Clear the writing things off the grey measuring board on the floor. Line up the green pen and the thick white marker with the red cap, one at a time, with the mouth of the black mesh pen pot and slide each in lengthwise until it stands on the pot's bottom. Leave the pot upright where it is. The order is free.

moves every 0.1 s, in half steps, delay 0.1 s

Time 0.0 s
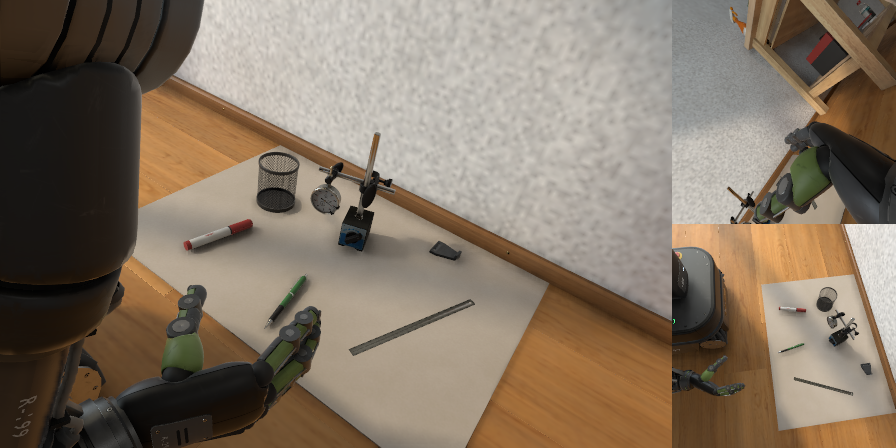C537 R494578317515499599599499485084t516498613i525600610m507602614r489602610l471598591e475510294

hold
Ri499500500m500499500
Ri497500500m499483499r499492502l500498501
Ri494500500m499459487r498467499l501481506
Ri494500499m499451466r499446480l502456498
Ri495500499m500466462r500453457l503449477
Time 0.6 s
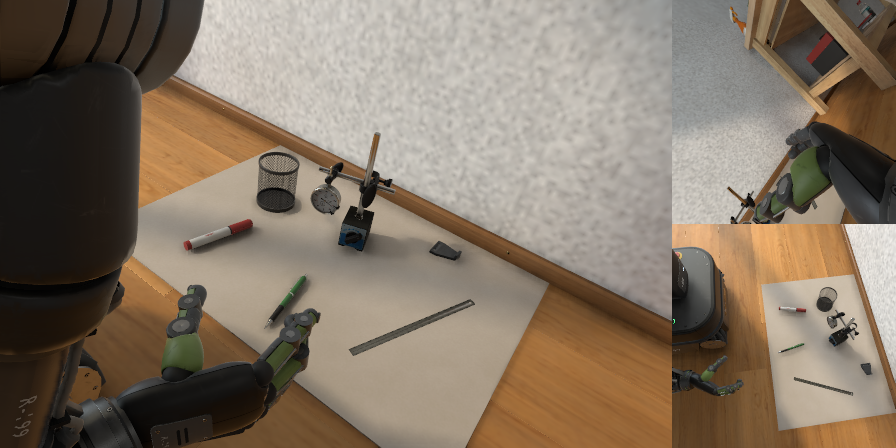C537 R494578317515499599599499485073t516498613i521600610m506575610r487582612l471588595e475510294

Rm500486472r501476455l503464464
Rm501497487l501487469
Rm501498494r500501489l500500485
Rm501499495r500500497l500501494
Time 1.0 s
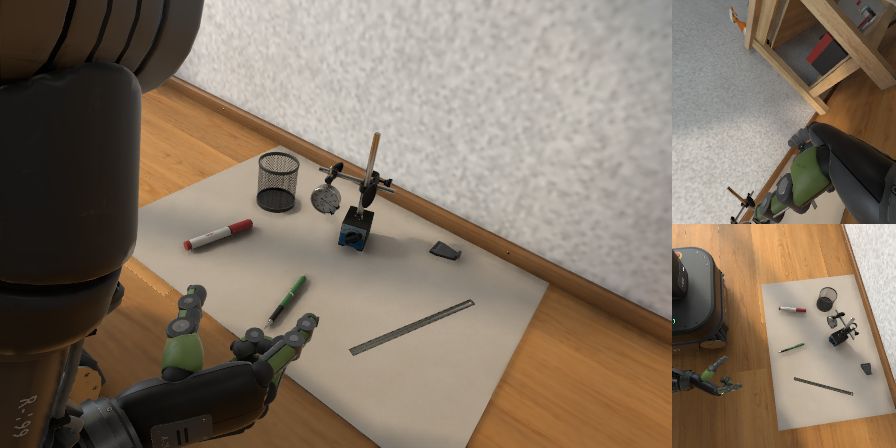C537 R494578317515499599599499485061t516498613i517600609m506550575r488546566l474543562e475510294

R500500509498498495500t500506500i499495502
R502500525492494488500t500512500i499490503r500500499
R502502540488490479500
R504502550485486471500t500511500i500491502
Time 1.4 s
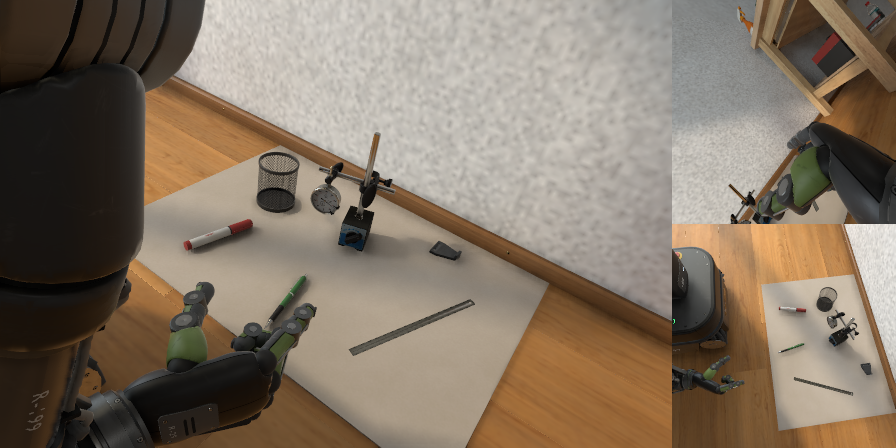C537 R494578320513502599599493487050t516505614i517594611m507550571r488546564l474544558e475510294

R503504556484484468500t500511500i500491502
R502502558484484468500t500511500i500492501
R502502558482484468500t500509500i500492501
R504502559481484469500t500507500i501491501
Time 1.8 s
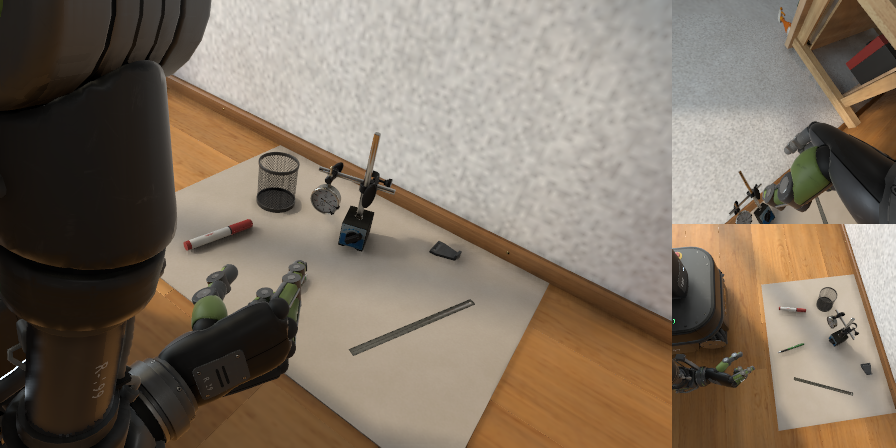C537 R495579332503511599596471500033t516517614i517584613m507550571r488546564l474544558e475511296

R504504559481484469500t500506500
R502502558484484468500t500502499i500498500
R502504558484484468500t502519495i502484499m500500498r500500498l500500498
R500504557482484468500t500502499i500497500m499500500r500501500l501500500e499494513
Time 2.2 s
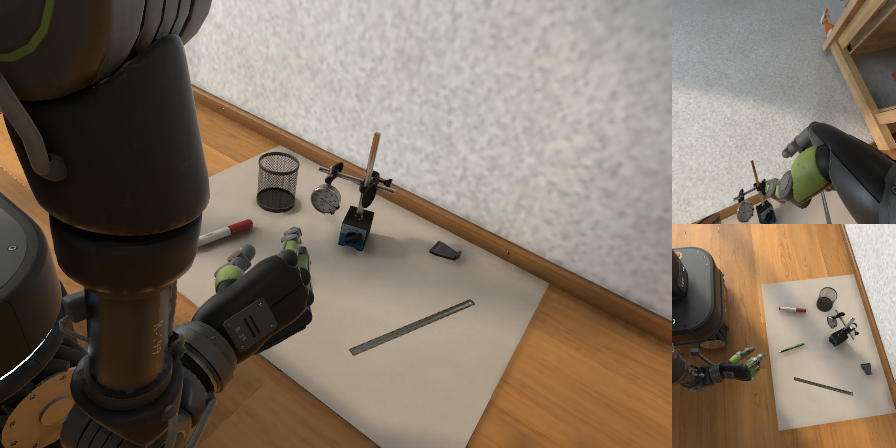C537 R495580344496524597586452515024t516524613i517577613m507550571r488546564l474544558e476510299

R499506555482484468500t501516496i502485498m500500499r500500499l500500499
R496506553482486468500t499492502i499507500m500500501r500500501l500500501
R494508552483486470500
R490510550483484470500
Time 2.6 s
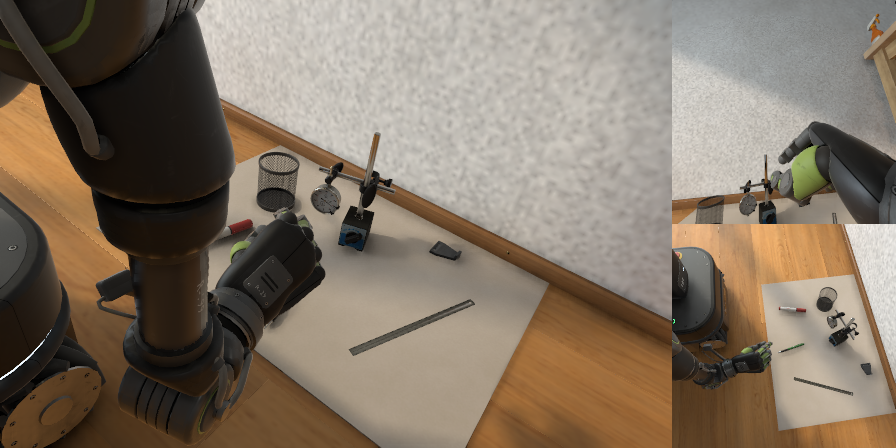C537 R495582355493537593571437531009t517532612i519565613m507550570r488546563l474544558e476509302

R489512548482484468500t500495501
R487514547482484468500
R484516545482484468500
R482516545484484468500
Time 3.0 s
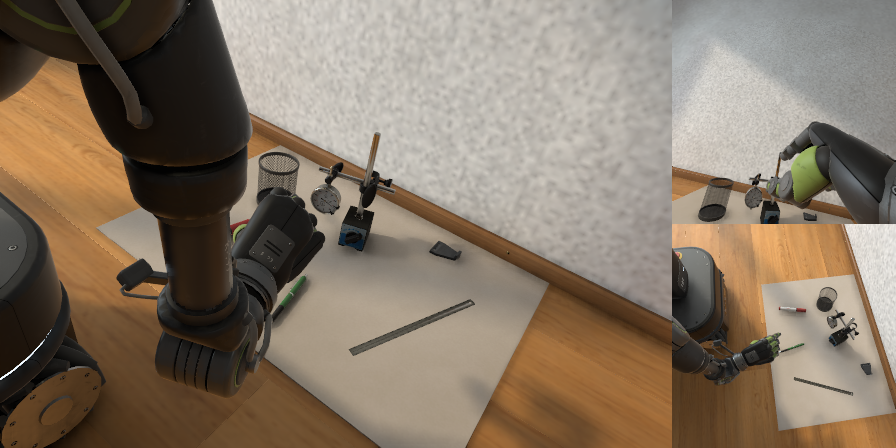C537 R493585365492550586552428547020t516524613i518572613m507550571r488546564l474544558e476509307

R478518543482484468500
R477520540482484468500
R476522539482484468500
R476522539483484470500
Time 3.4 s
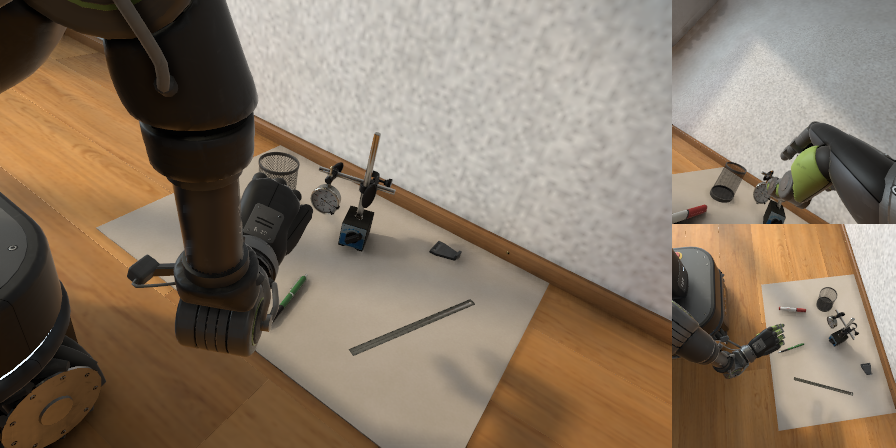C537 R489590373495562578529426561020t516524613i518572613m507550571r488546564l474544558e475508313

R472524538483484470500e492496527
R471526535484486468500
R467526533482486468500
R465528533482484468500
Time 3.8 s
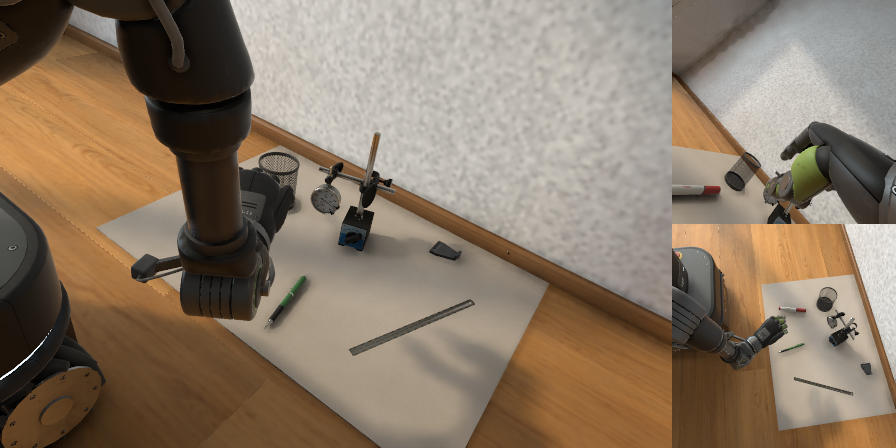C537 R484596381502571570506430571020t516524613i518572613m507550571r488546564l474544558e473507319

R465528533484484468500
R464530532484484468500
R462532531482484468500
R461532528482484468500
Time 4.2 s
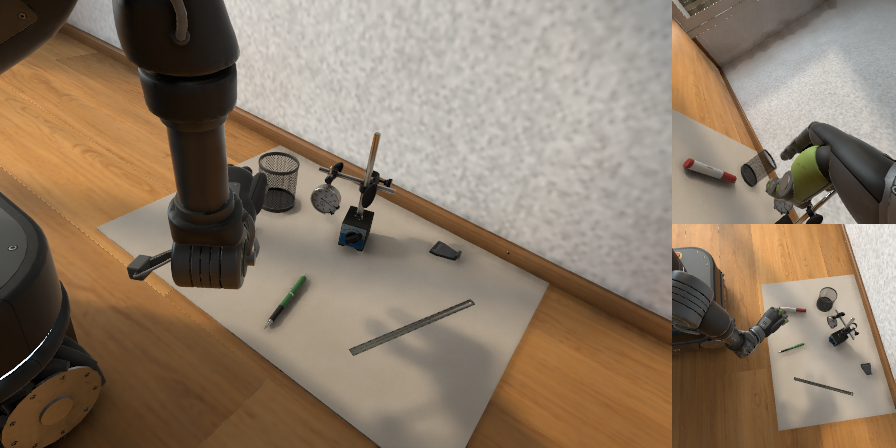C537 R477602387511578561483441579020t516524613i518572613m507550571r488546564l474544558e470507328

R461534528484484468500
R461534528484484468500
R460534530482484468500
R460532530482484468500
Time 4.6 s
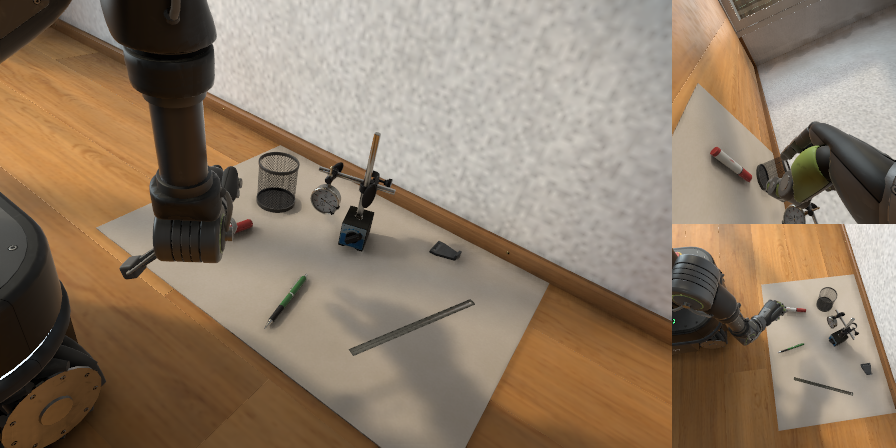C537 R469610393523581553462457582020t516524613i518572613m507550571r488546564l474544558e465507337

R461532528484484468500
R459534528484484468500
R459534528484486468500
R458534529482486468500
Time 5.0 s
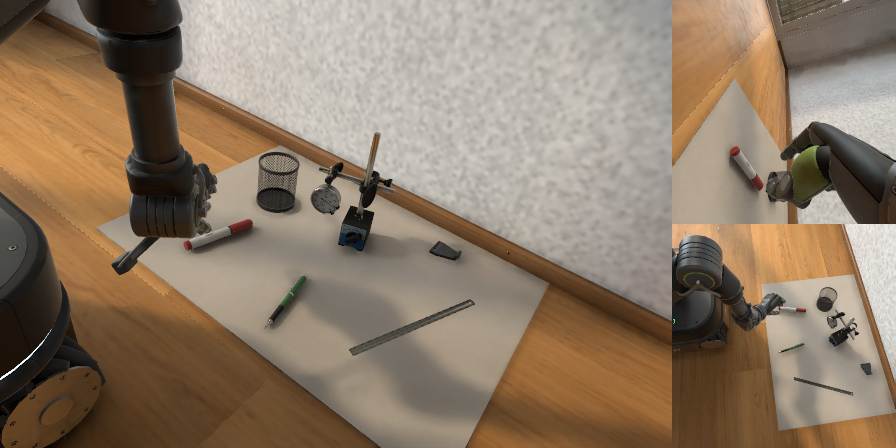C537 R461617399535581547445478581020t516524613i518572613m507550571r488546564l474544558e457508347

R462532527483486470500
R468526523486486474500e456510530
R478518514492490483500e477508516
R490508507497496492500e493504506
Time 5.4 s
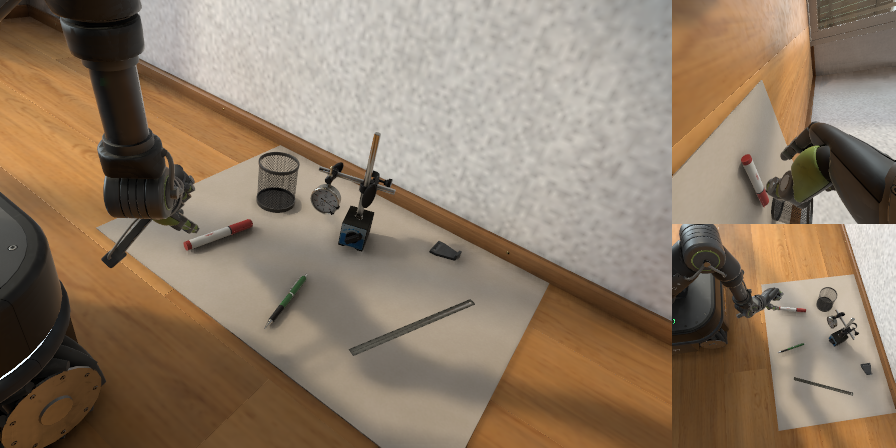C537 R455623404547578541435498576020t516524613i518572613m507550571r488546564l474544558e446510355

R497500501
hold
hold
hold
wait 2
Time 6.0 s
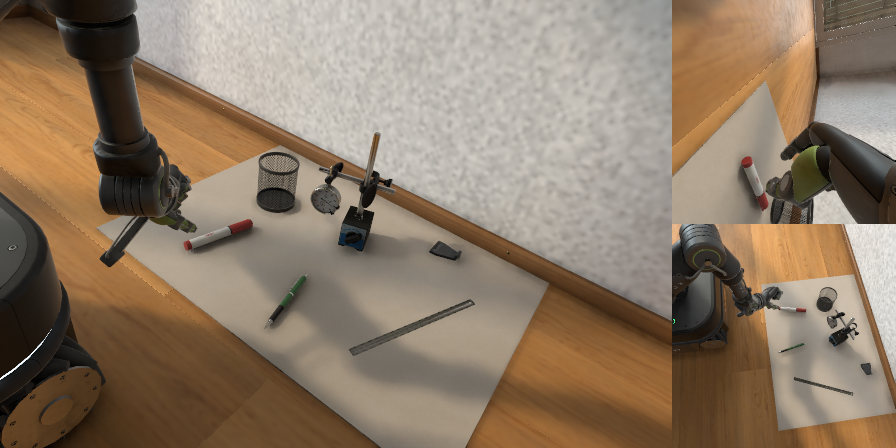C537 R454623405548577541435500576020t516524613i518572613m507550571r488546564l474544558e445510356

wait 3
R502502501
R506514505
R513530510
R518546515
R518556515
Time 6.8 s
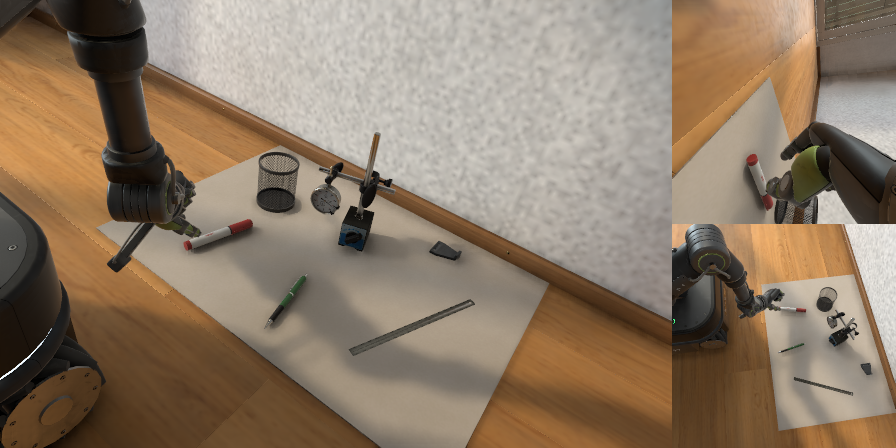C537 R456628406548578541435500576020t516524613i518572613m507550571r488546564l474544558e447513358

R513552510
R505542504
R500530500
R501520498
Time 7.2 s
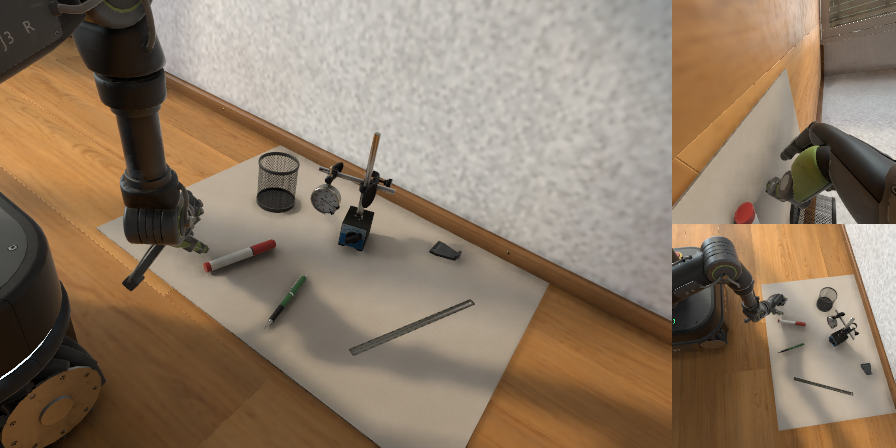C537 R458638408548578541435500576020t516524613i518572613m507550571r488546564l474544558e449524361

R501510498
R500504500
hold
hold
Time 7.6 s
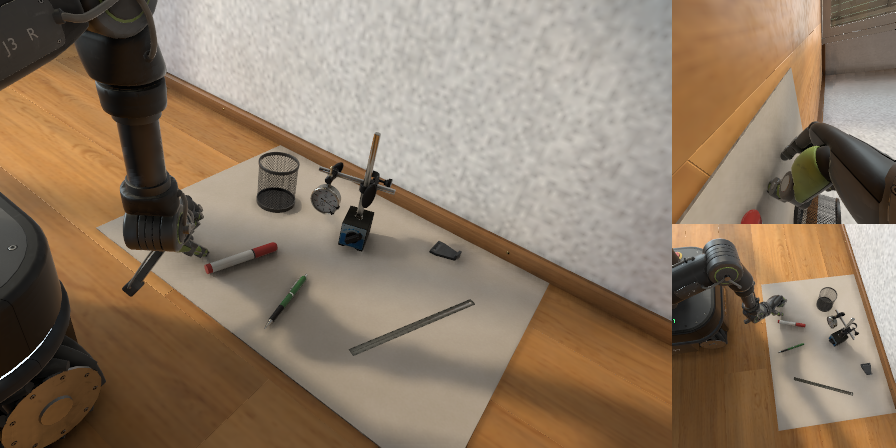C537 R458639408548577541435500576020t515524613i518572613m507550571r488546564l474544558e450526362

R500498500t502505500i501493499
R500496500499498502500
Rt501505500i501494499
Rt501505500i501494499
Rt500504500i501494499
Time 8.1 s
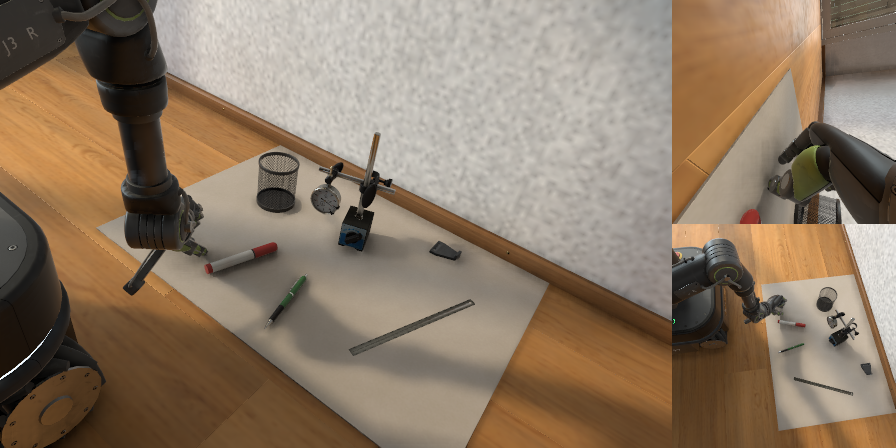C537 R458639408547578541434500575012t516528613i519562612m507550571r488546564l474544558e450525362

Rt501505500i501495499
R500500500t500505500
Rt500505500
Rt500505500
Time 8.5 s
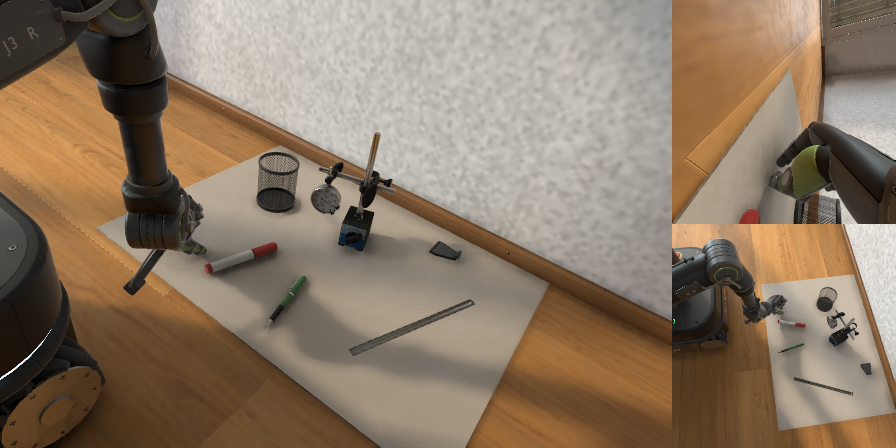C537 R458639408547578541434500575005t516532613i520556611m507550571r488546564l474544558e450526362

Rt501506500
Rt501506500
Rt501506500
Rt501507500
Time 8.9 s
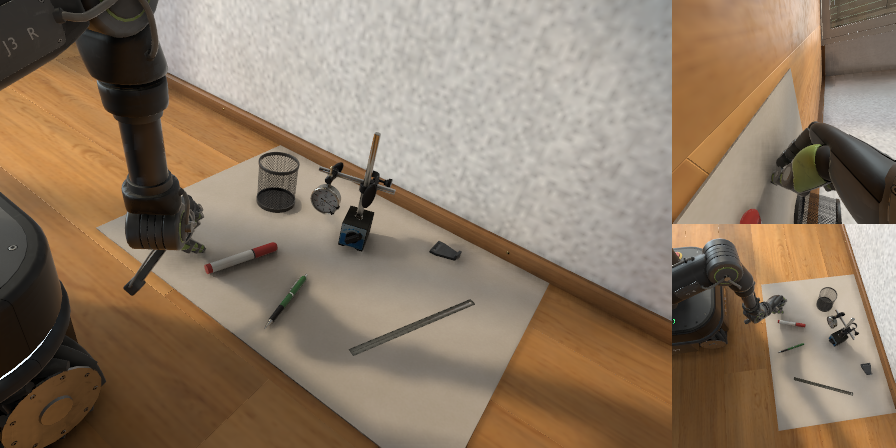C537 R458639408547578541434500575000t516537614i520556611m507550571r488546564l474544558e450526362

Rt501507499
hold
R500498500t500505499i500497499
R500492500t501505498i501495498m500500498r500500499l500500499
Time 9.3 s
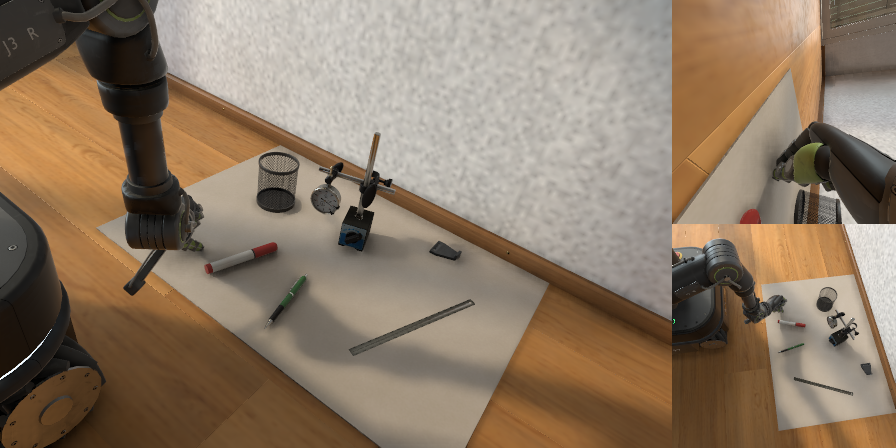C537 R458639408547578541434500575000t516543614i520556611m507550571r488546564l474544558e450526362

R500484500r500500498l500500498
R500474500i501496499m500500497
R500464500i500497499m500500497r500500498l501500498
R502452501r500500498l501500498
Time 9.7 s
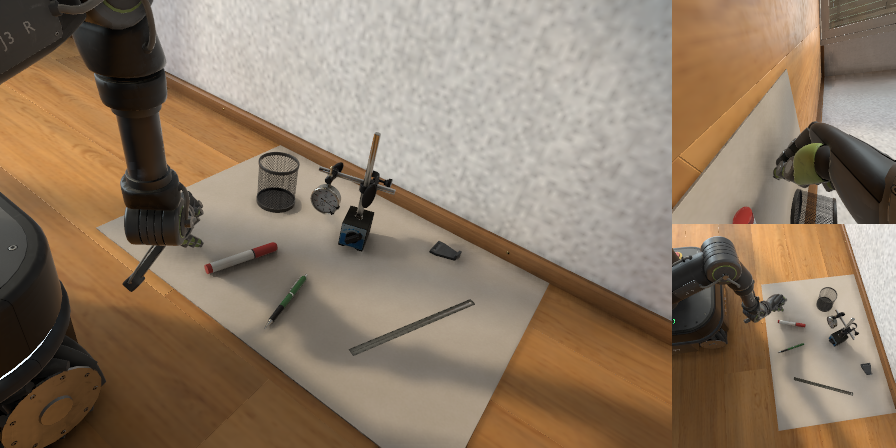C537 R458636407547578541434500575000t516544613i521555610m507550569r488546562l474544557e449523361

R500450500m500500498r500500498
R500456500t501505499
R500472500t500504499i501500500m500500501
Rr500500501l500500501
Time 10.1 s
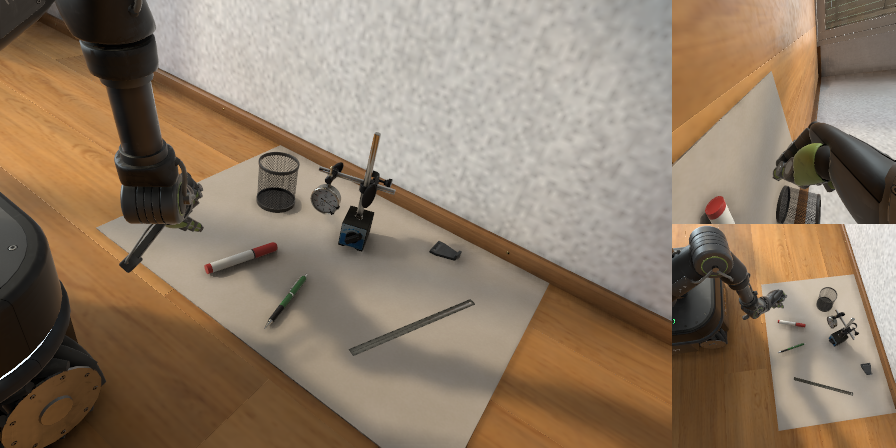C537 R458627407547578541434500575000t516542613i521554610m507550566r488546560l475544555e448515358

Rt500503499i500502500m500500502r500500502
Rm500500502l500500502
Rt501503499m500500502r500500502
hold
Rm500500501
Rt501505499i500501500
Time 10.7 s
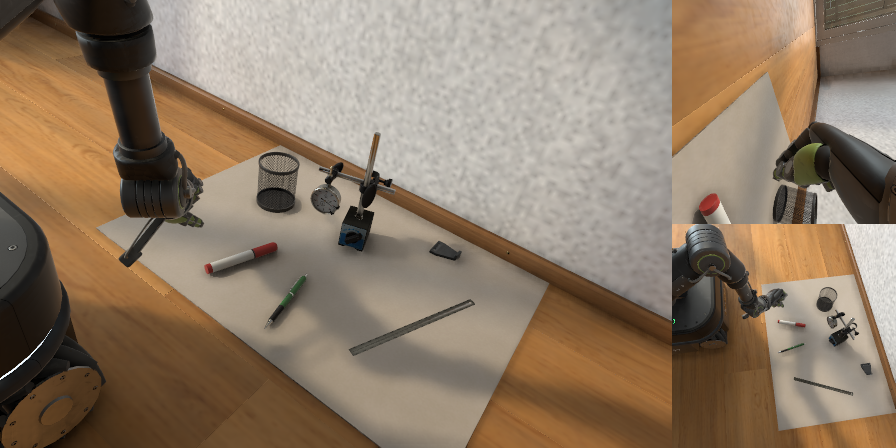C537 R458626408547578541434500575000t516542613i521554610m507550569r488546563l475544557e447513357

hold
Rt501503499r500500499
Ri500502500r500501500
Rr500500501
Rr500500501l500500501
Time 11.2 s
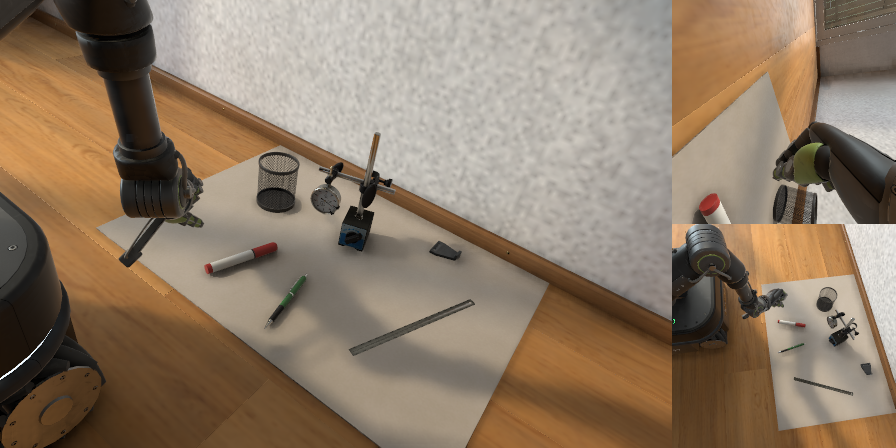C537 R458626408547578541434500575000t516542613i521554610m507550569r488546562l475544557e447513357

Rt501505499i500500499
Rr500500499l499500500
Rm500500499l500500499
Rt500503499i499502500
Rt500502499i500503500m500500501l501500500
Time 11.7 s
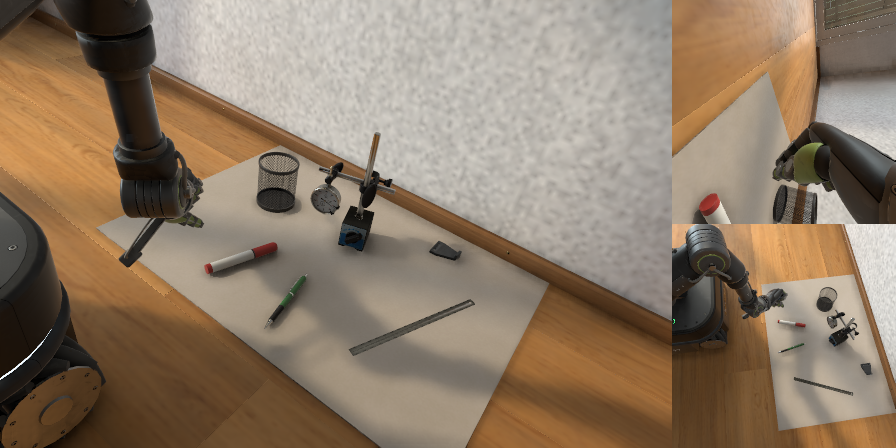C537 R458626408547578541434500575000t516543614i521554610m507550569r488546562l474544557e447513357

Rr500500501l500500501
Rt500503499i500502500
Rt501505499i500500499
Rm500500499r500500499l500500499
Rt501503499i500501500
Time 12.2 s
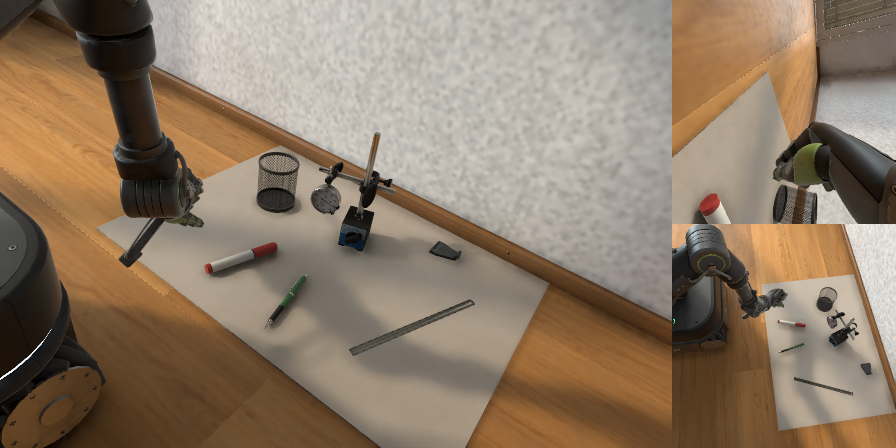C537 R458626408547578541434500575000t515542613i521554610m507550570r488546563l474544557e447513357

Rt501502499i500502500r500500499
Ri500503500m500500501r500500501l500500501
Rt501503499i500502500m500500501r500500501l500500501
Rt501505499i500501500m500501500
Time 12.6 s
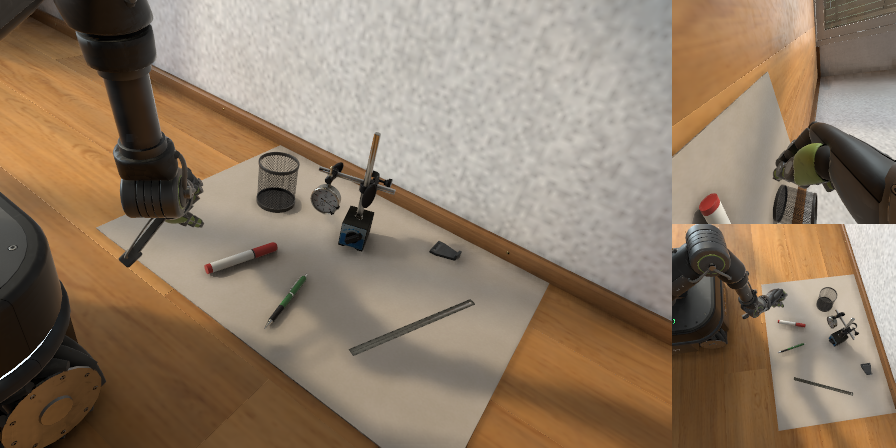C537 R458626408547578541434500575000t515542613i521554610m507550570r488546562l474544557e447513357

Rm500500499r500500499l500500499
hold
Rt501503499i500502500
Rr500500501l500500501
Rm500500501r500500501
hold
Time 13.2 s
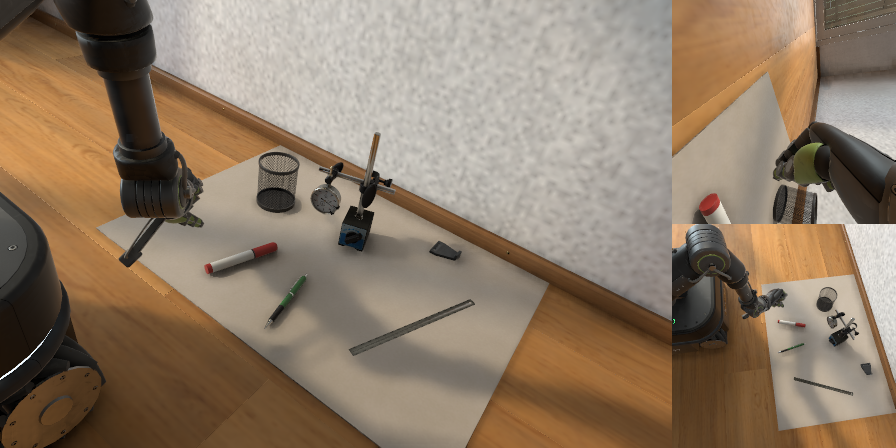C537 R458626408547578541434500575000t515543613i521554610m507550569r488546562l474544557e447513357

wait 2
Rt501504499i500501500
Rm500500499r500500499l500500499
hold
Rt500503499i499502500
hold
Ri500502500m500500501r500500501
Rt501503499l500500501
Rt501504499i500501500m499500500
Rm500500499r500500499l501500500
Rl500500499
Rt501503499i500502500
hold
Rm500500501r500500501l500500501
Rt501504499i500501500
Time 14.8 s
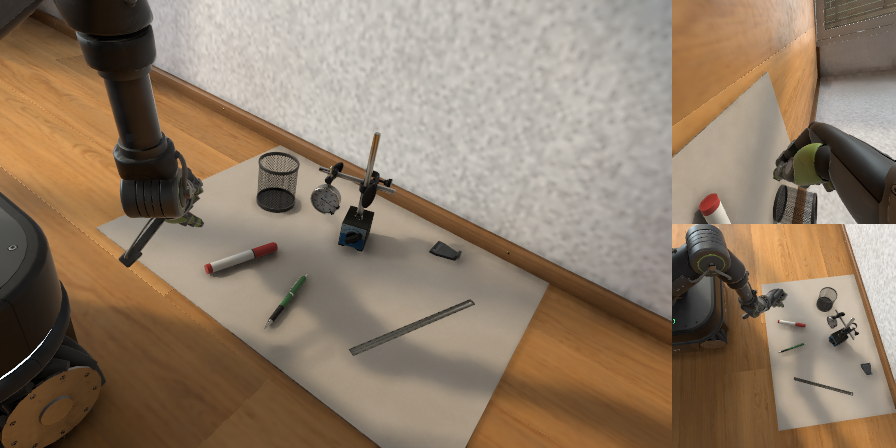C537 R458626408547578541434500575000t515543613i521554610m506550570r488546563l474544557e447513357

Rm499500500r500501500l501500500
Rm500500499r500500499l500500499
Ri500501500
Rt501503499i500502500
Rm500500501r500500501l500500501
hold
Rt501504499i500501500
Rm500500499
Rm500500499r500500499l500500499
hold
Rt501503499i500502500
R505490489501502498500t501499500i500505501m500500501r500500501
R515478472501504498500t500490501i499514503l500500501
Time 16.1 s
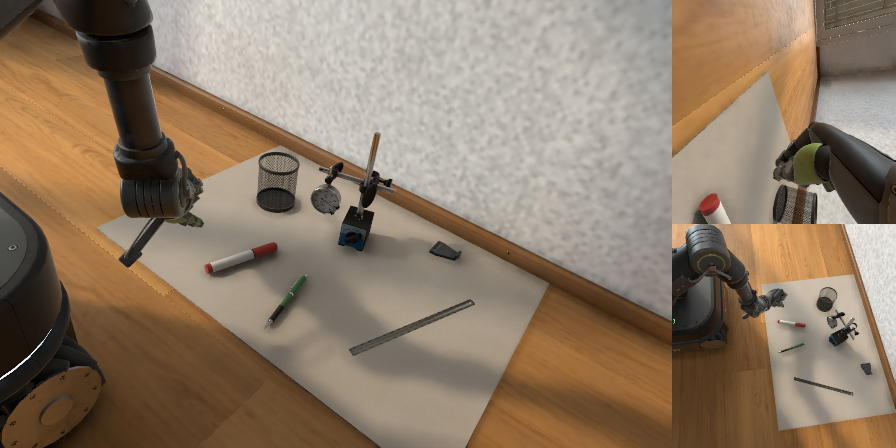C537 R458626408547578541434500575000t515543613i521554610m506550569r488546562l474544556e447513357

R528470449500506500500t500482500i498521503m500500502r500500502l500500502
R539468428499510502500t500482500i496521502
R537490433500510500500
R524520456500508500500i498508500
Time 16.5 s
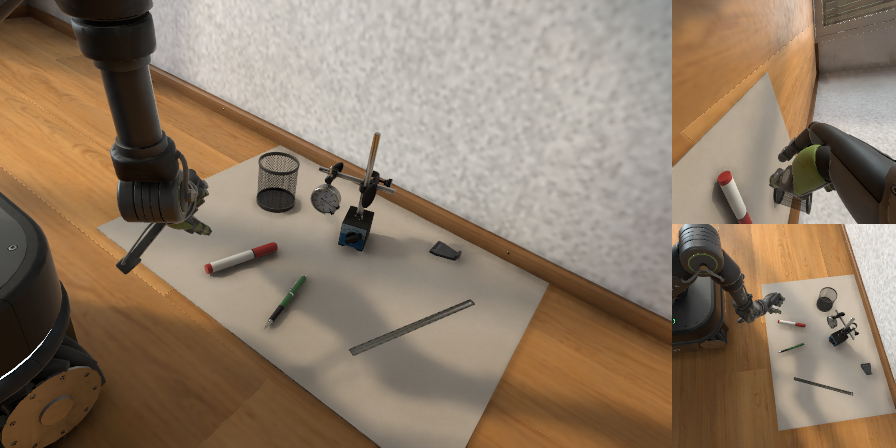C537 R463621398549578539438500578014t516530614i520569613m506550570r488546563l474544558e449508352

R511530476t500498500
Ri499503500
hold
Rt501501500
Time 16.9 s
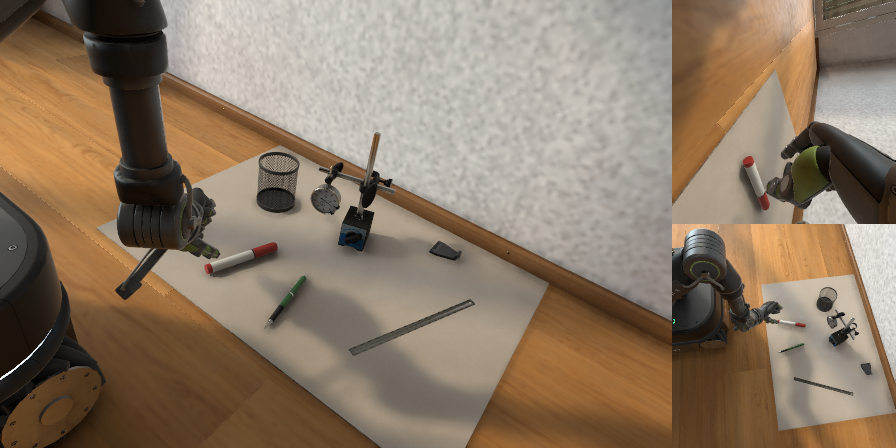C537 R466624392550578538440500580022t516524613i518574613m506550571r488546564l474544558e452511352

R499500502
R501504503
R508516506
R515530511
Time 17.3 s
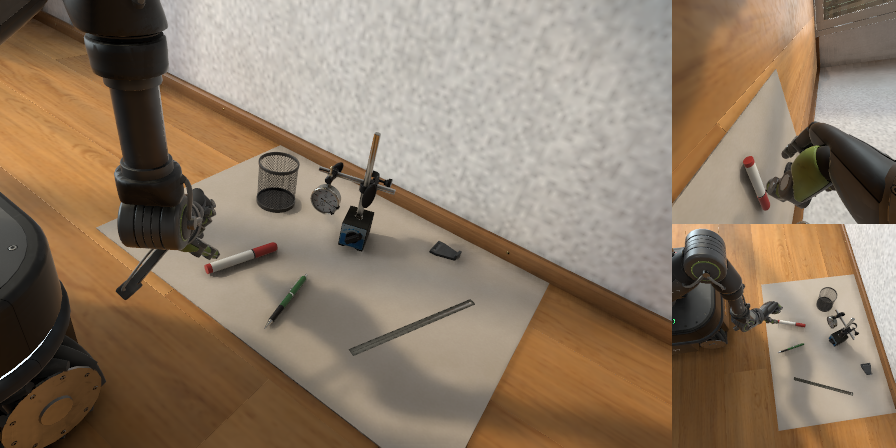C537 R466625392550578538440500580022t516524613i517576613m506550571r488546564l474544558e452511353

R518548513
R517554512
R510550507
R505540504
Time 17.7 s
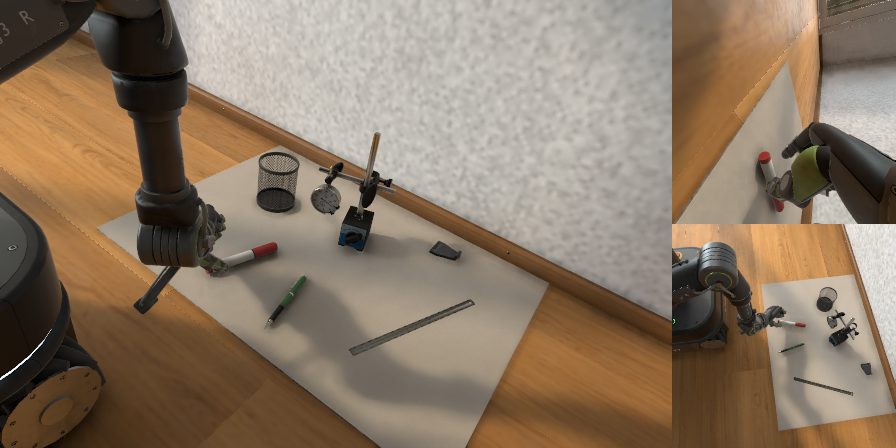C537 R470634394550578538440500580022t516524613i517576613m506550571r488546564l474544558e456519356

R502528501
R500518500
hold
hold
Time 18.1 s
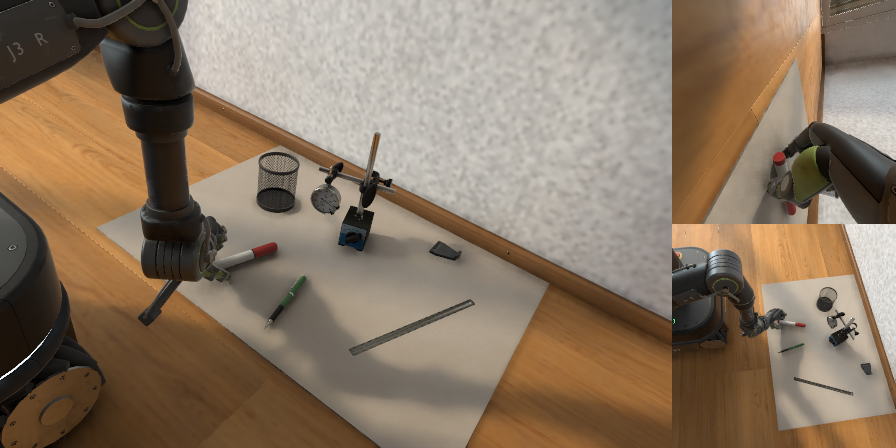C537 R470639395551578538440500580022t515524613i517576613m506550571r488546564l474544558e457526358

R500500500t502501500i500499500
R500496500500500500500t502505500i501495500
hold
Rt501505500i500495500
Rt501504500i501495500
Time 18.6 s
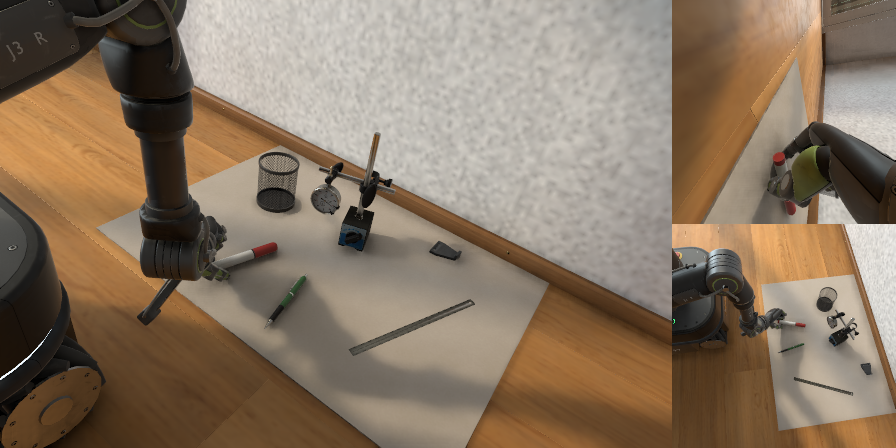C537 R470639395551578537441500580018t516527613i518573613m506550571r488546564l474544558e457525358

R500500500t500504500i500495500
Rt501504500i501495500
Rt501505500i501495499
Rt501505500i501495499
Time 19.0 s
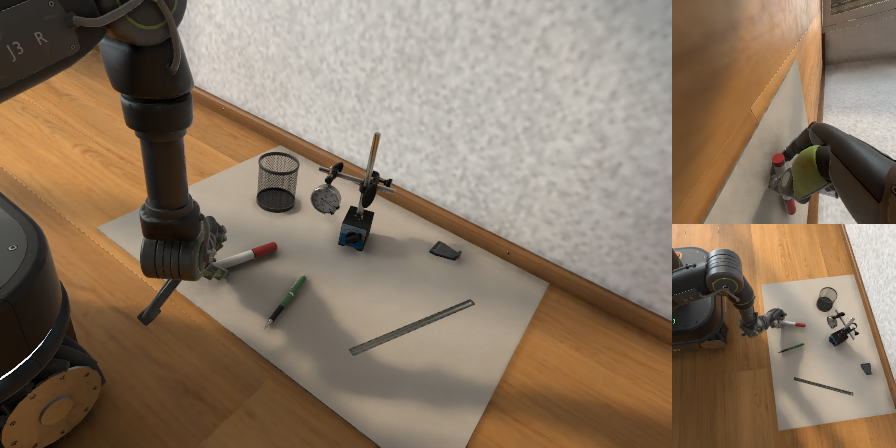C537 R470639395551578537440500580011t515530613i519566613m506550571r488546564l474544558e457525358

Rt501506500i500498500
Ri500501501
Rt502509497i500499500m500500499r500500499l500500499
Rt502515494i501490498m500500498r500500498l500500498
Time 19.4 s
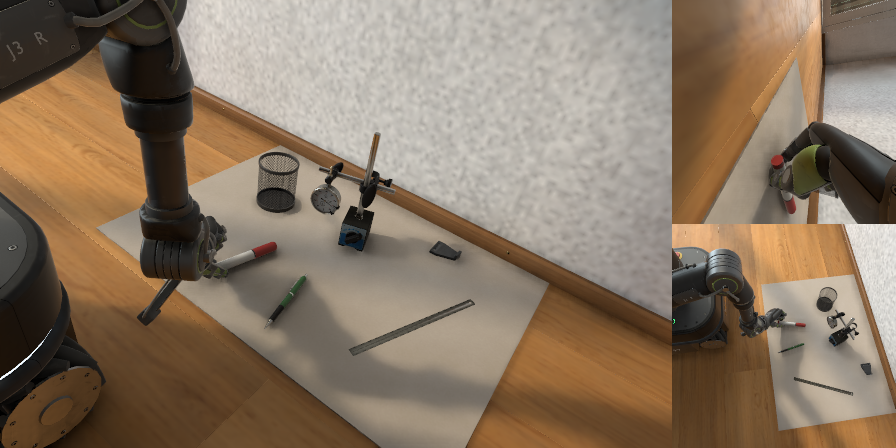C537 R470639395551578537441500580008t515533614i519564613m506550571r488546564l474544558e457525358

Rt503518492i502486496m500500497l501500498
R500500500t502509497i501492498r500500498l501500498
R500498500t502506498i501494499m500500497r500500498l501500498
R500492500r500500498
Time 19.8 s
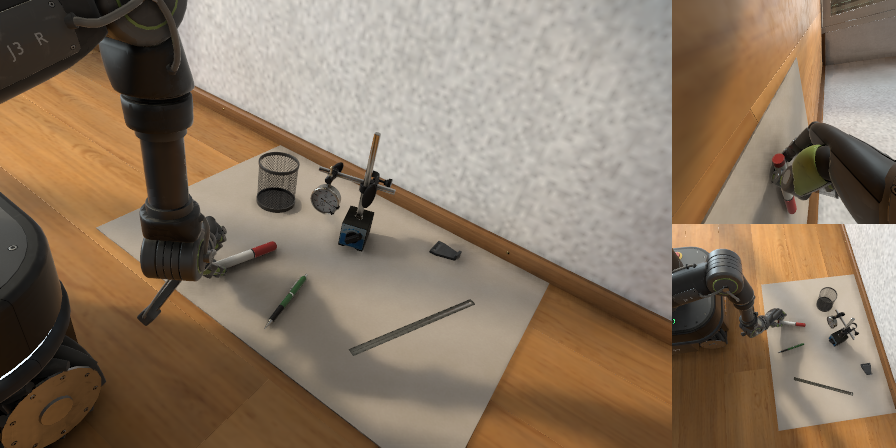C537 R470639395551578538440500580004t515537612i519564613m506550568r488546562l475544556e457525358

R502484501m500500497r500500498l500500498
R502474501t501509498i501491498r500500498l500500498
R500464500
R498452499t502510498m500500498r500500498l500500498
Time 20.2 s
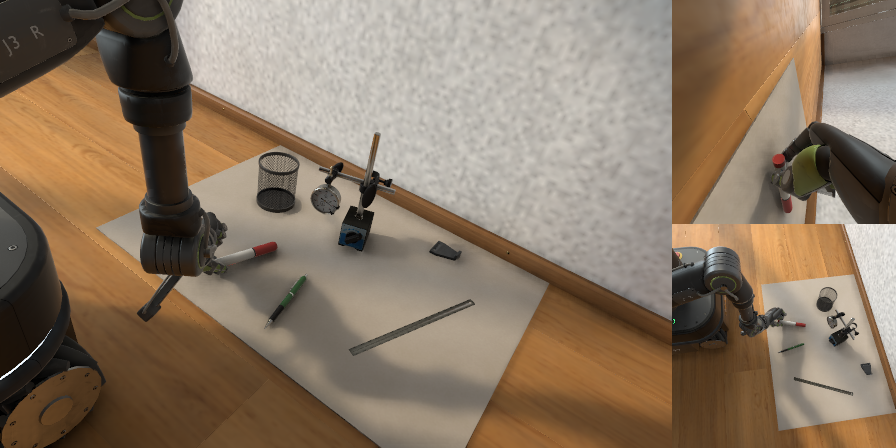C537 R470637395551578537441500580005t515535613i519564612m506550565r488546559l475544554e457523357

R500448500
R500456500
R500472500m500500498r500500498l500501499
R500488500
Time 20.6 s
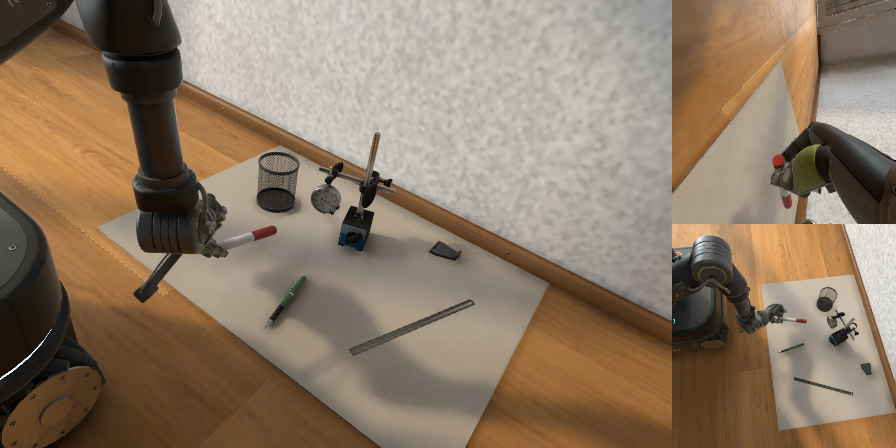C537 R470627395551578538441500580005t515536614i519564612m506550563r488546558l475544552e454514354

hold
hold
R500488509504508506500
R501476518507518514500
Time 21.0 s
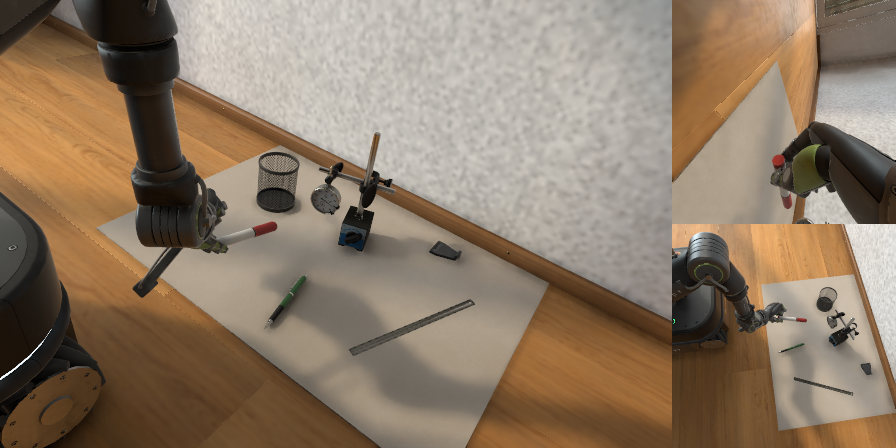C537 R470626395551578537440500580005t515536614i519564612m506550562r488546556l474545551e453513353

R504466526511524520500
R503462528512528523500
R505458528512530523500
R502458529512528523500
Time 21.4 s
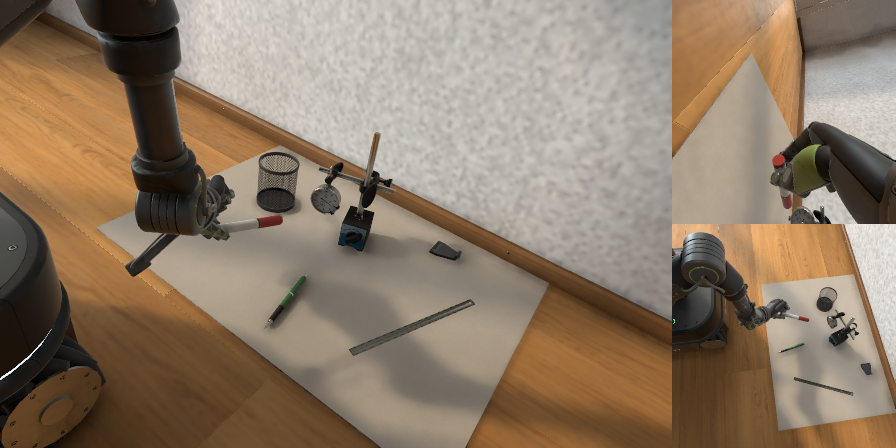C537 R471620399546581535454488588005t515536614i519564612m506550562r488546556l474545551e455509350

R504460530513528524500e515482472
R504460530513530524500
R505458528513530525500
R504458530513530524500
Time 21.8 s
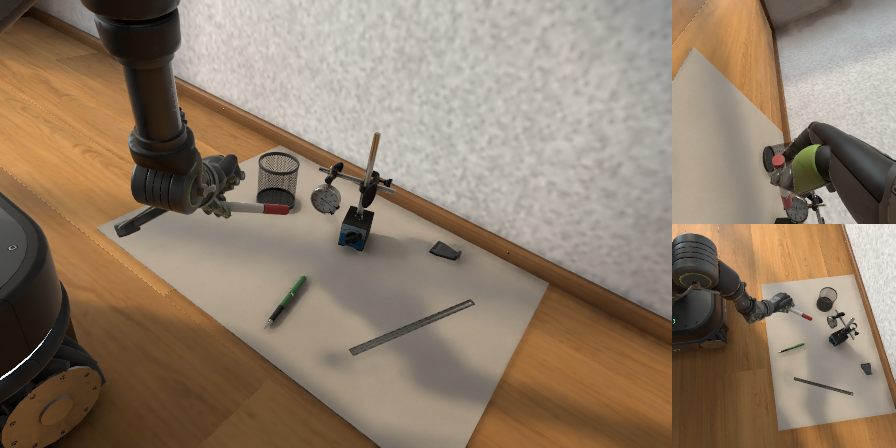C537 R471612405539586533476474594005t515536614i519564612m506550562r488546556l474545551e457505344

R504458530513530524500
R503460528512528523500t502511497i501491498m500501499r500501499
R503460528512528523500t502513495i502489497
R502460529512530523500t502516494i502487496
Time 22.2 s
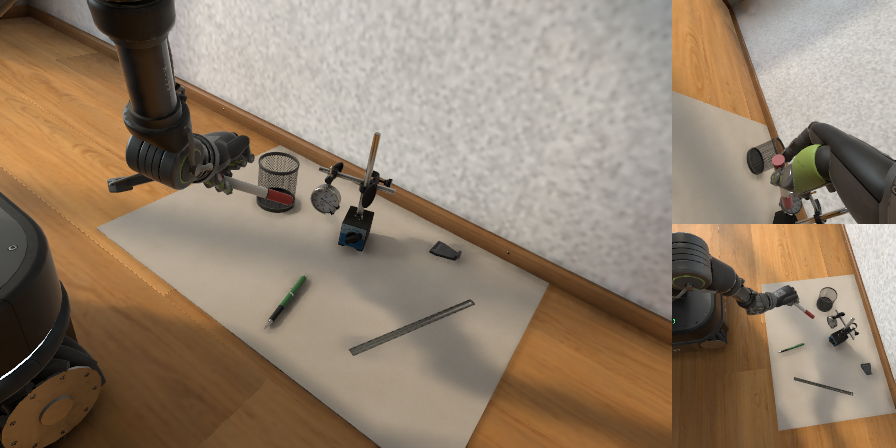C537 R472604411531589534501464593005t515536614i519564612m506550562r488547556l474545551e457502340

R504460530513530524500t503518494i503485496r500501499
R505460528513528524500t504519493i503483495l500501499
R505460528513528524500t505521492i503481494
R505462528511530525500
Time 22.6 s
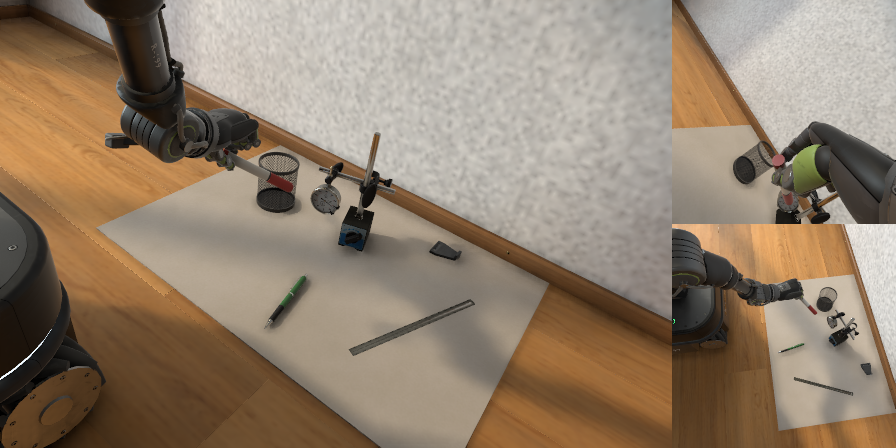C537 R472597417523590536527458587004t514537613i521563613m506551561r488548555l474545551e455500339

R505464528511530525500
R506464529512530523500
R506466529512530523500
R506468529513528524500
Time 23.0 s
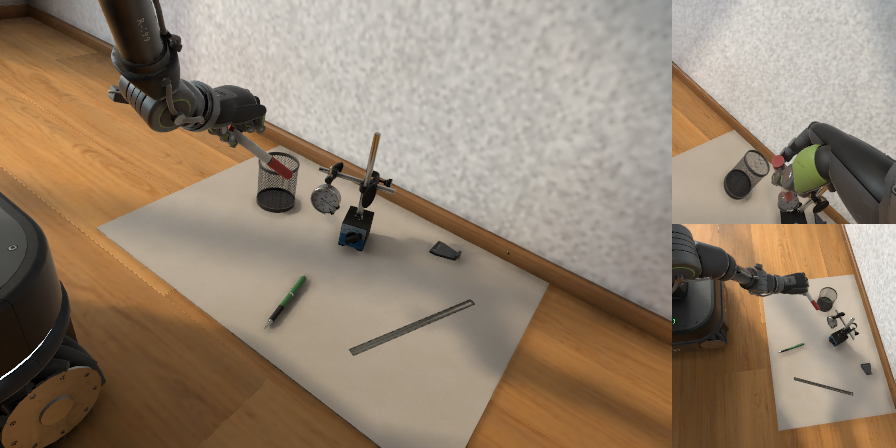C537 R474589423515591540551458575004t514536613i521563612m506551561r488548555l474546550e452497338

R508470530513528524500
R509472528512530523500t506521491
R509474528512530523500
R511474529512530523500
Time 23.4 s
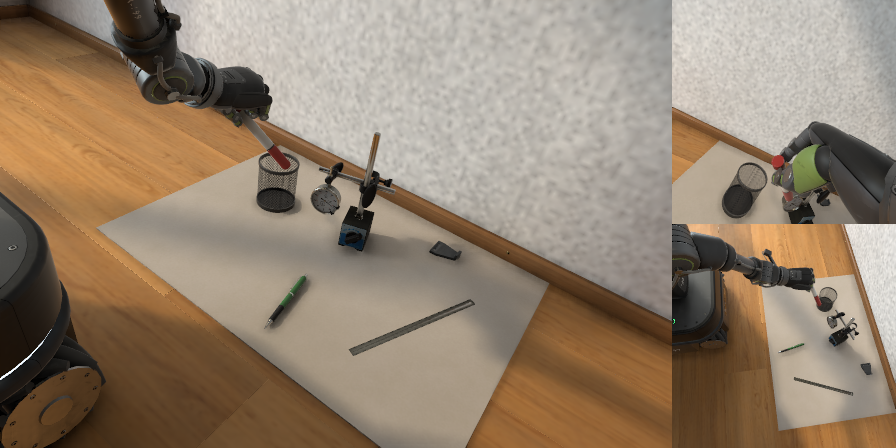C537 R475583429509589545572463559004t514536613i521563612m506551561r488548555l474546550e449496340

R513478530512528523500
R515480531512530523500t507521492
R517486530513530524500
R519490531513530524500
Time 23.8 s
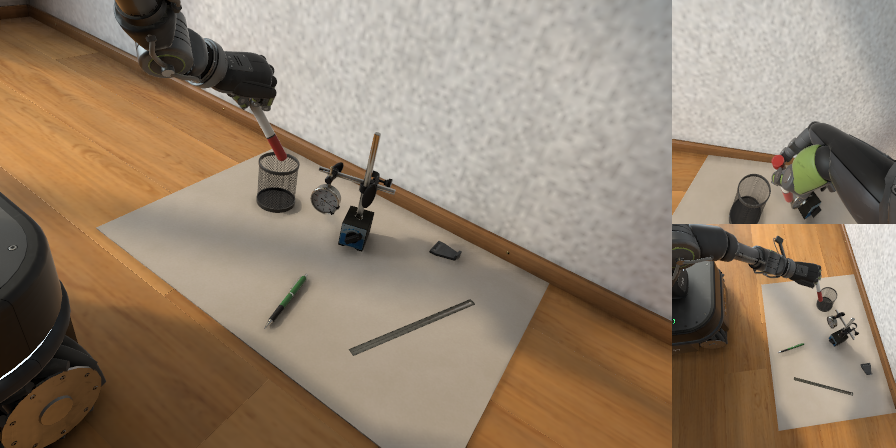C537 R478579435504586551588472539004t515536613i521563612m506551561r488548555l474546550e445497343

R521496531512530523500
R523502532512528523500
R527508532512528523500
R532512532513530524500
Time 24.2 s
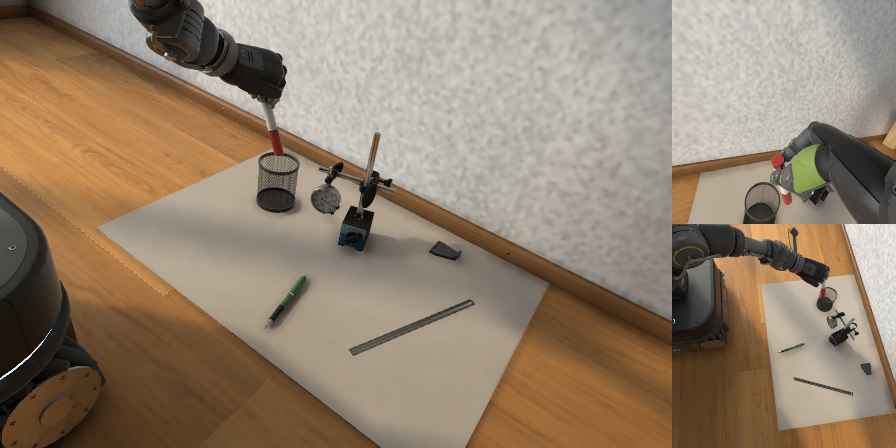C537 R482578442501581558597486518005t516536614i521563612m506551561r488548555l474546550e445501348

R532512532513530524500
R530512531512528523500
R525510527509524519500
R520508520509520515500
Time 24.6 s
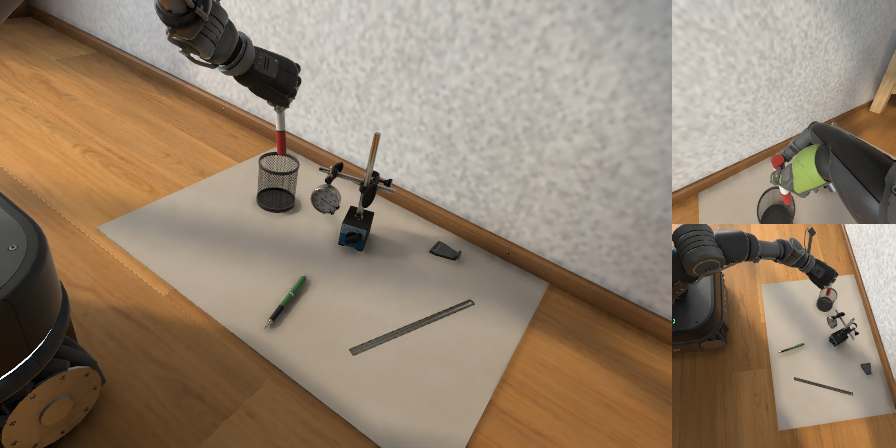C537 R488581448501576565600502497005t516536614i521563612m506551561r488548555l474546550e450509352

R510502511
R505498504503504503500
Rt506516495i500488497
R500498500t505510497i499493498
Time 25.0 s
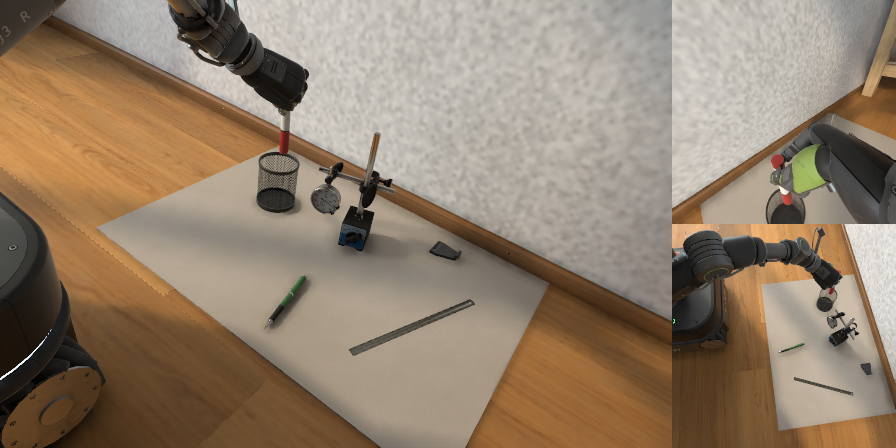C537 R491582451501574568599509488005t516536614i521563612m506551561r488548555l474546550e452513354

hold
Rt502511496i500493498
Rt501510497
R497496501
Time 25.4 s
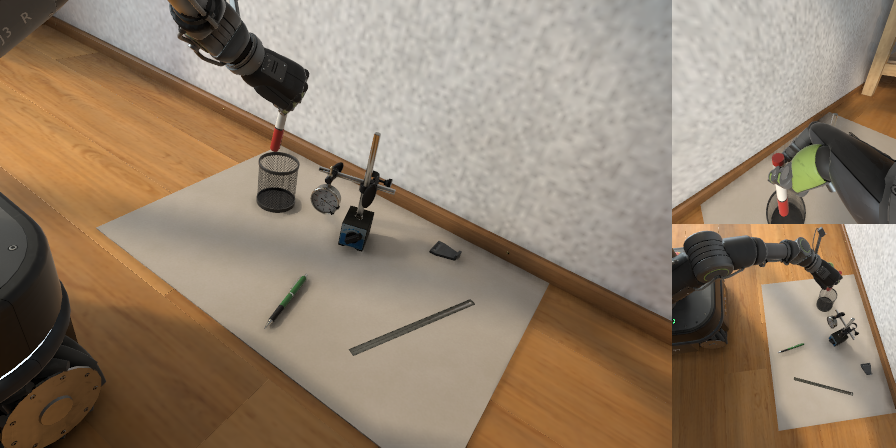C537 R491582451501574568599510488006t519536614i519564612m506551561r488548555l474546550e452513354

hold
Rt500510497
hold
hold
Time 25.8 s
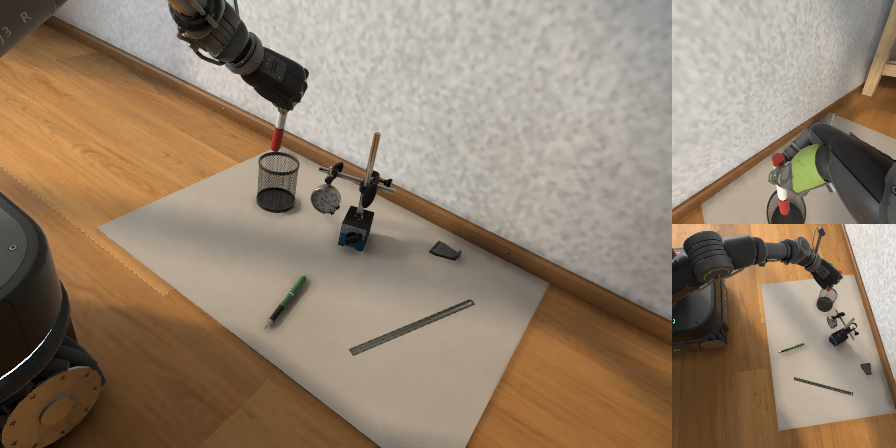C537 R491582451501574568599510488006t519536614i519564612m506551561r488548555l474546550e452513354

R500504500499500493500
R499514502499500488500
R497534503498500486500
R496548505497498488500
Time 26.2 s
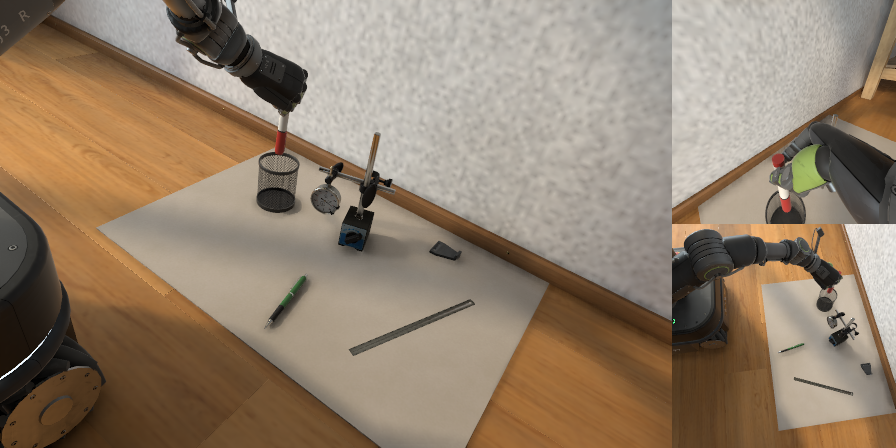C537 R491583452504574567599506488006t517536614i519564612m506551561r488548555l474546550e451514356

R499562506494498493500
R500564509493500497500t500510497
R501564512489500500500
R501560513488500501500
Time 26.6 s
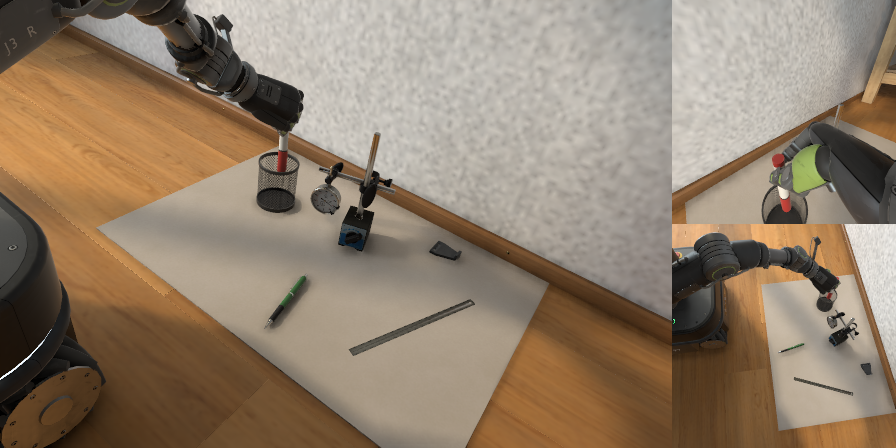C537 R491595453507576564599500489006t517536614i519564612m506551561r488548555l474546550e449522361

R500552511491500500500
R499544506494500499500t502512496i501489497
R501532503t502509497i501491498
R502526501
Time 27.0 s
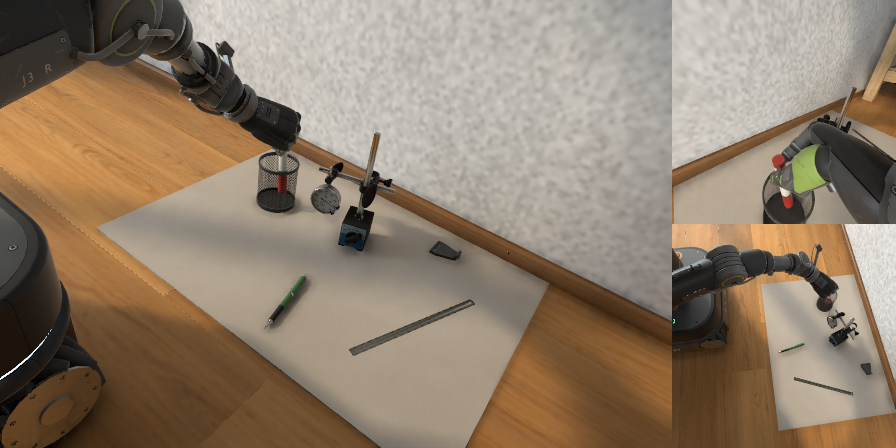C537 R491607455507581559599499489005t516536614i519564612m506551561r488548555l474546550e450532364

R500520500
R500514500
hold
hold
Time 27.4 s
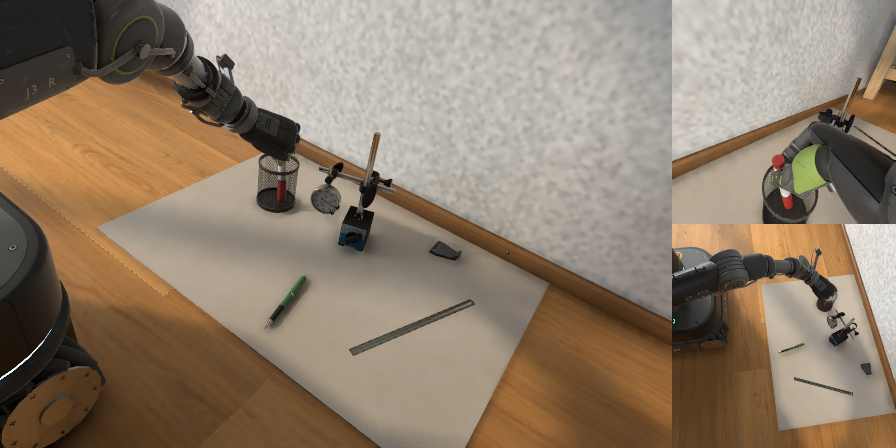C537 R491611455507581558599499489006t516535614i519563612m506551561r488548555l474546550e449536365

hold
Rt502509498i501494499
Rt501499500i499505501m500499502r500500501
Rt500482502i498519501m500499504l500500501
Rt500474501i498531498m500498507r500499505l501499504
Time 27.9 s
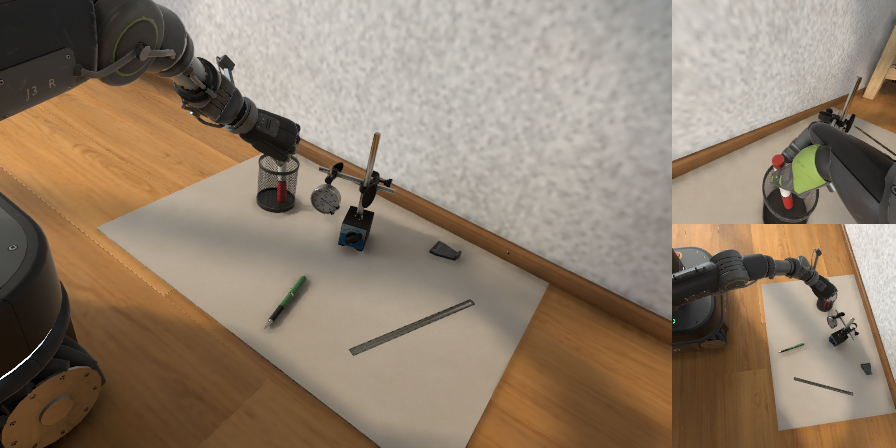C537 R491611455507581559599499489007t516535614i519565613m506550562r488548555l474546550e449537365

Rt501469500i499532496m500500505r500499505l500498505
Rt500474498l500499504
Rt500484498i500511497m500501504
Ri500506498r500499504l500500503
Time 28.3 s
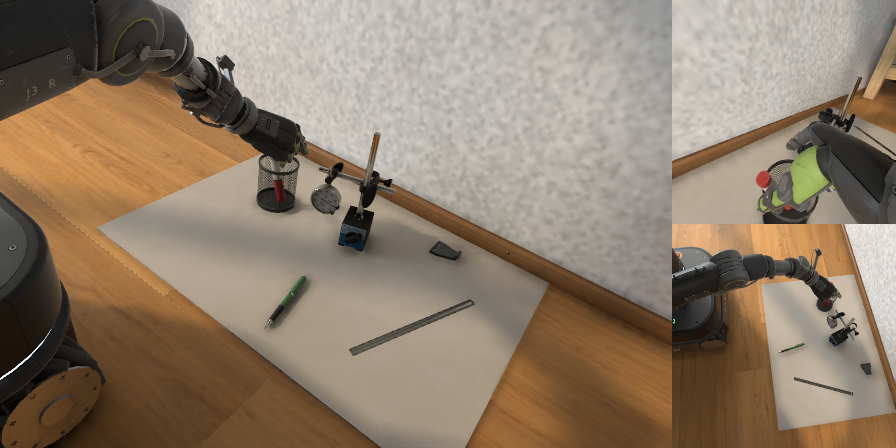C537 R491611455507581559599499489053t516503614i517595611m506550567r488547560l474544555e449537365

hold
hold
R497484492t500504500i499496501
R497466481t500509498i499492496
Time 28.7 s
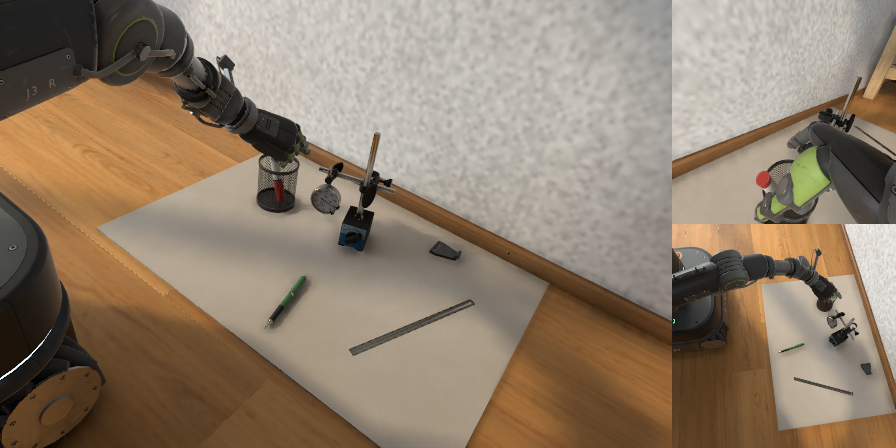C537 R491611455507581559599499489059t516499613i517597610m506550571r488546564l474544558e449537365

R498444471t501511494i501488490
R497434459497502501500t501512490i502489487
R498432442494504504500t502513485i502492489e501410463
R502444422489506504500t502511488i502491495
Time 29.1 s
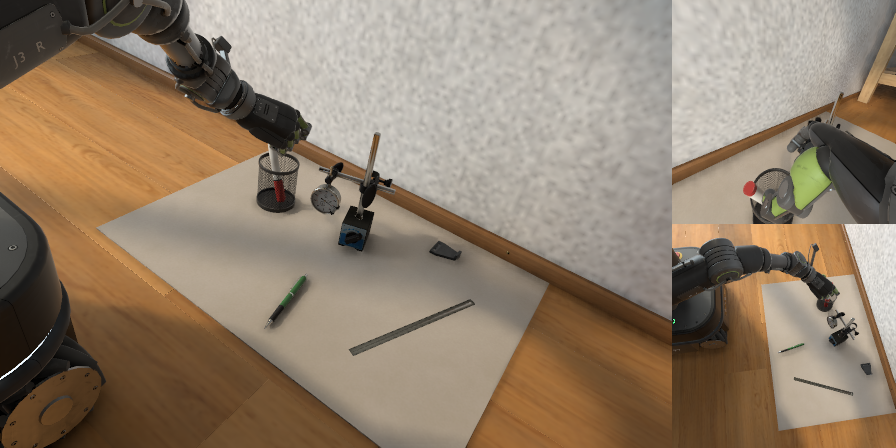C537 R490601448507581558599499488038t517512607i518583600m506550571r488546564l474544558e450524361

R508476405482508505500t501510493i501490499
R510508395475510506500t501509498i501495500
R511530393473512505500t500505499i501495500
R511540393473512505500
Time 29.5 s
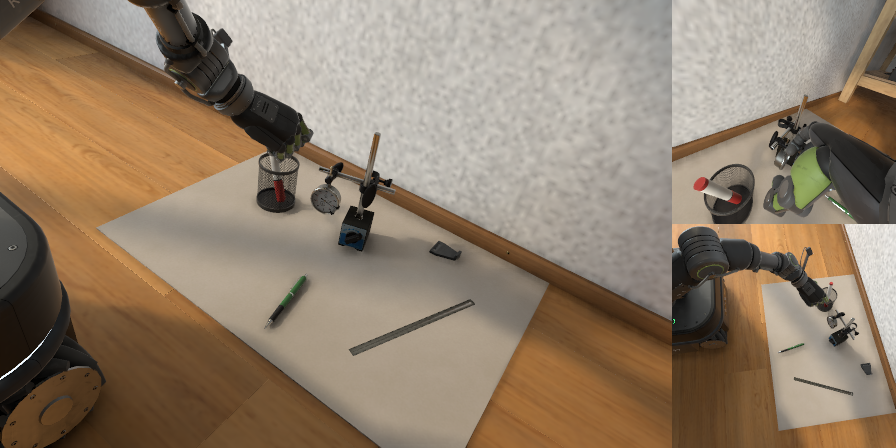C537 R492597429507588547598501482022t519524598i520574598m506550571r488546564l474544558e451510353

R510548395474512508500t500501500
R512552396474512508500t500502500
R511554398475512506500
R510554399475512506500t500503500e511504494
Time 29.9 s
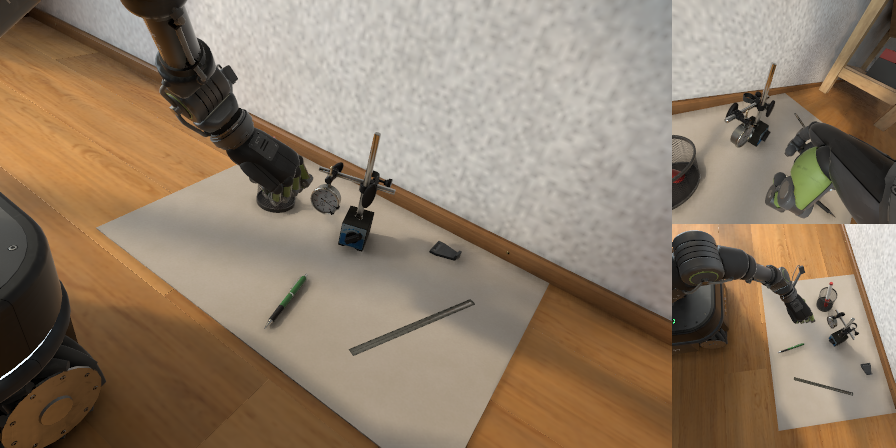C537 R494607407506595531596502474018t519527598i521571598m506550571r488546564l474544558e455507348

R510554401475512506500t500502499i500496499r500500499
R511554402475512506500t500501500i500499500r500501500
R511554402475512506500t500502499i500497499
R511554402475510506500t500501500i500502500
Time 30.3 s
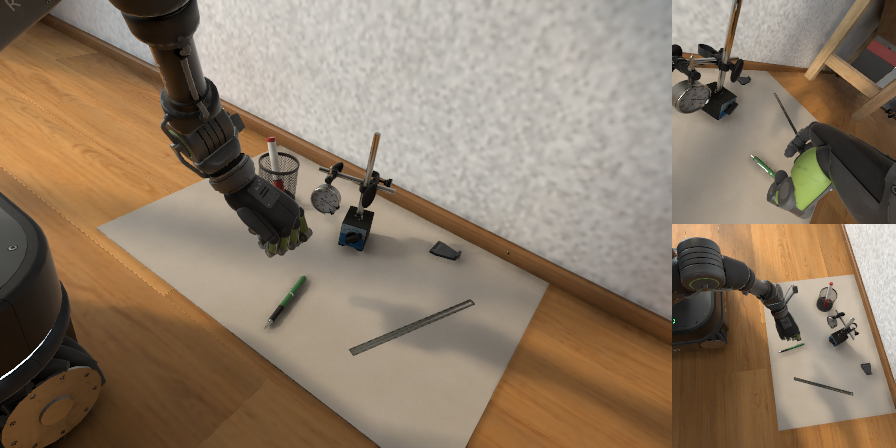C537 R496619387503599514594502466014t519529597i521569597m506550571r488546563l474544558e458509347

R508544418478508505500
R507536435483508503500r500499500
R504518462490506502500
R502506486
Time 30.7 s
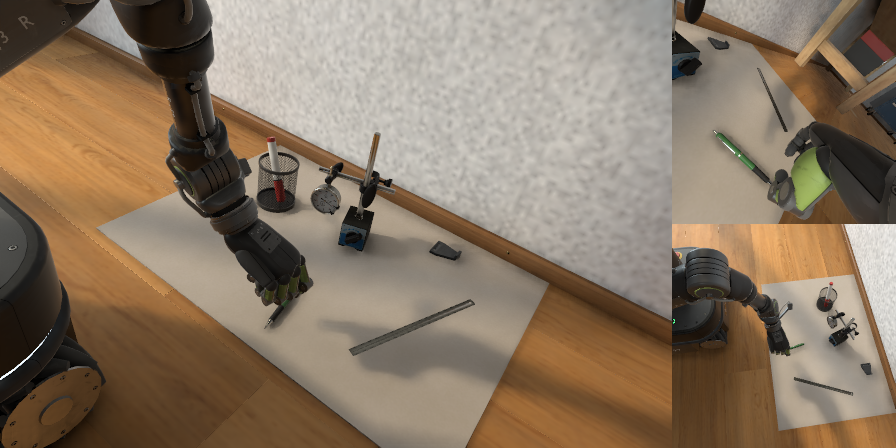C537 R497628371500600501592500460014t519530597i521571597m506550571r488546564l474544558e462513347

hold
hold
hold
R499514502
R500530500
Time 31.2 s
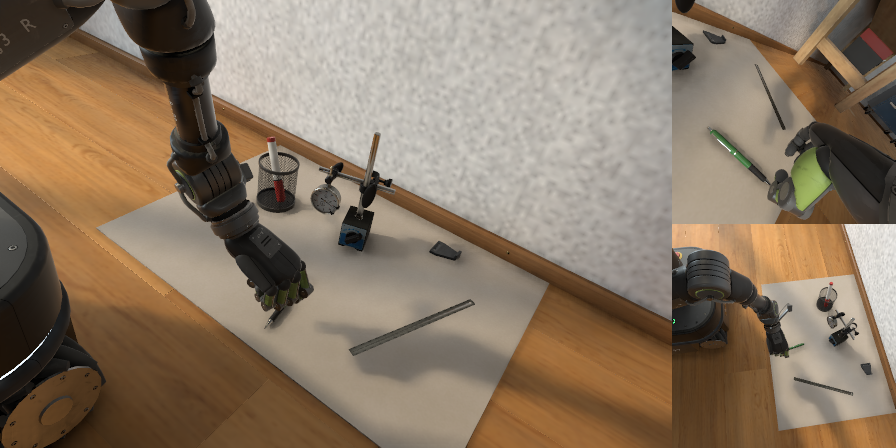C537 R498628370500600500591500459014t519530597i521571597m506550571r488546564l474544558e462513346

R498548499
R498554499
R498550499
R500540500
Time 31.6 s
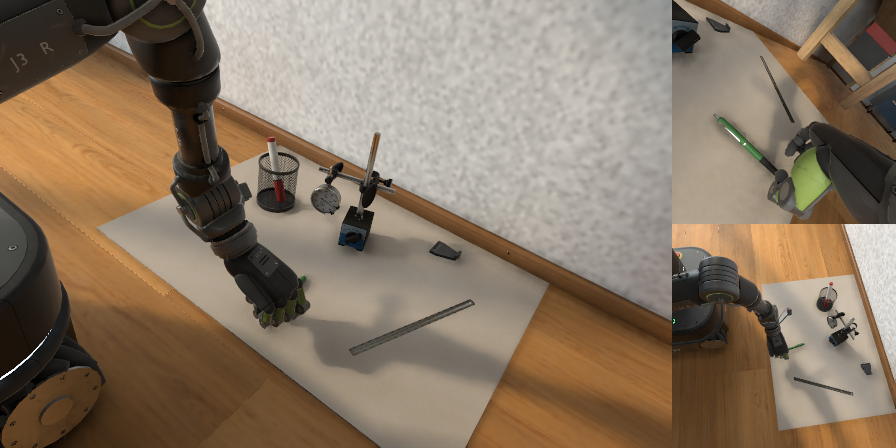C537 R497638370500600500591500459014t519530597i521571597m506550571r488546564l474544558e463520350

R500528500
R500518500
R500508500
hold
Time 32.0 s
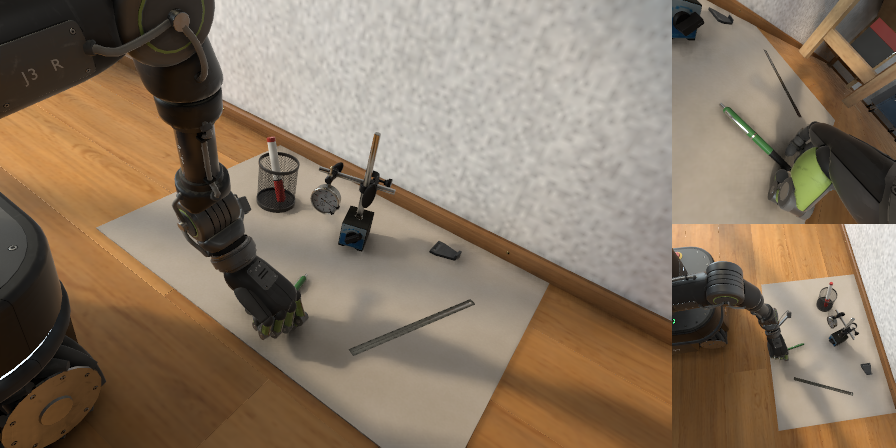C537 R497643370500600500591500459014t519530597i521571597m506550571r488546564l474544558e464526352

Ri500500501
Rt500499501
hold
Rt500504501i500496500
R498506499
R498508499i501495500
Ri500496500
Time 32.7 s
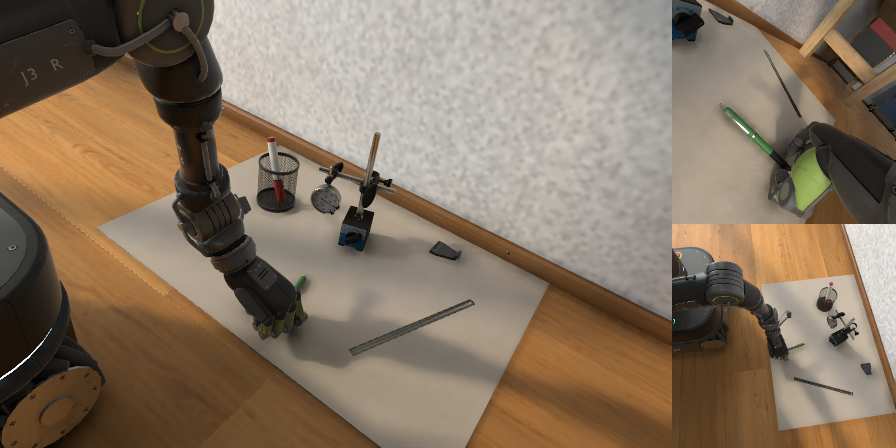C537 R497643370500600501591500460012t518531597i521568597m506550571r488546564l474544558e464526352

R501510498i501496500
Ri500495499
Rt501497501i501495499
hold
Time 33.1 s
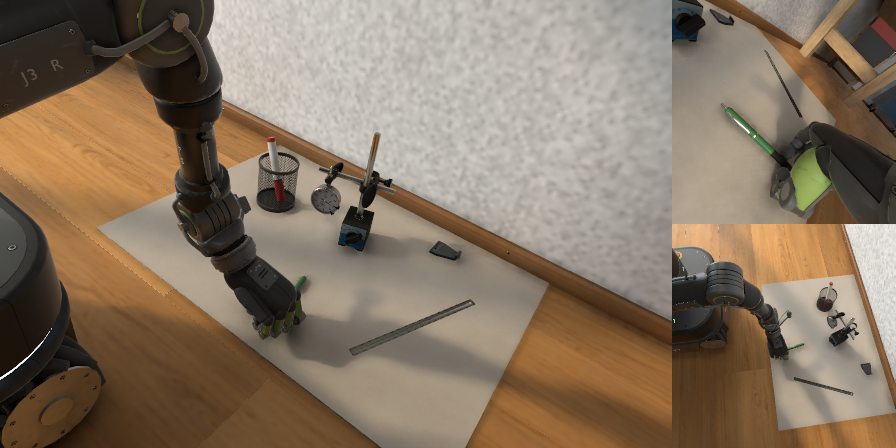C537 R497643371500600501591500460007t518533596i521564597m506550571r488546564l474544558e464526353

Ri501496499
R499508497t500498502i500496499
Ri500496499
Rt500503501
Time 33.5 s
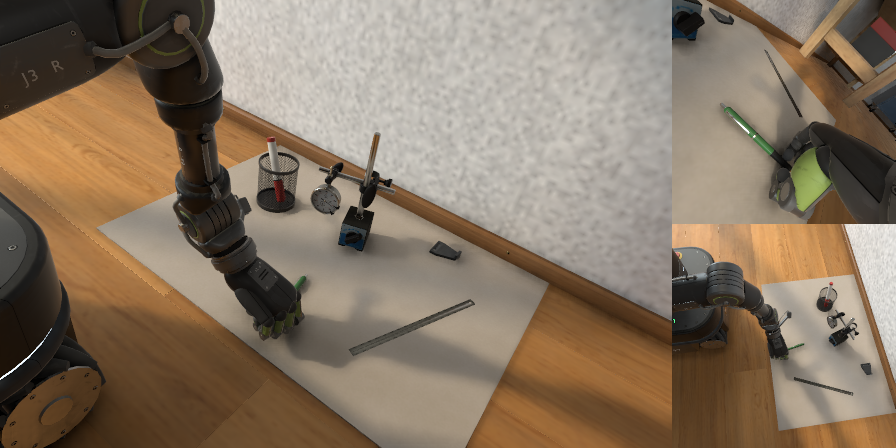C537 R498644370500600501591500460007t518532595i522559595m506550571r488546564l474544558e464526353

Rt501511498i501493496m500500498r500500498l500500498
Rt503517493i503488492m500500497
Rt503517492i503488491r500500497
Rt503517492i503486490m500500497l500500498
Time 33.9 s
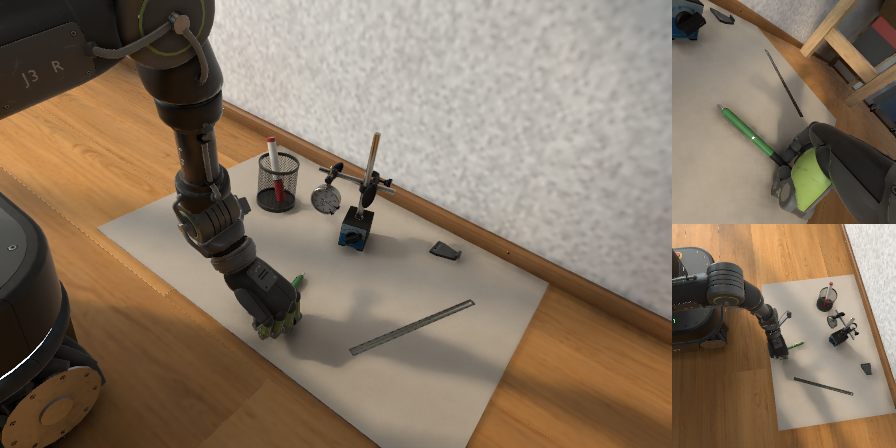C537 R497644370500600501592501460002t518535594i522556595m506550569r488546562l474544556e464526353

Rr500500498
Rm500500497r500500498l501500498
Rr500500498
hold
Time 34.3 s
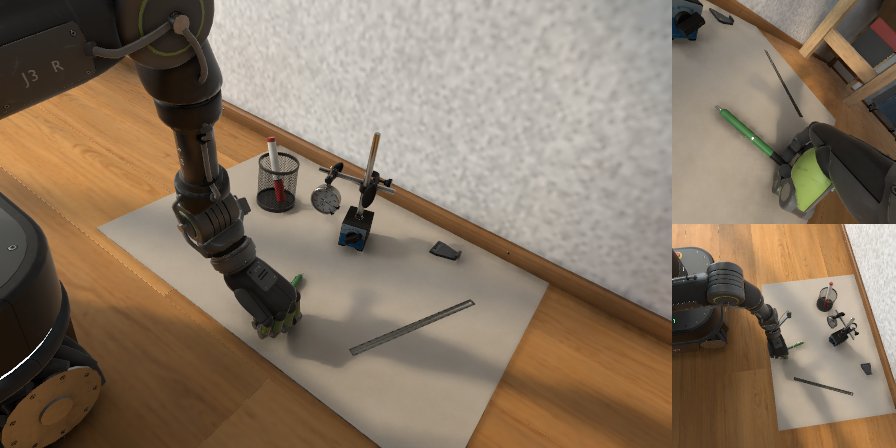C537 R497644370500600501591500460000t518537594i523556595m506550566r488546560l474544555e464526353

R499502497m500500498r500500498l500500498
R499496497e494496504
R499484497
R500472500i503486488m500500498r500501498l500500499
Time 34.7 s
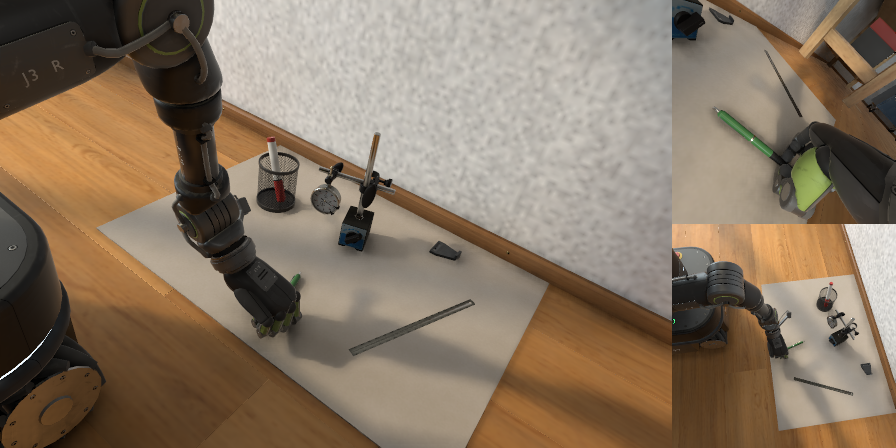C537 R497644370500600501591500459000t518538595i523556596m507550564r488546558l475544553e464526353

R500456500
R500448500
R500452500
R500464500
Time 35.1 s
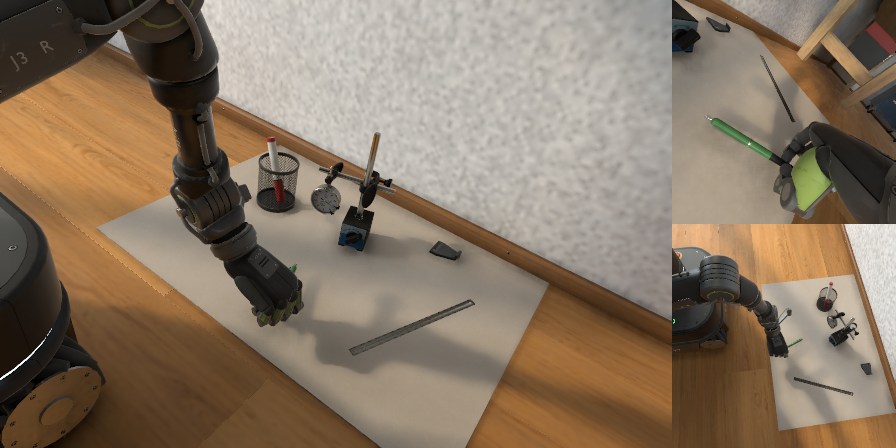C537 R497636370500600500591500460000t518538594i523556596m507550562r488547556l475544552e463519350

R498480499
hold
R500498500
hold
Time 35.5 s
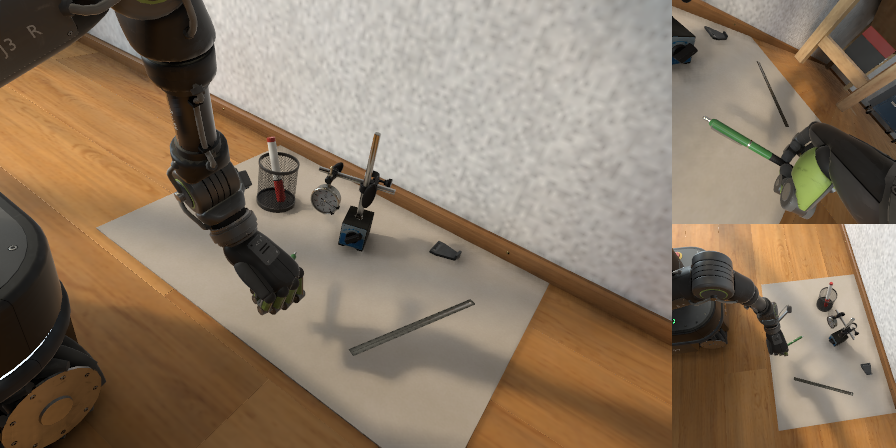C537 R497631370500600500591500460000t517538594i523556596m507550562r488547556l475544552e462516348

hold
hold
hold
R502498501
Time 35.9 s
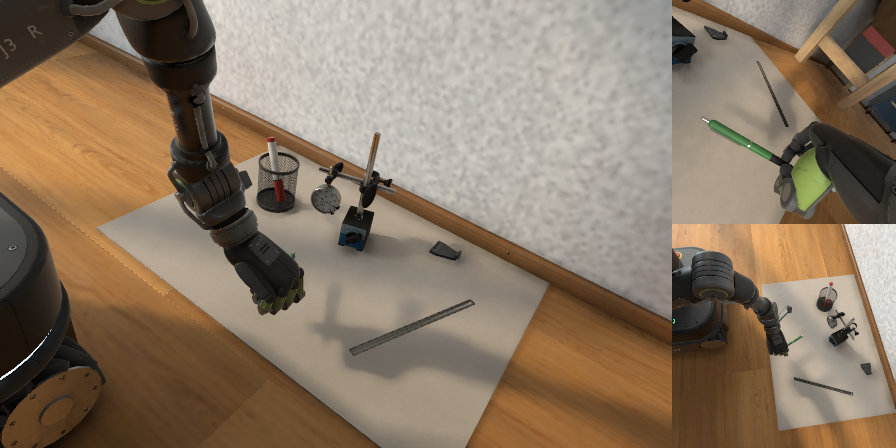C537 R497631370500600500591500459000t517538594i523556596m507550562r488547556l475544552e462516348

hold
hold
hold
R498490514497490492500
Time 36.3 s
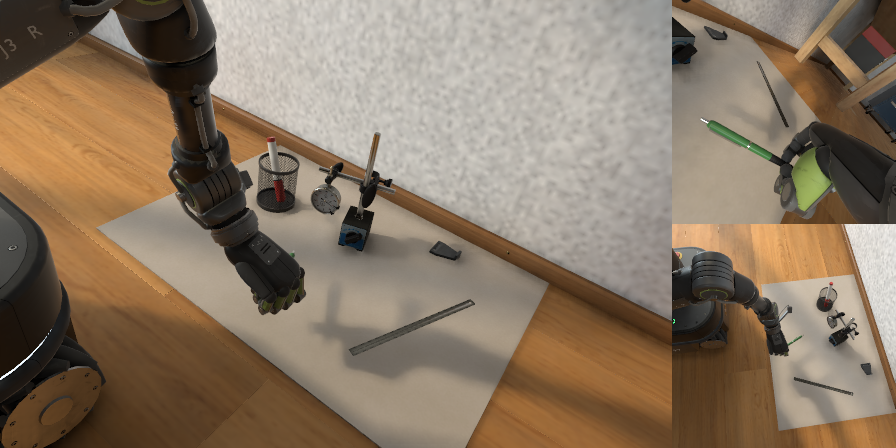C537 R497631370500600500591500459000t517538594i523556596m507550562r488547556l475544552e463516348

R494480528492480483500
R492472538491474476500
R491472540492472474500
R491470544490470474500
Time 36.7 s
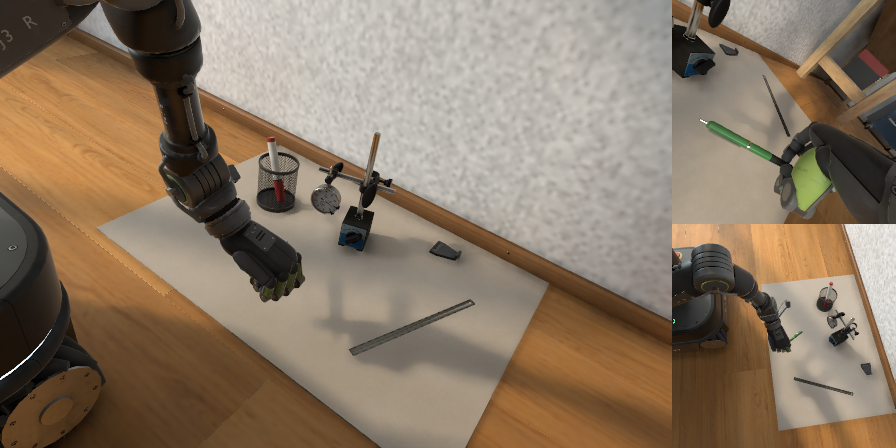C537 R497628374509600496595490470000t517538594i523556595m507550562r488547556l475544552e458515352

R492470542489470475500
R491470544488470473500
R492472542490470474500e476506515
R489472543490468474500e487508509
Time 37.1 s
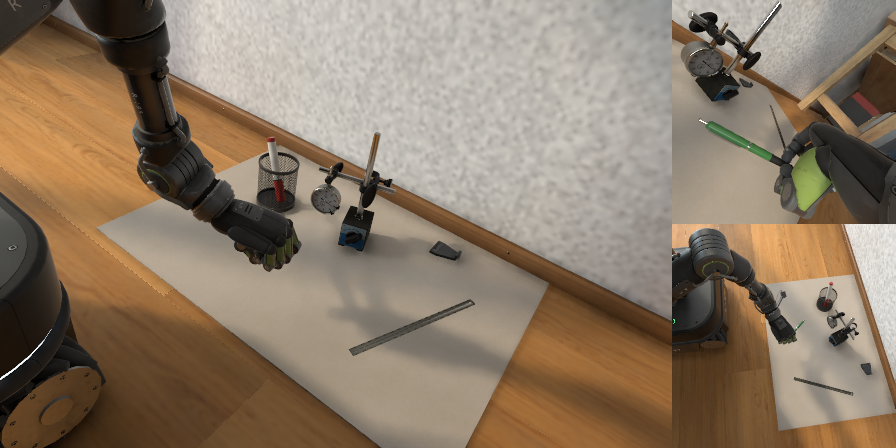C537 R496622383528596493595471492000t517538594i523556595m507550562r488547556l475544552e448515358

R492470542490468474500e498508505
R492470542490470474500e505510504
R493472541490470474500e503508503
R492472542490470474500e503510503
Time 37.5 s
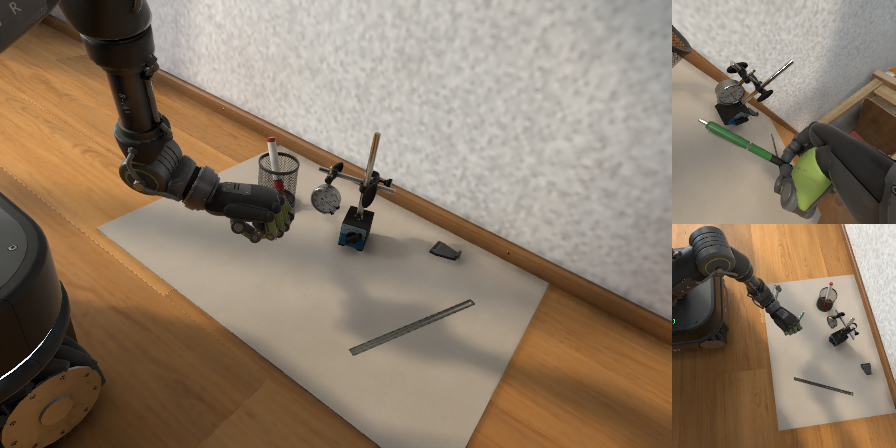C537 R495616392547588494588455515000t517538594i523556595m507550562r488547556l475544552e447517359

R492472542490470474500e498508505
R493472541489470475500t505514493m500500499r500501499l500501500e503508503
R491472540489468475500e501506503
R493472541490470474500e506508501
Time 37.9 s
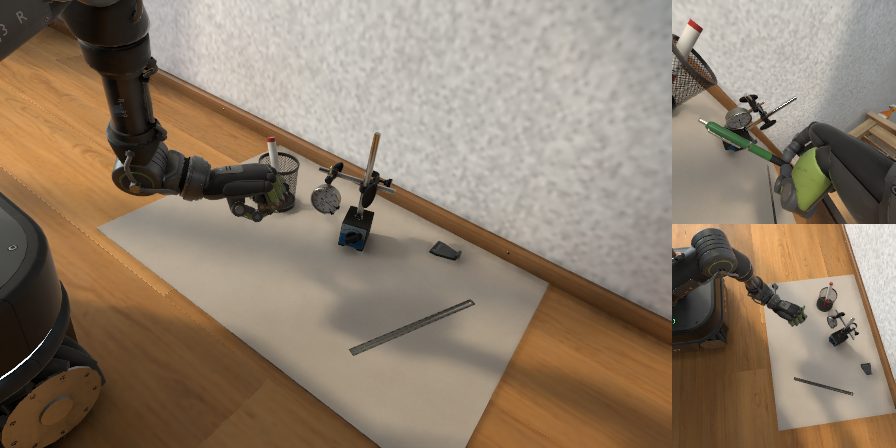C537 R494610401563578499573442536000t517538595i523556595m507550562r488547556l475544552e447518360

R493472541492470474500e498506504
R493472541492470474500e496506505
R493472541490468474500e499502502
R495472540490468474500e505502498
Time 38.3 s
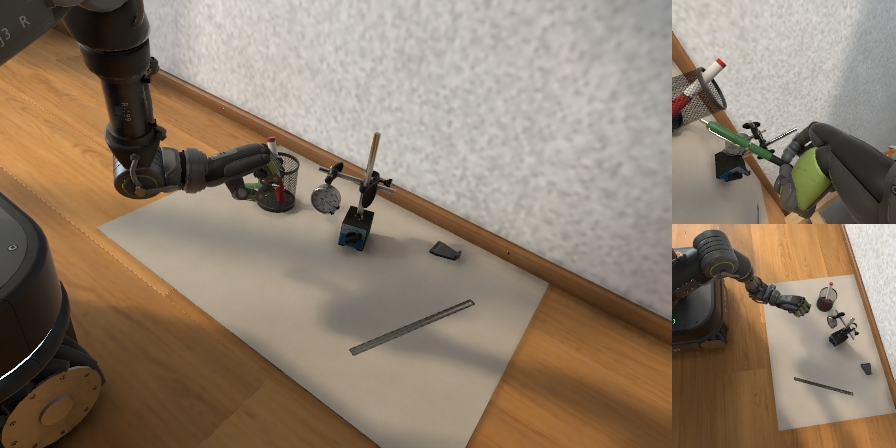C537 R492604409575566508552434554000t517538595i523556596m507550561r488548555l475545551e447519360

R495472540490470474500e511502496
R493472539490470474500e503500499
R493474539489470475500e503500499
R495472540489468475500e504496495
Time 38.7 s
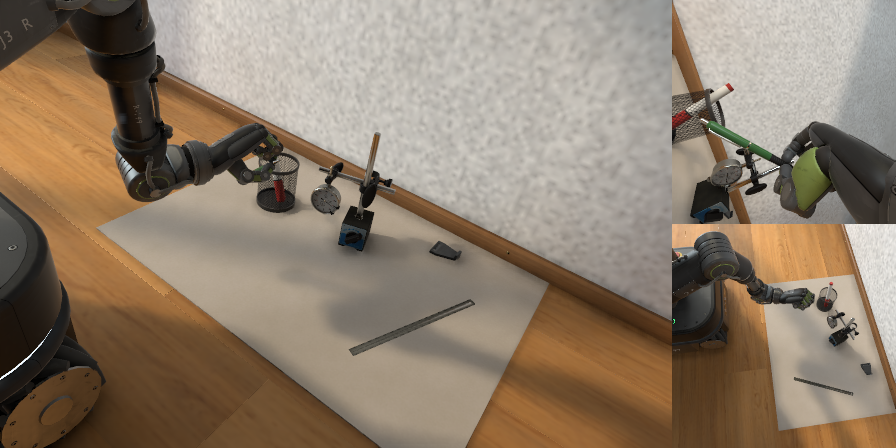C537 R491599418583553521526432568000t517538595i523556596m507550561r488548555l475545551e448520360

R495472540489468475500e499496497
R495472540490468474500e496496500
R493472539492470474500e506496496
R496474538490470474500e506496496
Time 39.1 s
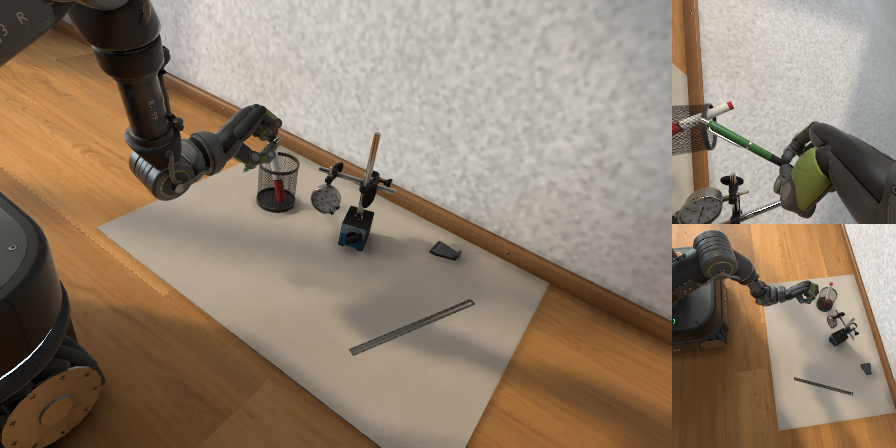C537 R491593426585540535498436576000t517538595i523556596m507550561r488548555l475545551e448519360

R496474538489468475500
R496474538489468475500e496494498
R494474537489470475500e510496493
R496474538490470474500e510498493
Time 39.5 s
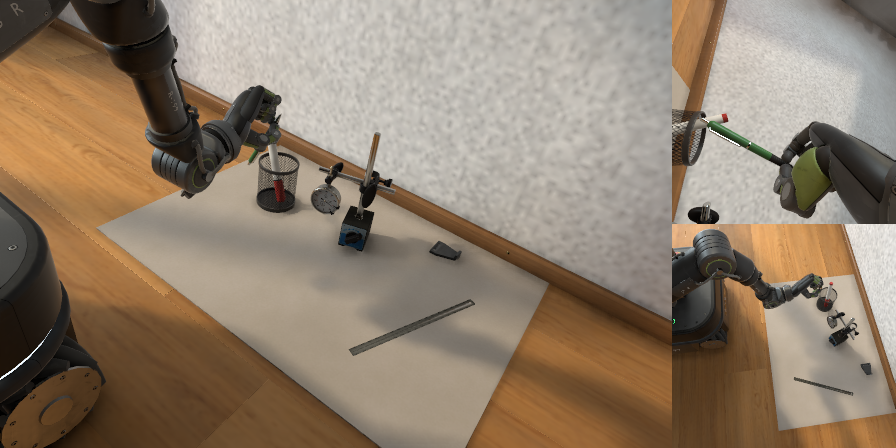C537 R490588435581528551471444578000t517538595i523556596m507550561r488548555l475545551e448518359

R496474538492468474500t506514492i504485487l500500499
R497476536490468474500
R497476536489468475500
R497478536489470475500e511502496
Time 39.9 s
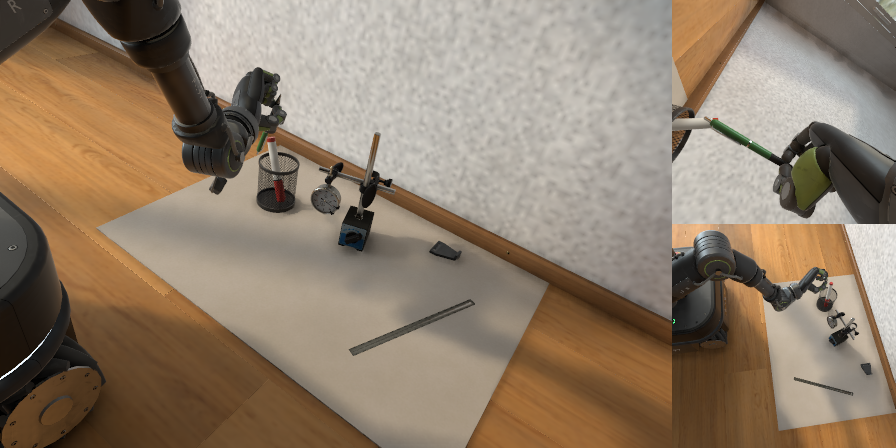C537 R489583443573518566445458572000t518538595i522556596m507550561r488548555l474545551e449518359

R498484534489470475500e520506494
R499494526490470474500
R500504520489470475500
R500516511491474481500
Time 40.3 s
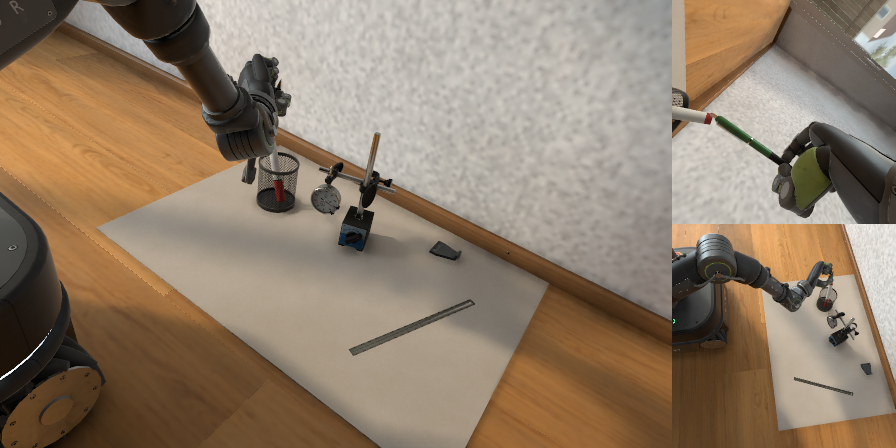C537 R488580450560512579425475561000t519538595i522556596m507550561r488548555l474545551e451519359

R500518504493482486500
R500514500497490492500
hold
hold
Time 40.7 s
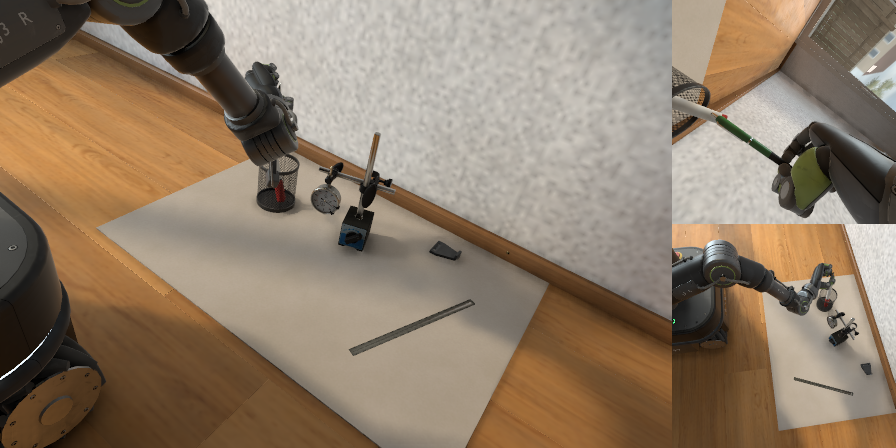C537 R488583451550510586415486551000t519538595i522556596m507550561r488548555l474545551e452524360

hold
R502506495499500497500
R505516494499500493500
R506536492497500492500
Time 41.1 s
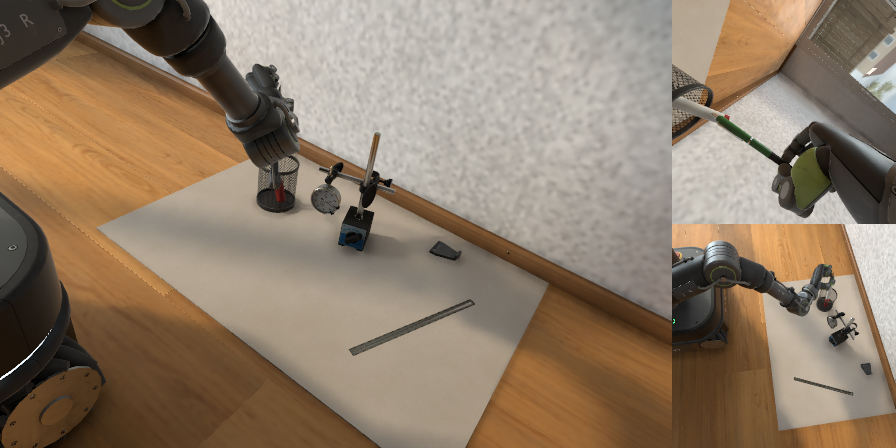C537 R488584451550510586415488551000t519538595i522556596m507550561r488548555l474545551e452524360

R504550495496500494500
R503562499495500496500
R501566503495500498500
R500564504494500499500
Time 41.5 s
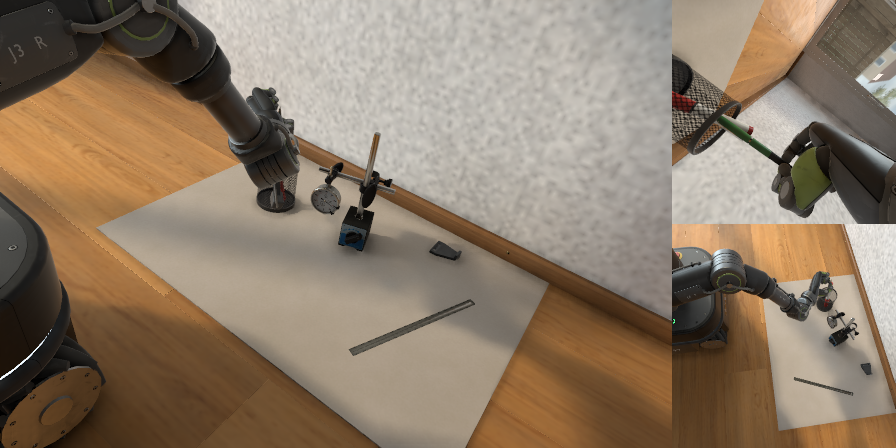C537 R489595450550510586414493551000t519538595i522556596m507550561r488548555l474545551e454530361

R499560506494500499500t503514493i504486487
R499552506496500500500
R499544502497502501500
R500534500497502501500
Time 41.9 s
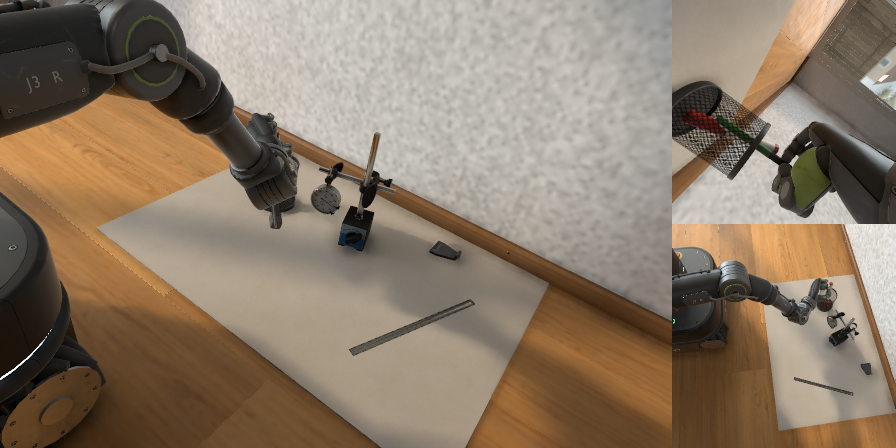C537 R489607452550513586414494551000t519538595i522556596m507550561r488548555l474545551e455541362

R500528500
R500518500
R500512500
R500506500
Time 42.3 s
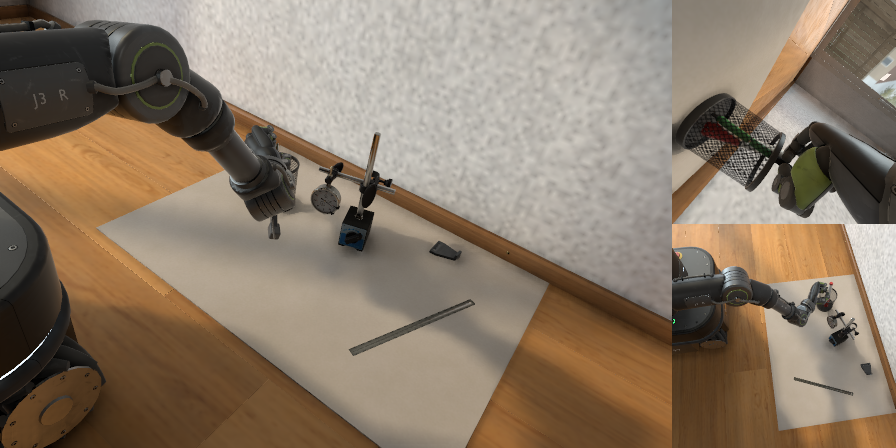C537 R489612452550514585414494551000t519538595i522556596m507550561r488548555l474545551e456546362

R498506499
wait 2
R499502497t502507497i502492494
R499500497t501500500i500499500
R498498499t500499500i500501500
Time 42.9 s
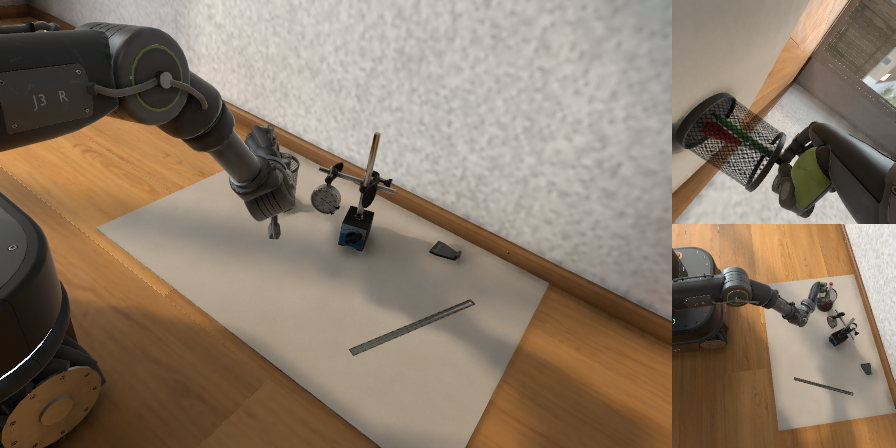C537 R489612452550514585414494552000t519538595i522556596m507550561r488548555l474545551e456547362

Rt500498500i500501500
Rt500498500i500502500
Rt500497500i499502500
Rt500490501i498512501m500500504r500500502l500500501
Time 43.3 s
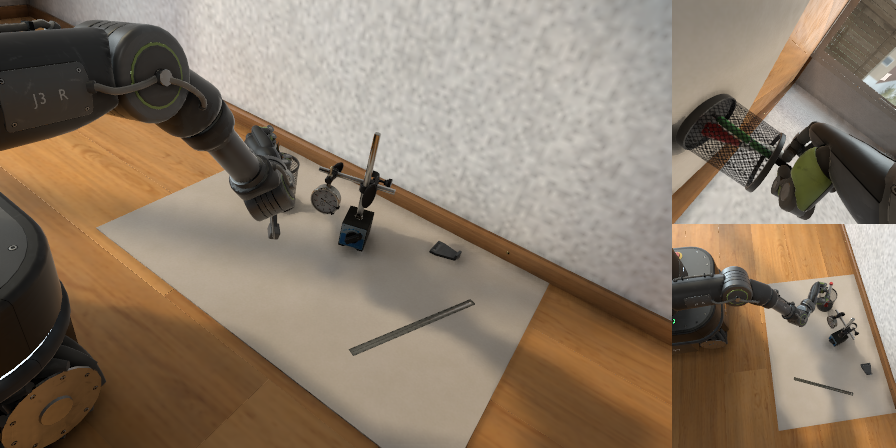C537 R489612452550514585414494552003t519535596i522558597m507550561r488548555l474545551e456546362

R498496499t500491502i498513501m500500505r500499503l500499504
R496486494t500494502i499510501m500500505r500498504
R492470488t500500501m500500505r500499505l500498504
R488450479t500503500i500501500m500500505l500500504
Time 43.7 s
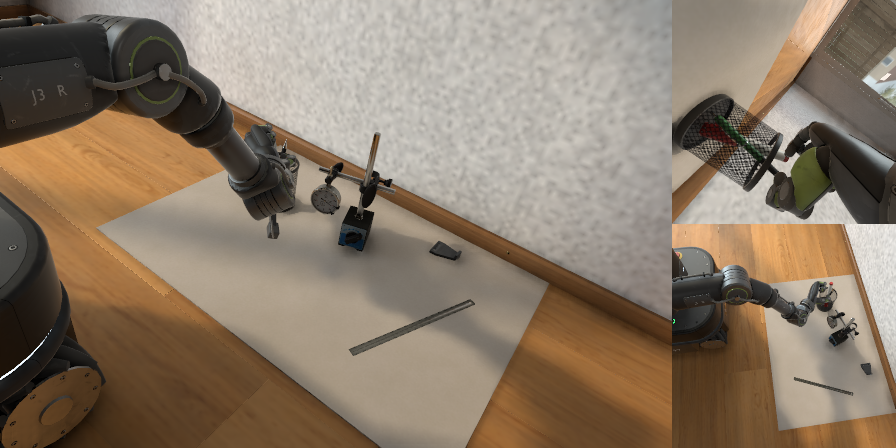C537 R489611451550514585415494552017t519527597i520570598m507550566r488546558l474544554e456545362

R485438471r500500504
R484430462
R485428456m500500501l500500501
R488428444
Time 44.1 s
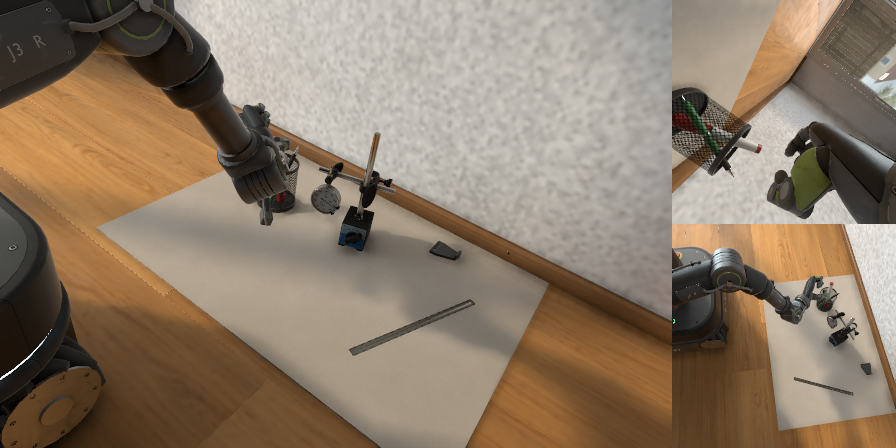C537 R486599444551514585415494552015t519529597i520571598m507550570r488546563l474544557e453531362

R491430437
R495442443
R497458459
R499478478
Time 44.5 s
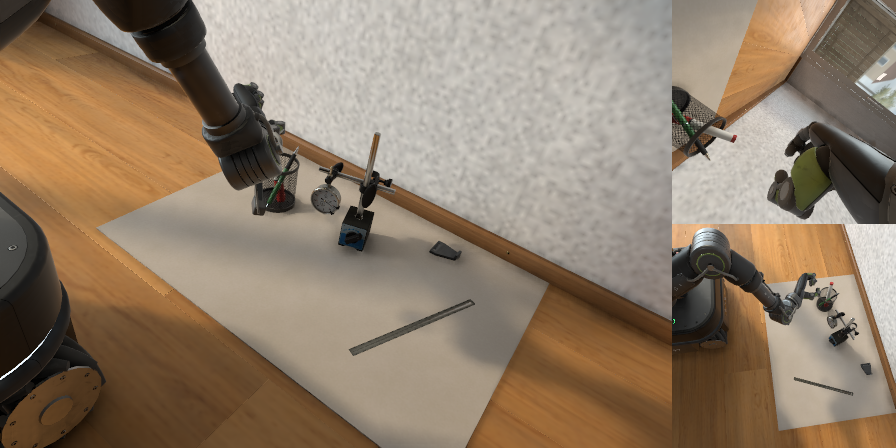C537 R484586433551514585415494552014t519530597i520571598m507550570r488546563l474544558e449515358

hold
hold
hold
hold
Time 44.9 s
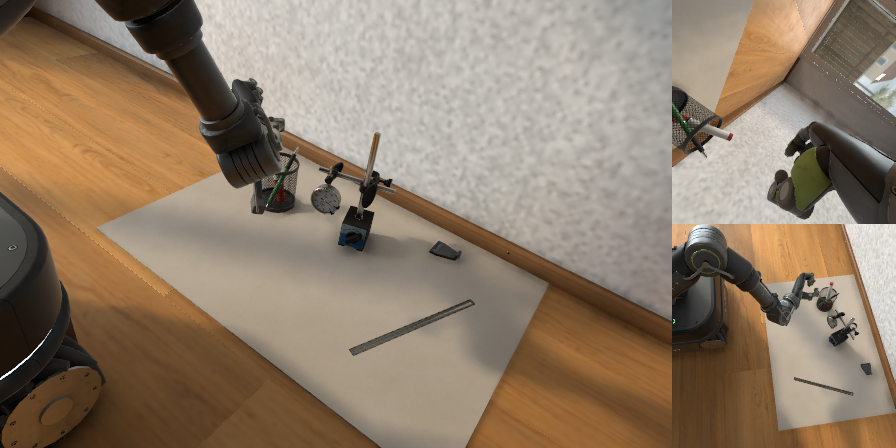C537 R484584431550514585414494551014t519530597i520571598m507550570r488546563l474544558e448512356

hold
hold
hold
hold
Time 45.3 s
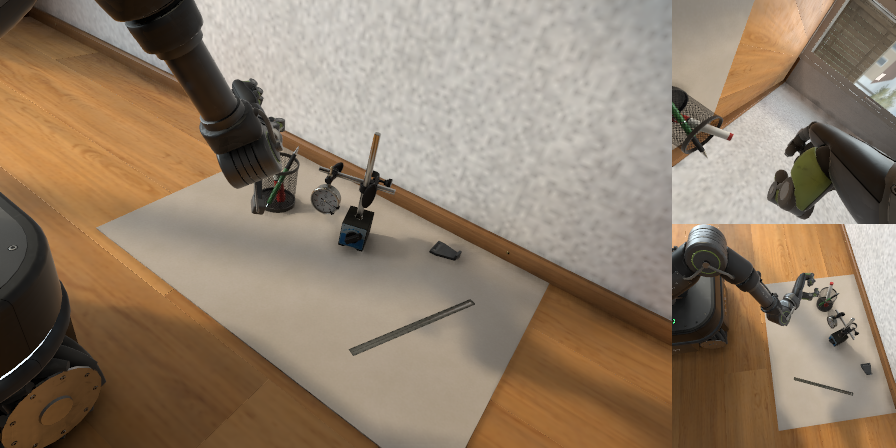C537 R484585431550514585414494551014t519530597i520571598m507550570r488546563l474544558e448512356

hold
hold
hold
hold
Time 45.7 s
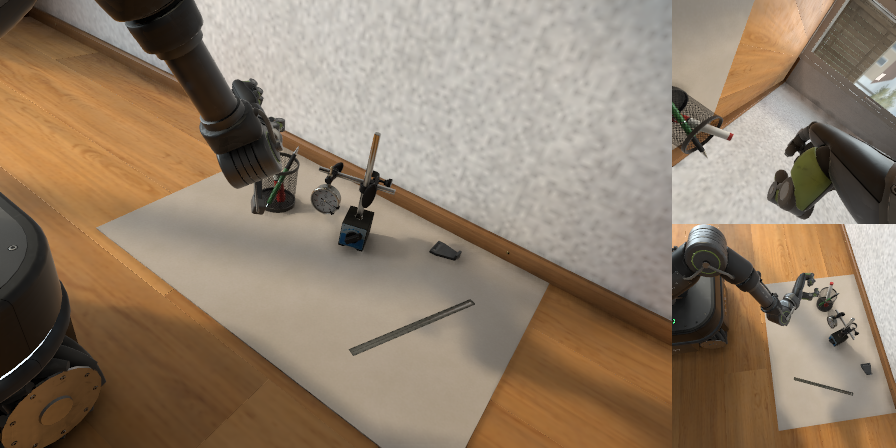C537 R484585431550514585414494551014t519530597i520571598m507550570r488546563l474544558e448512356

done
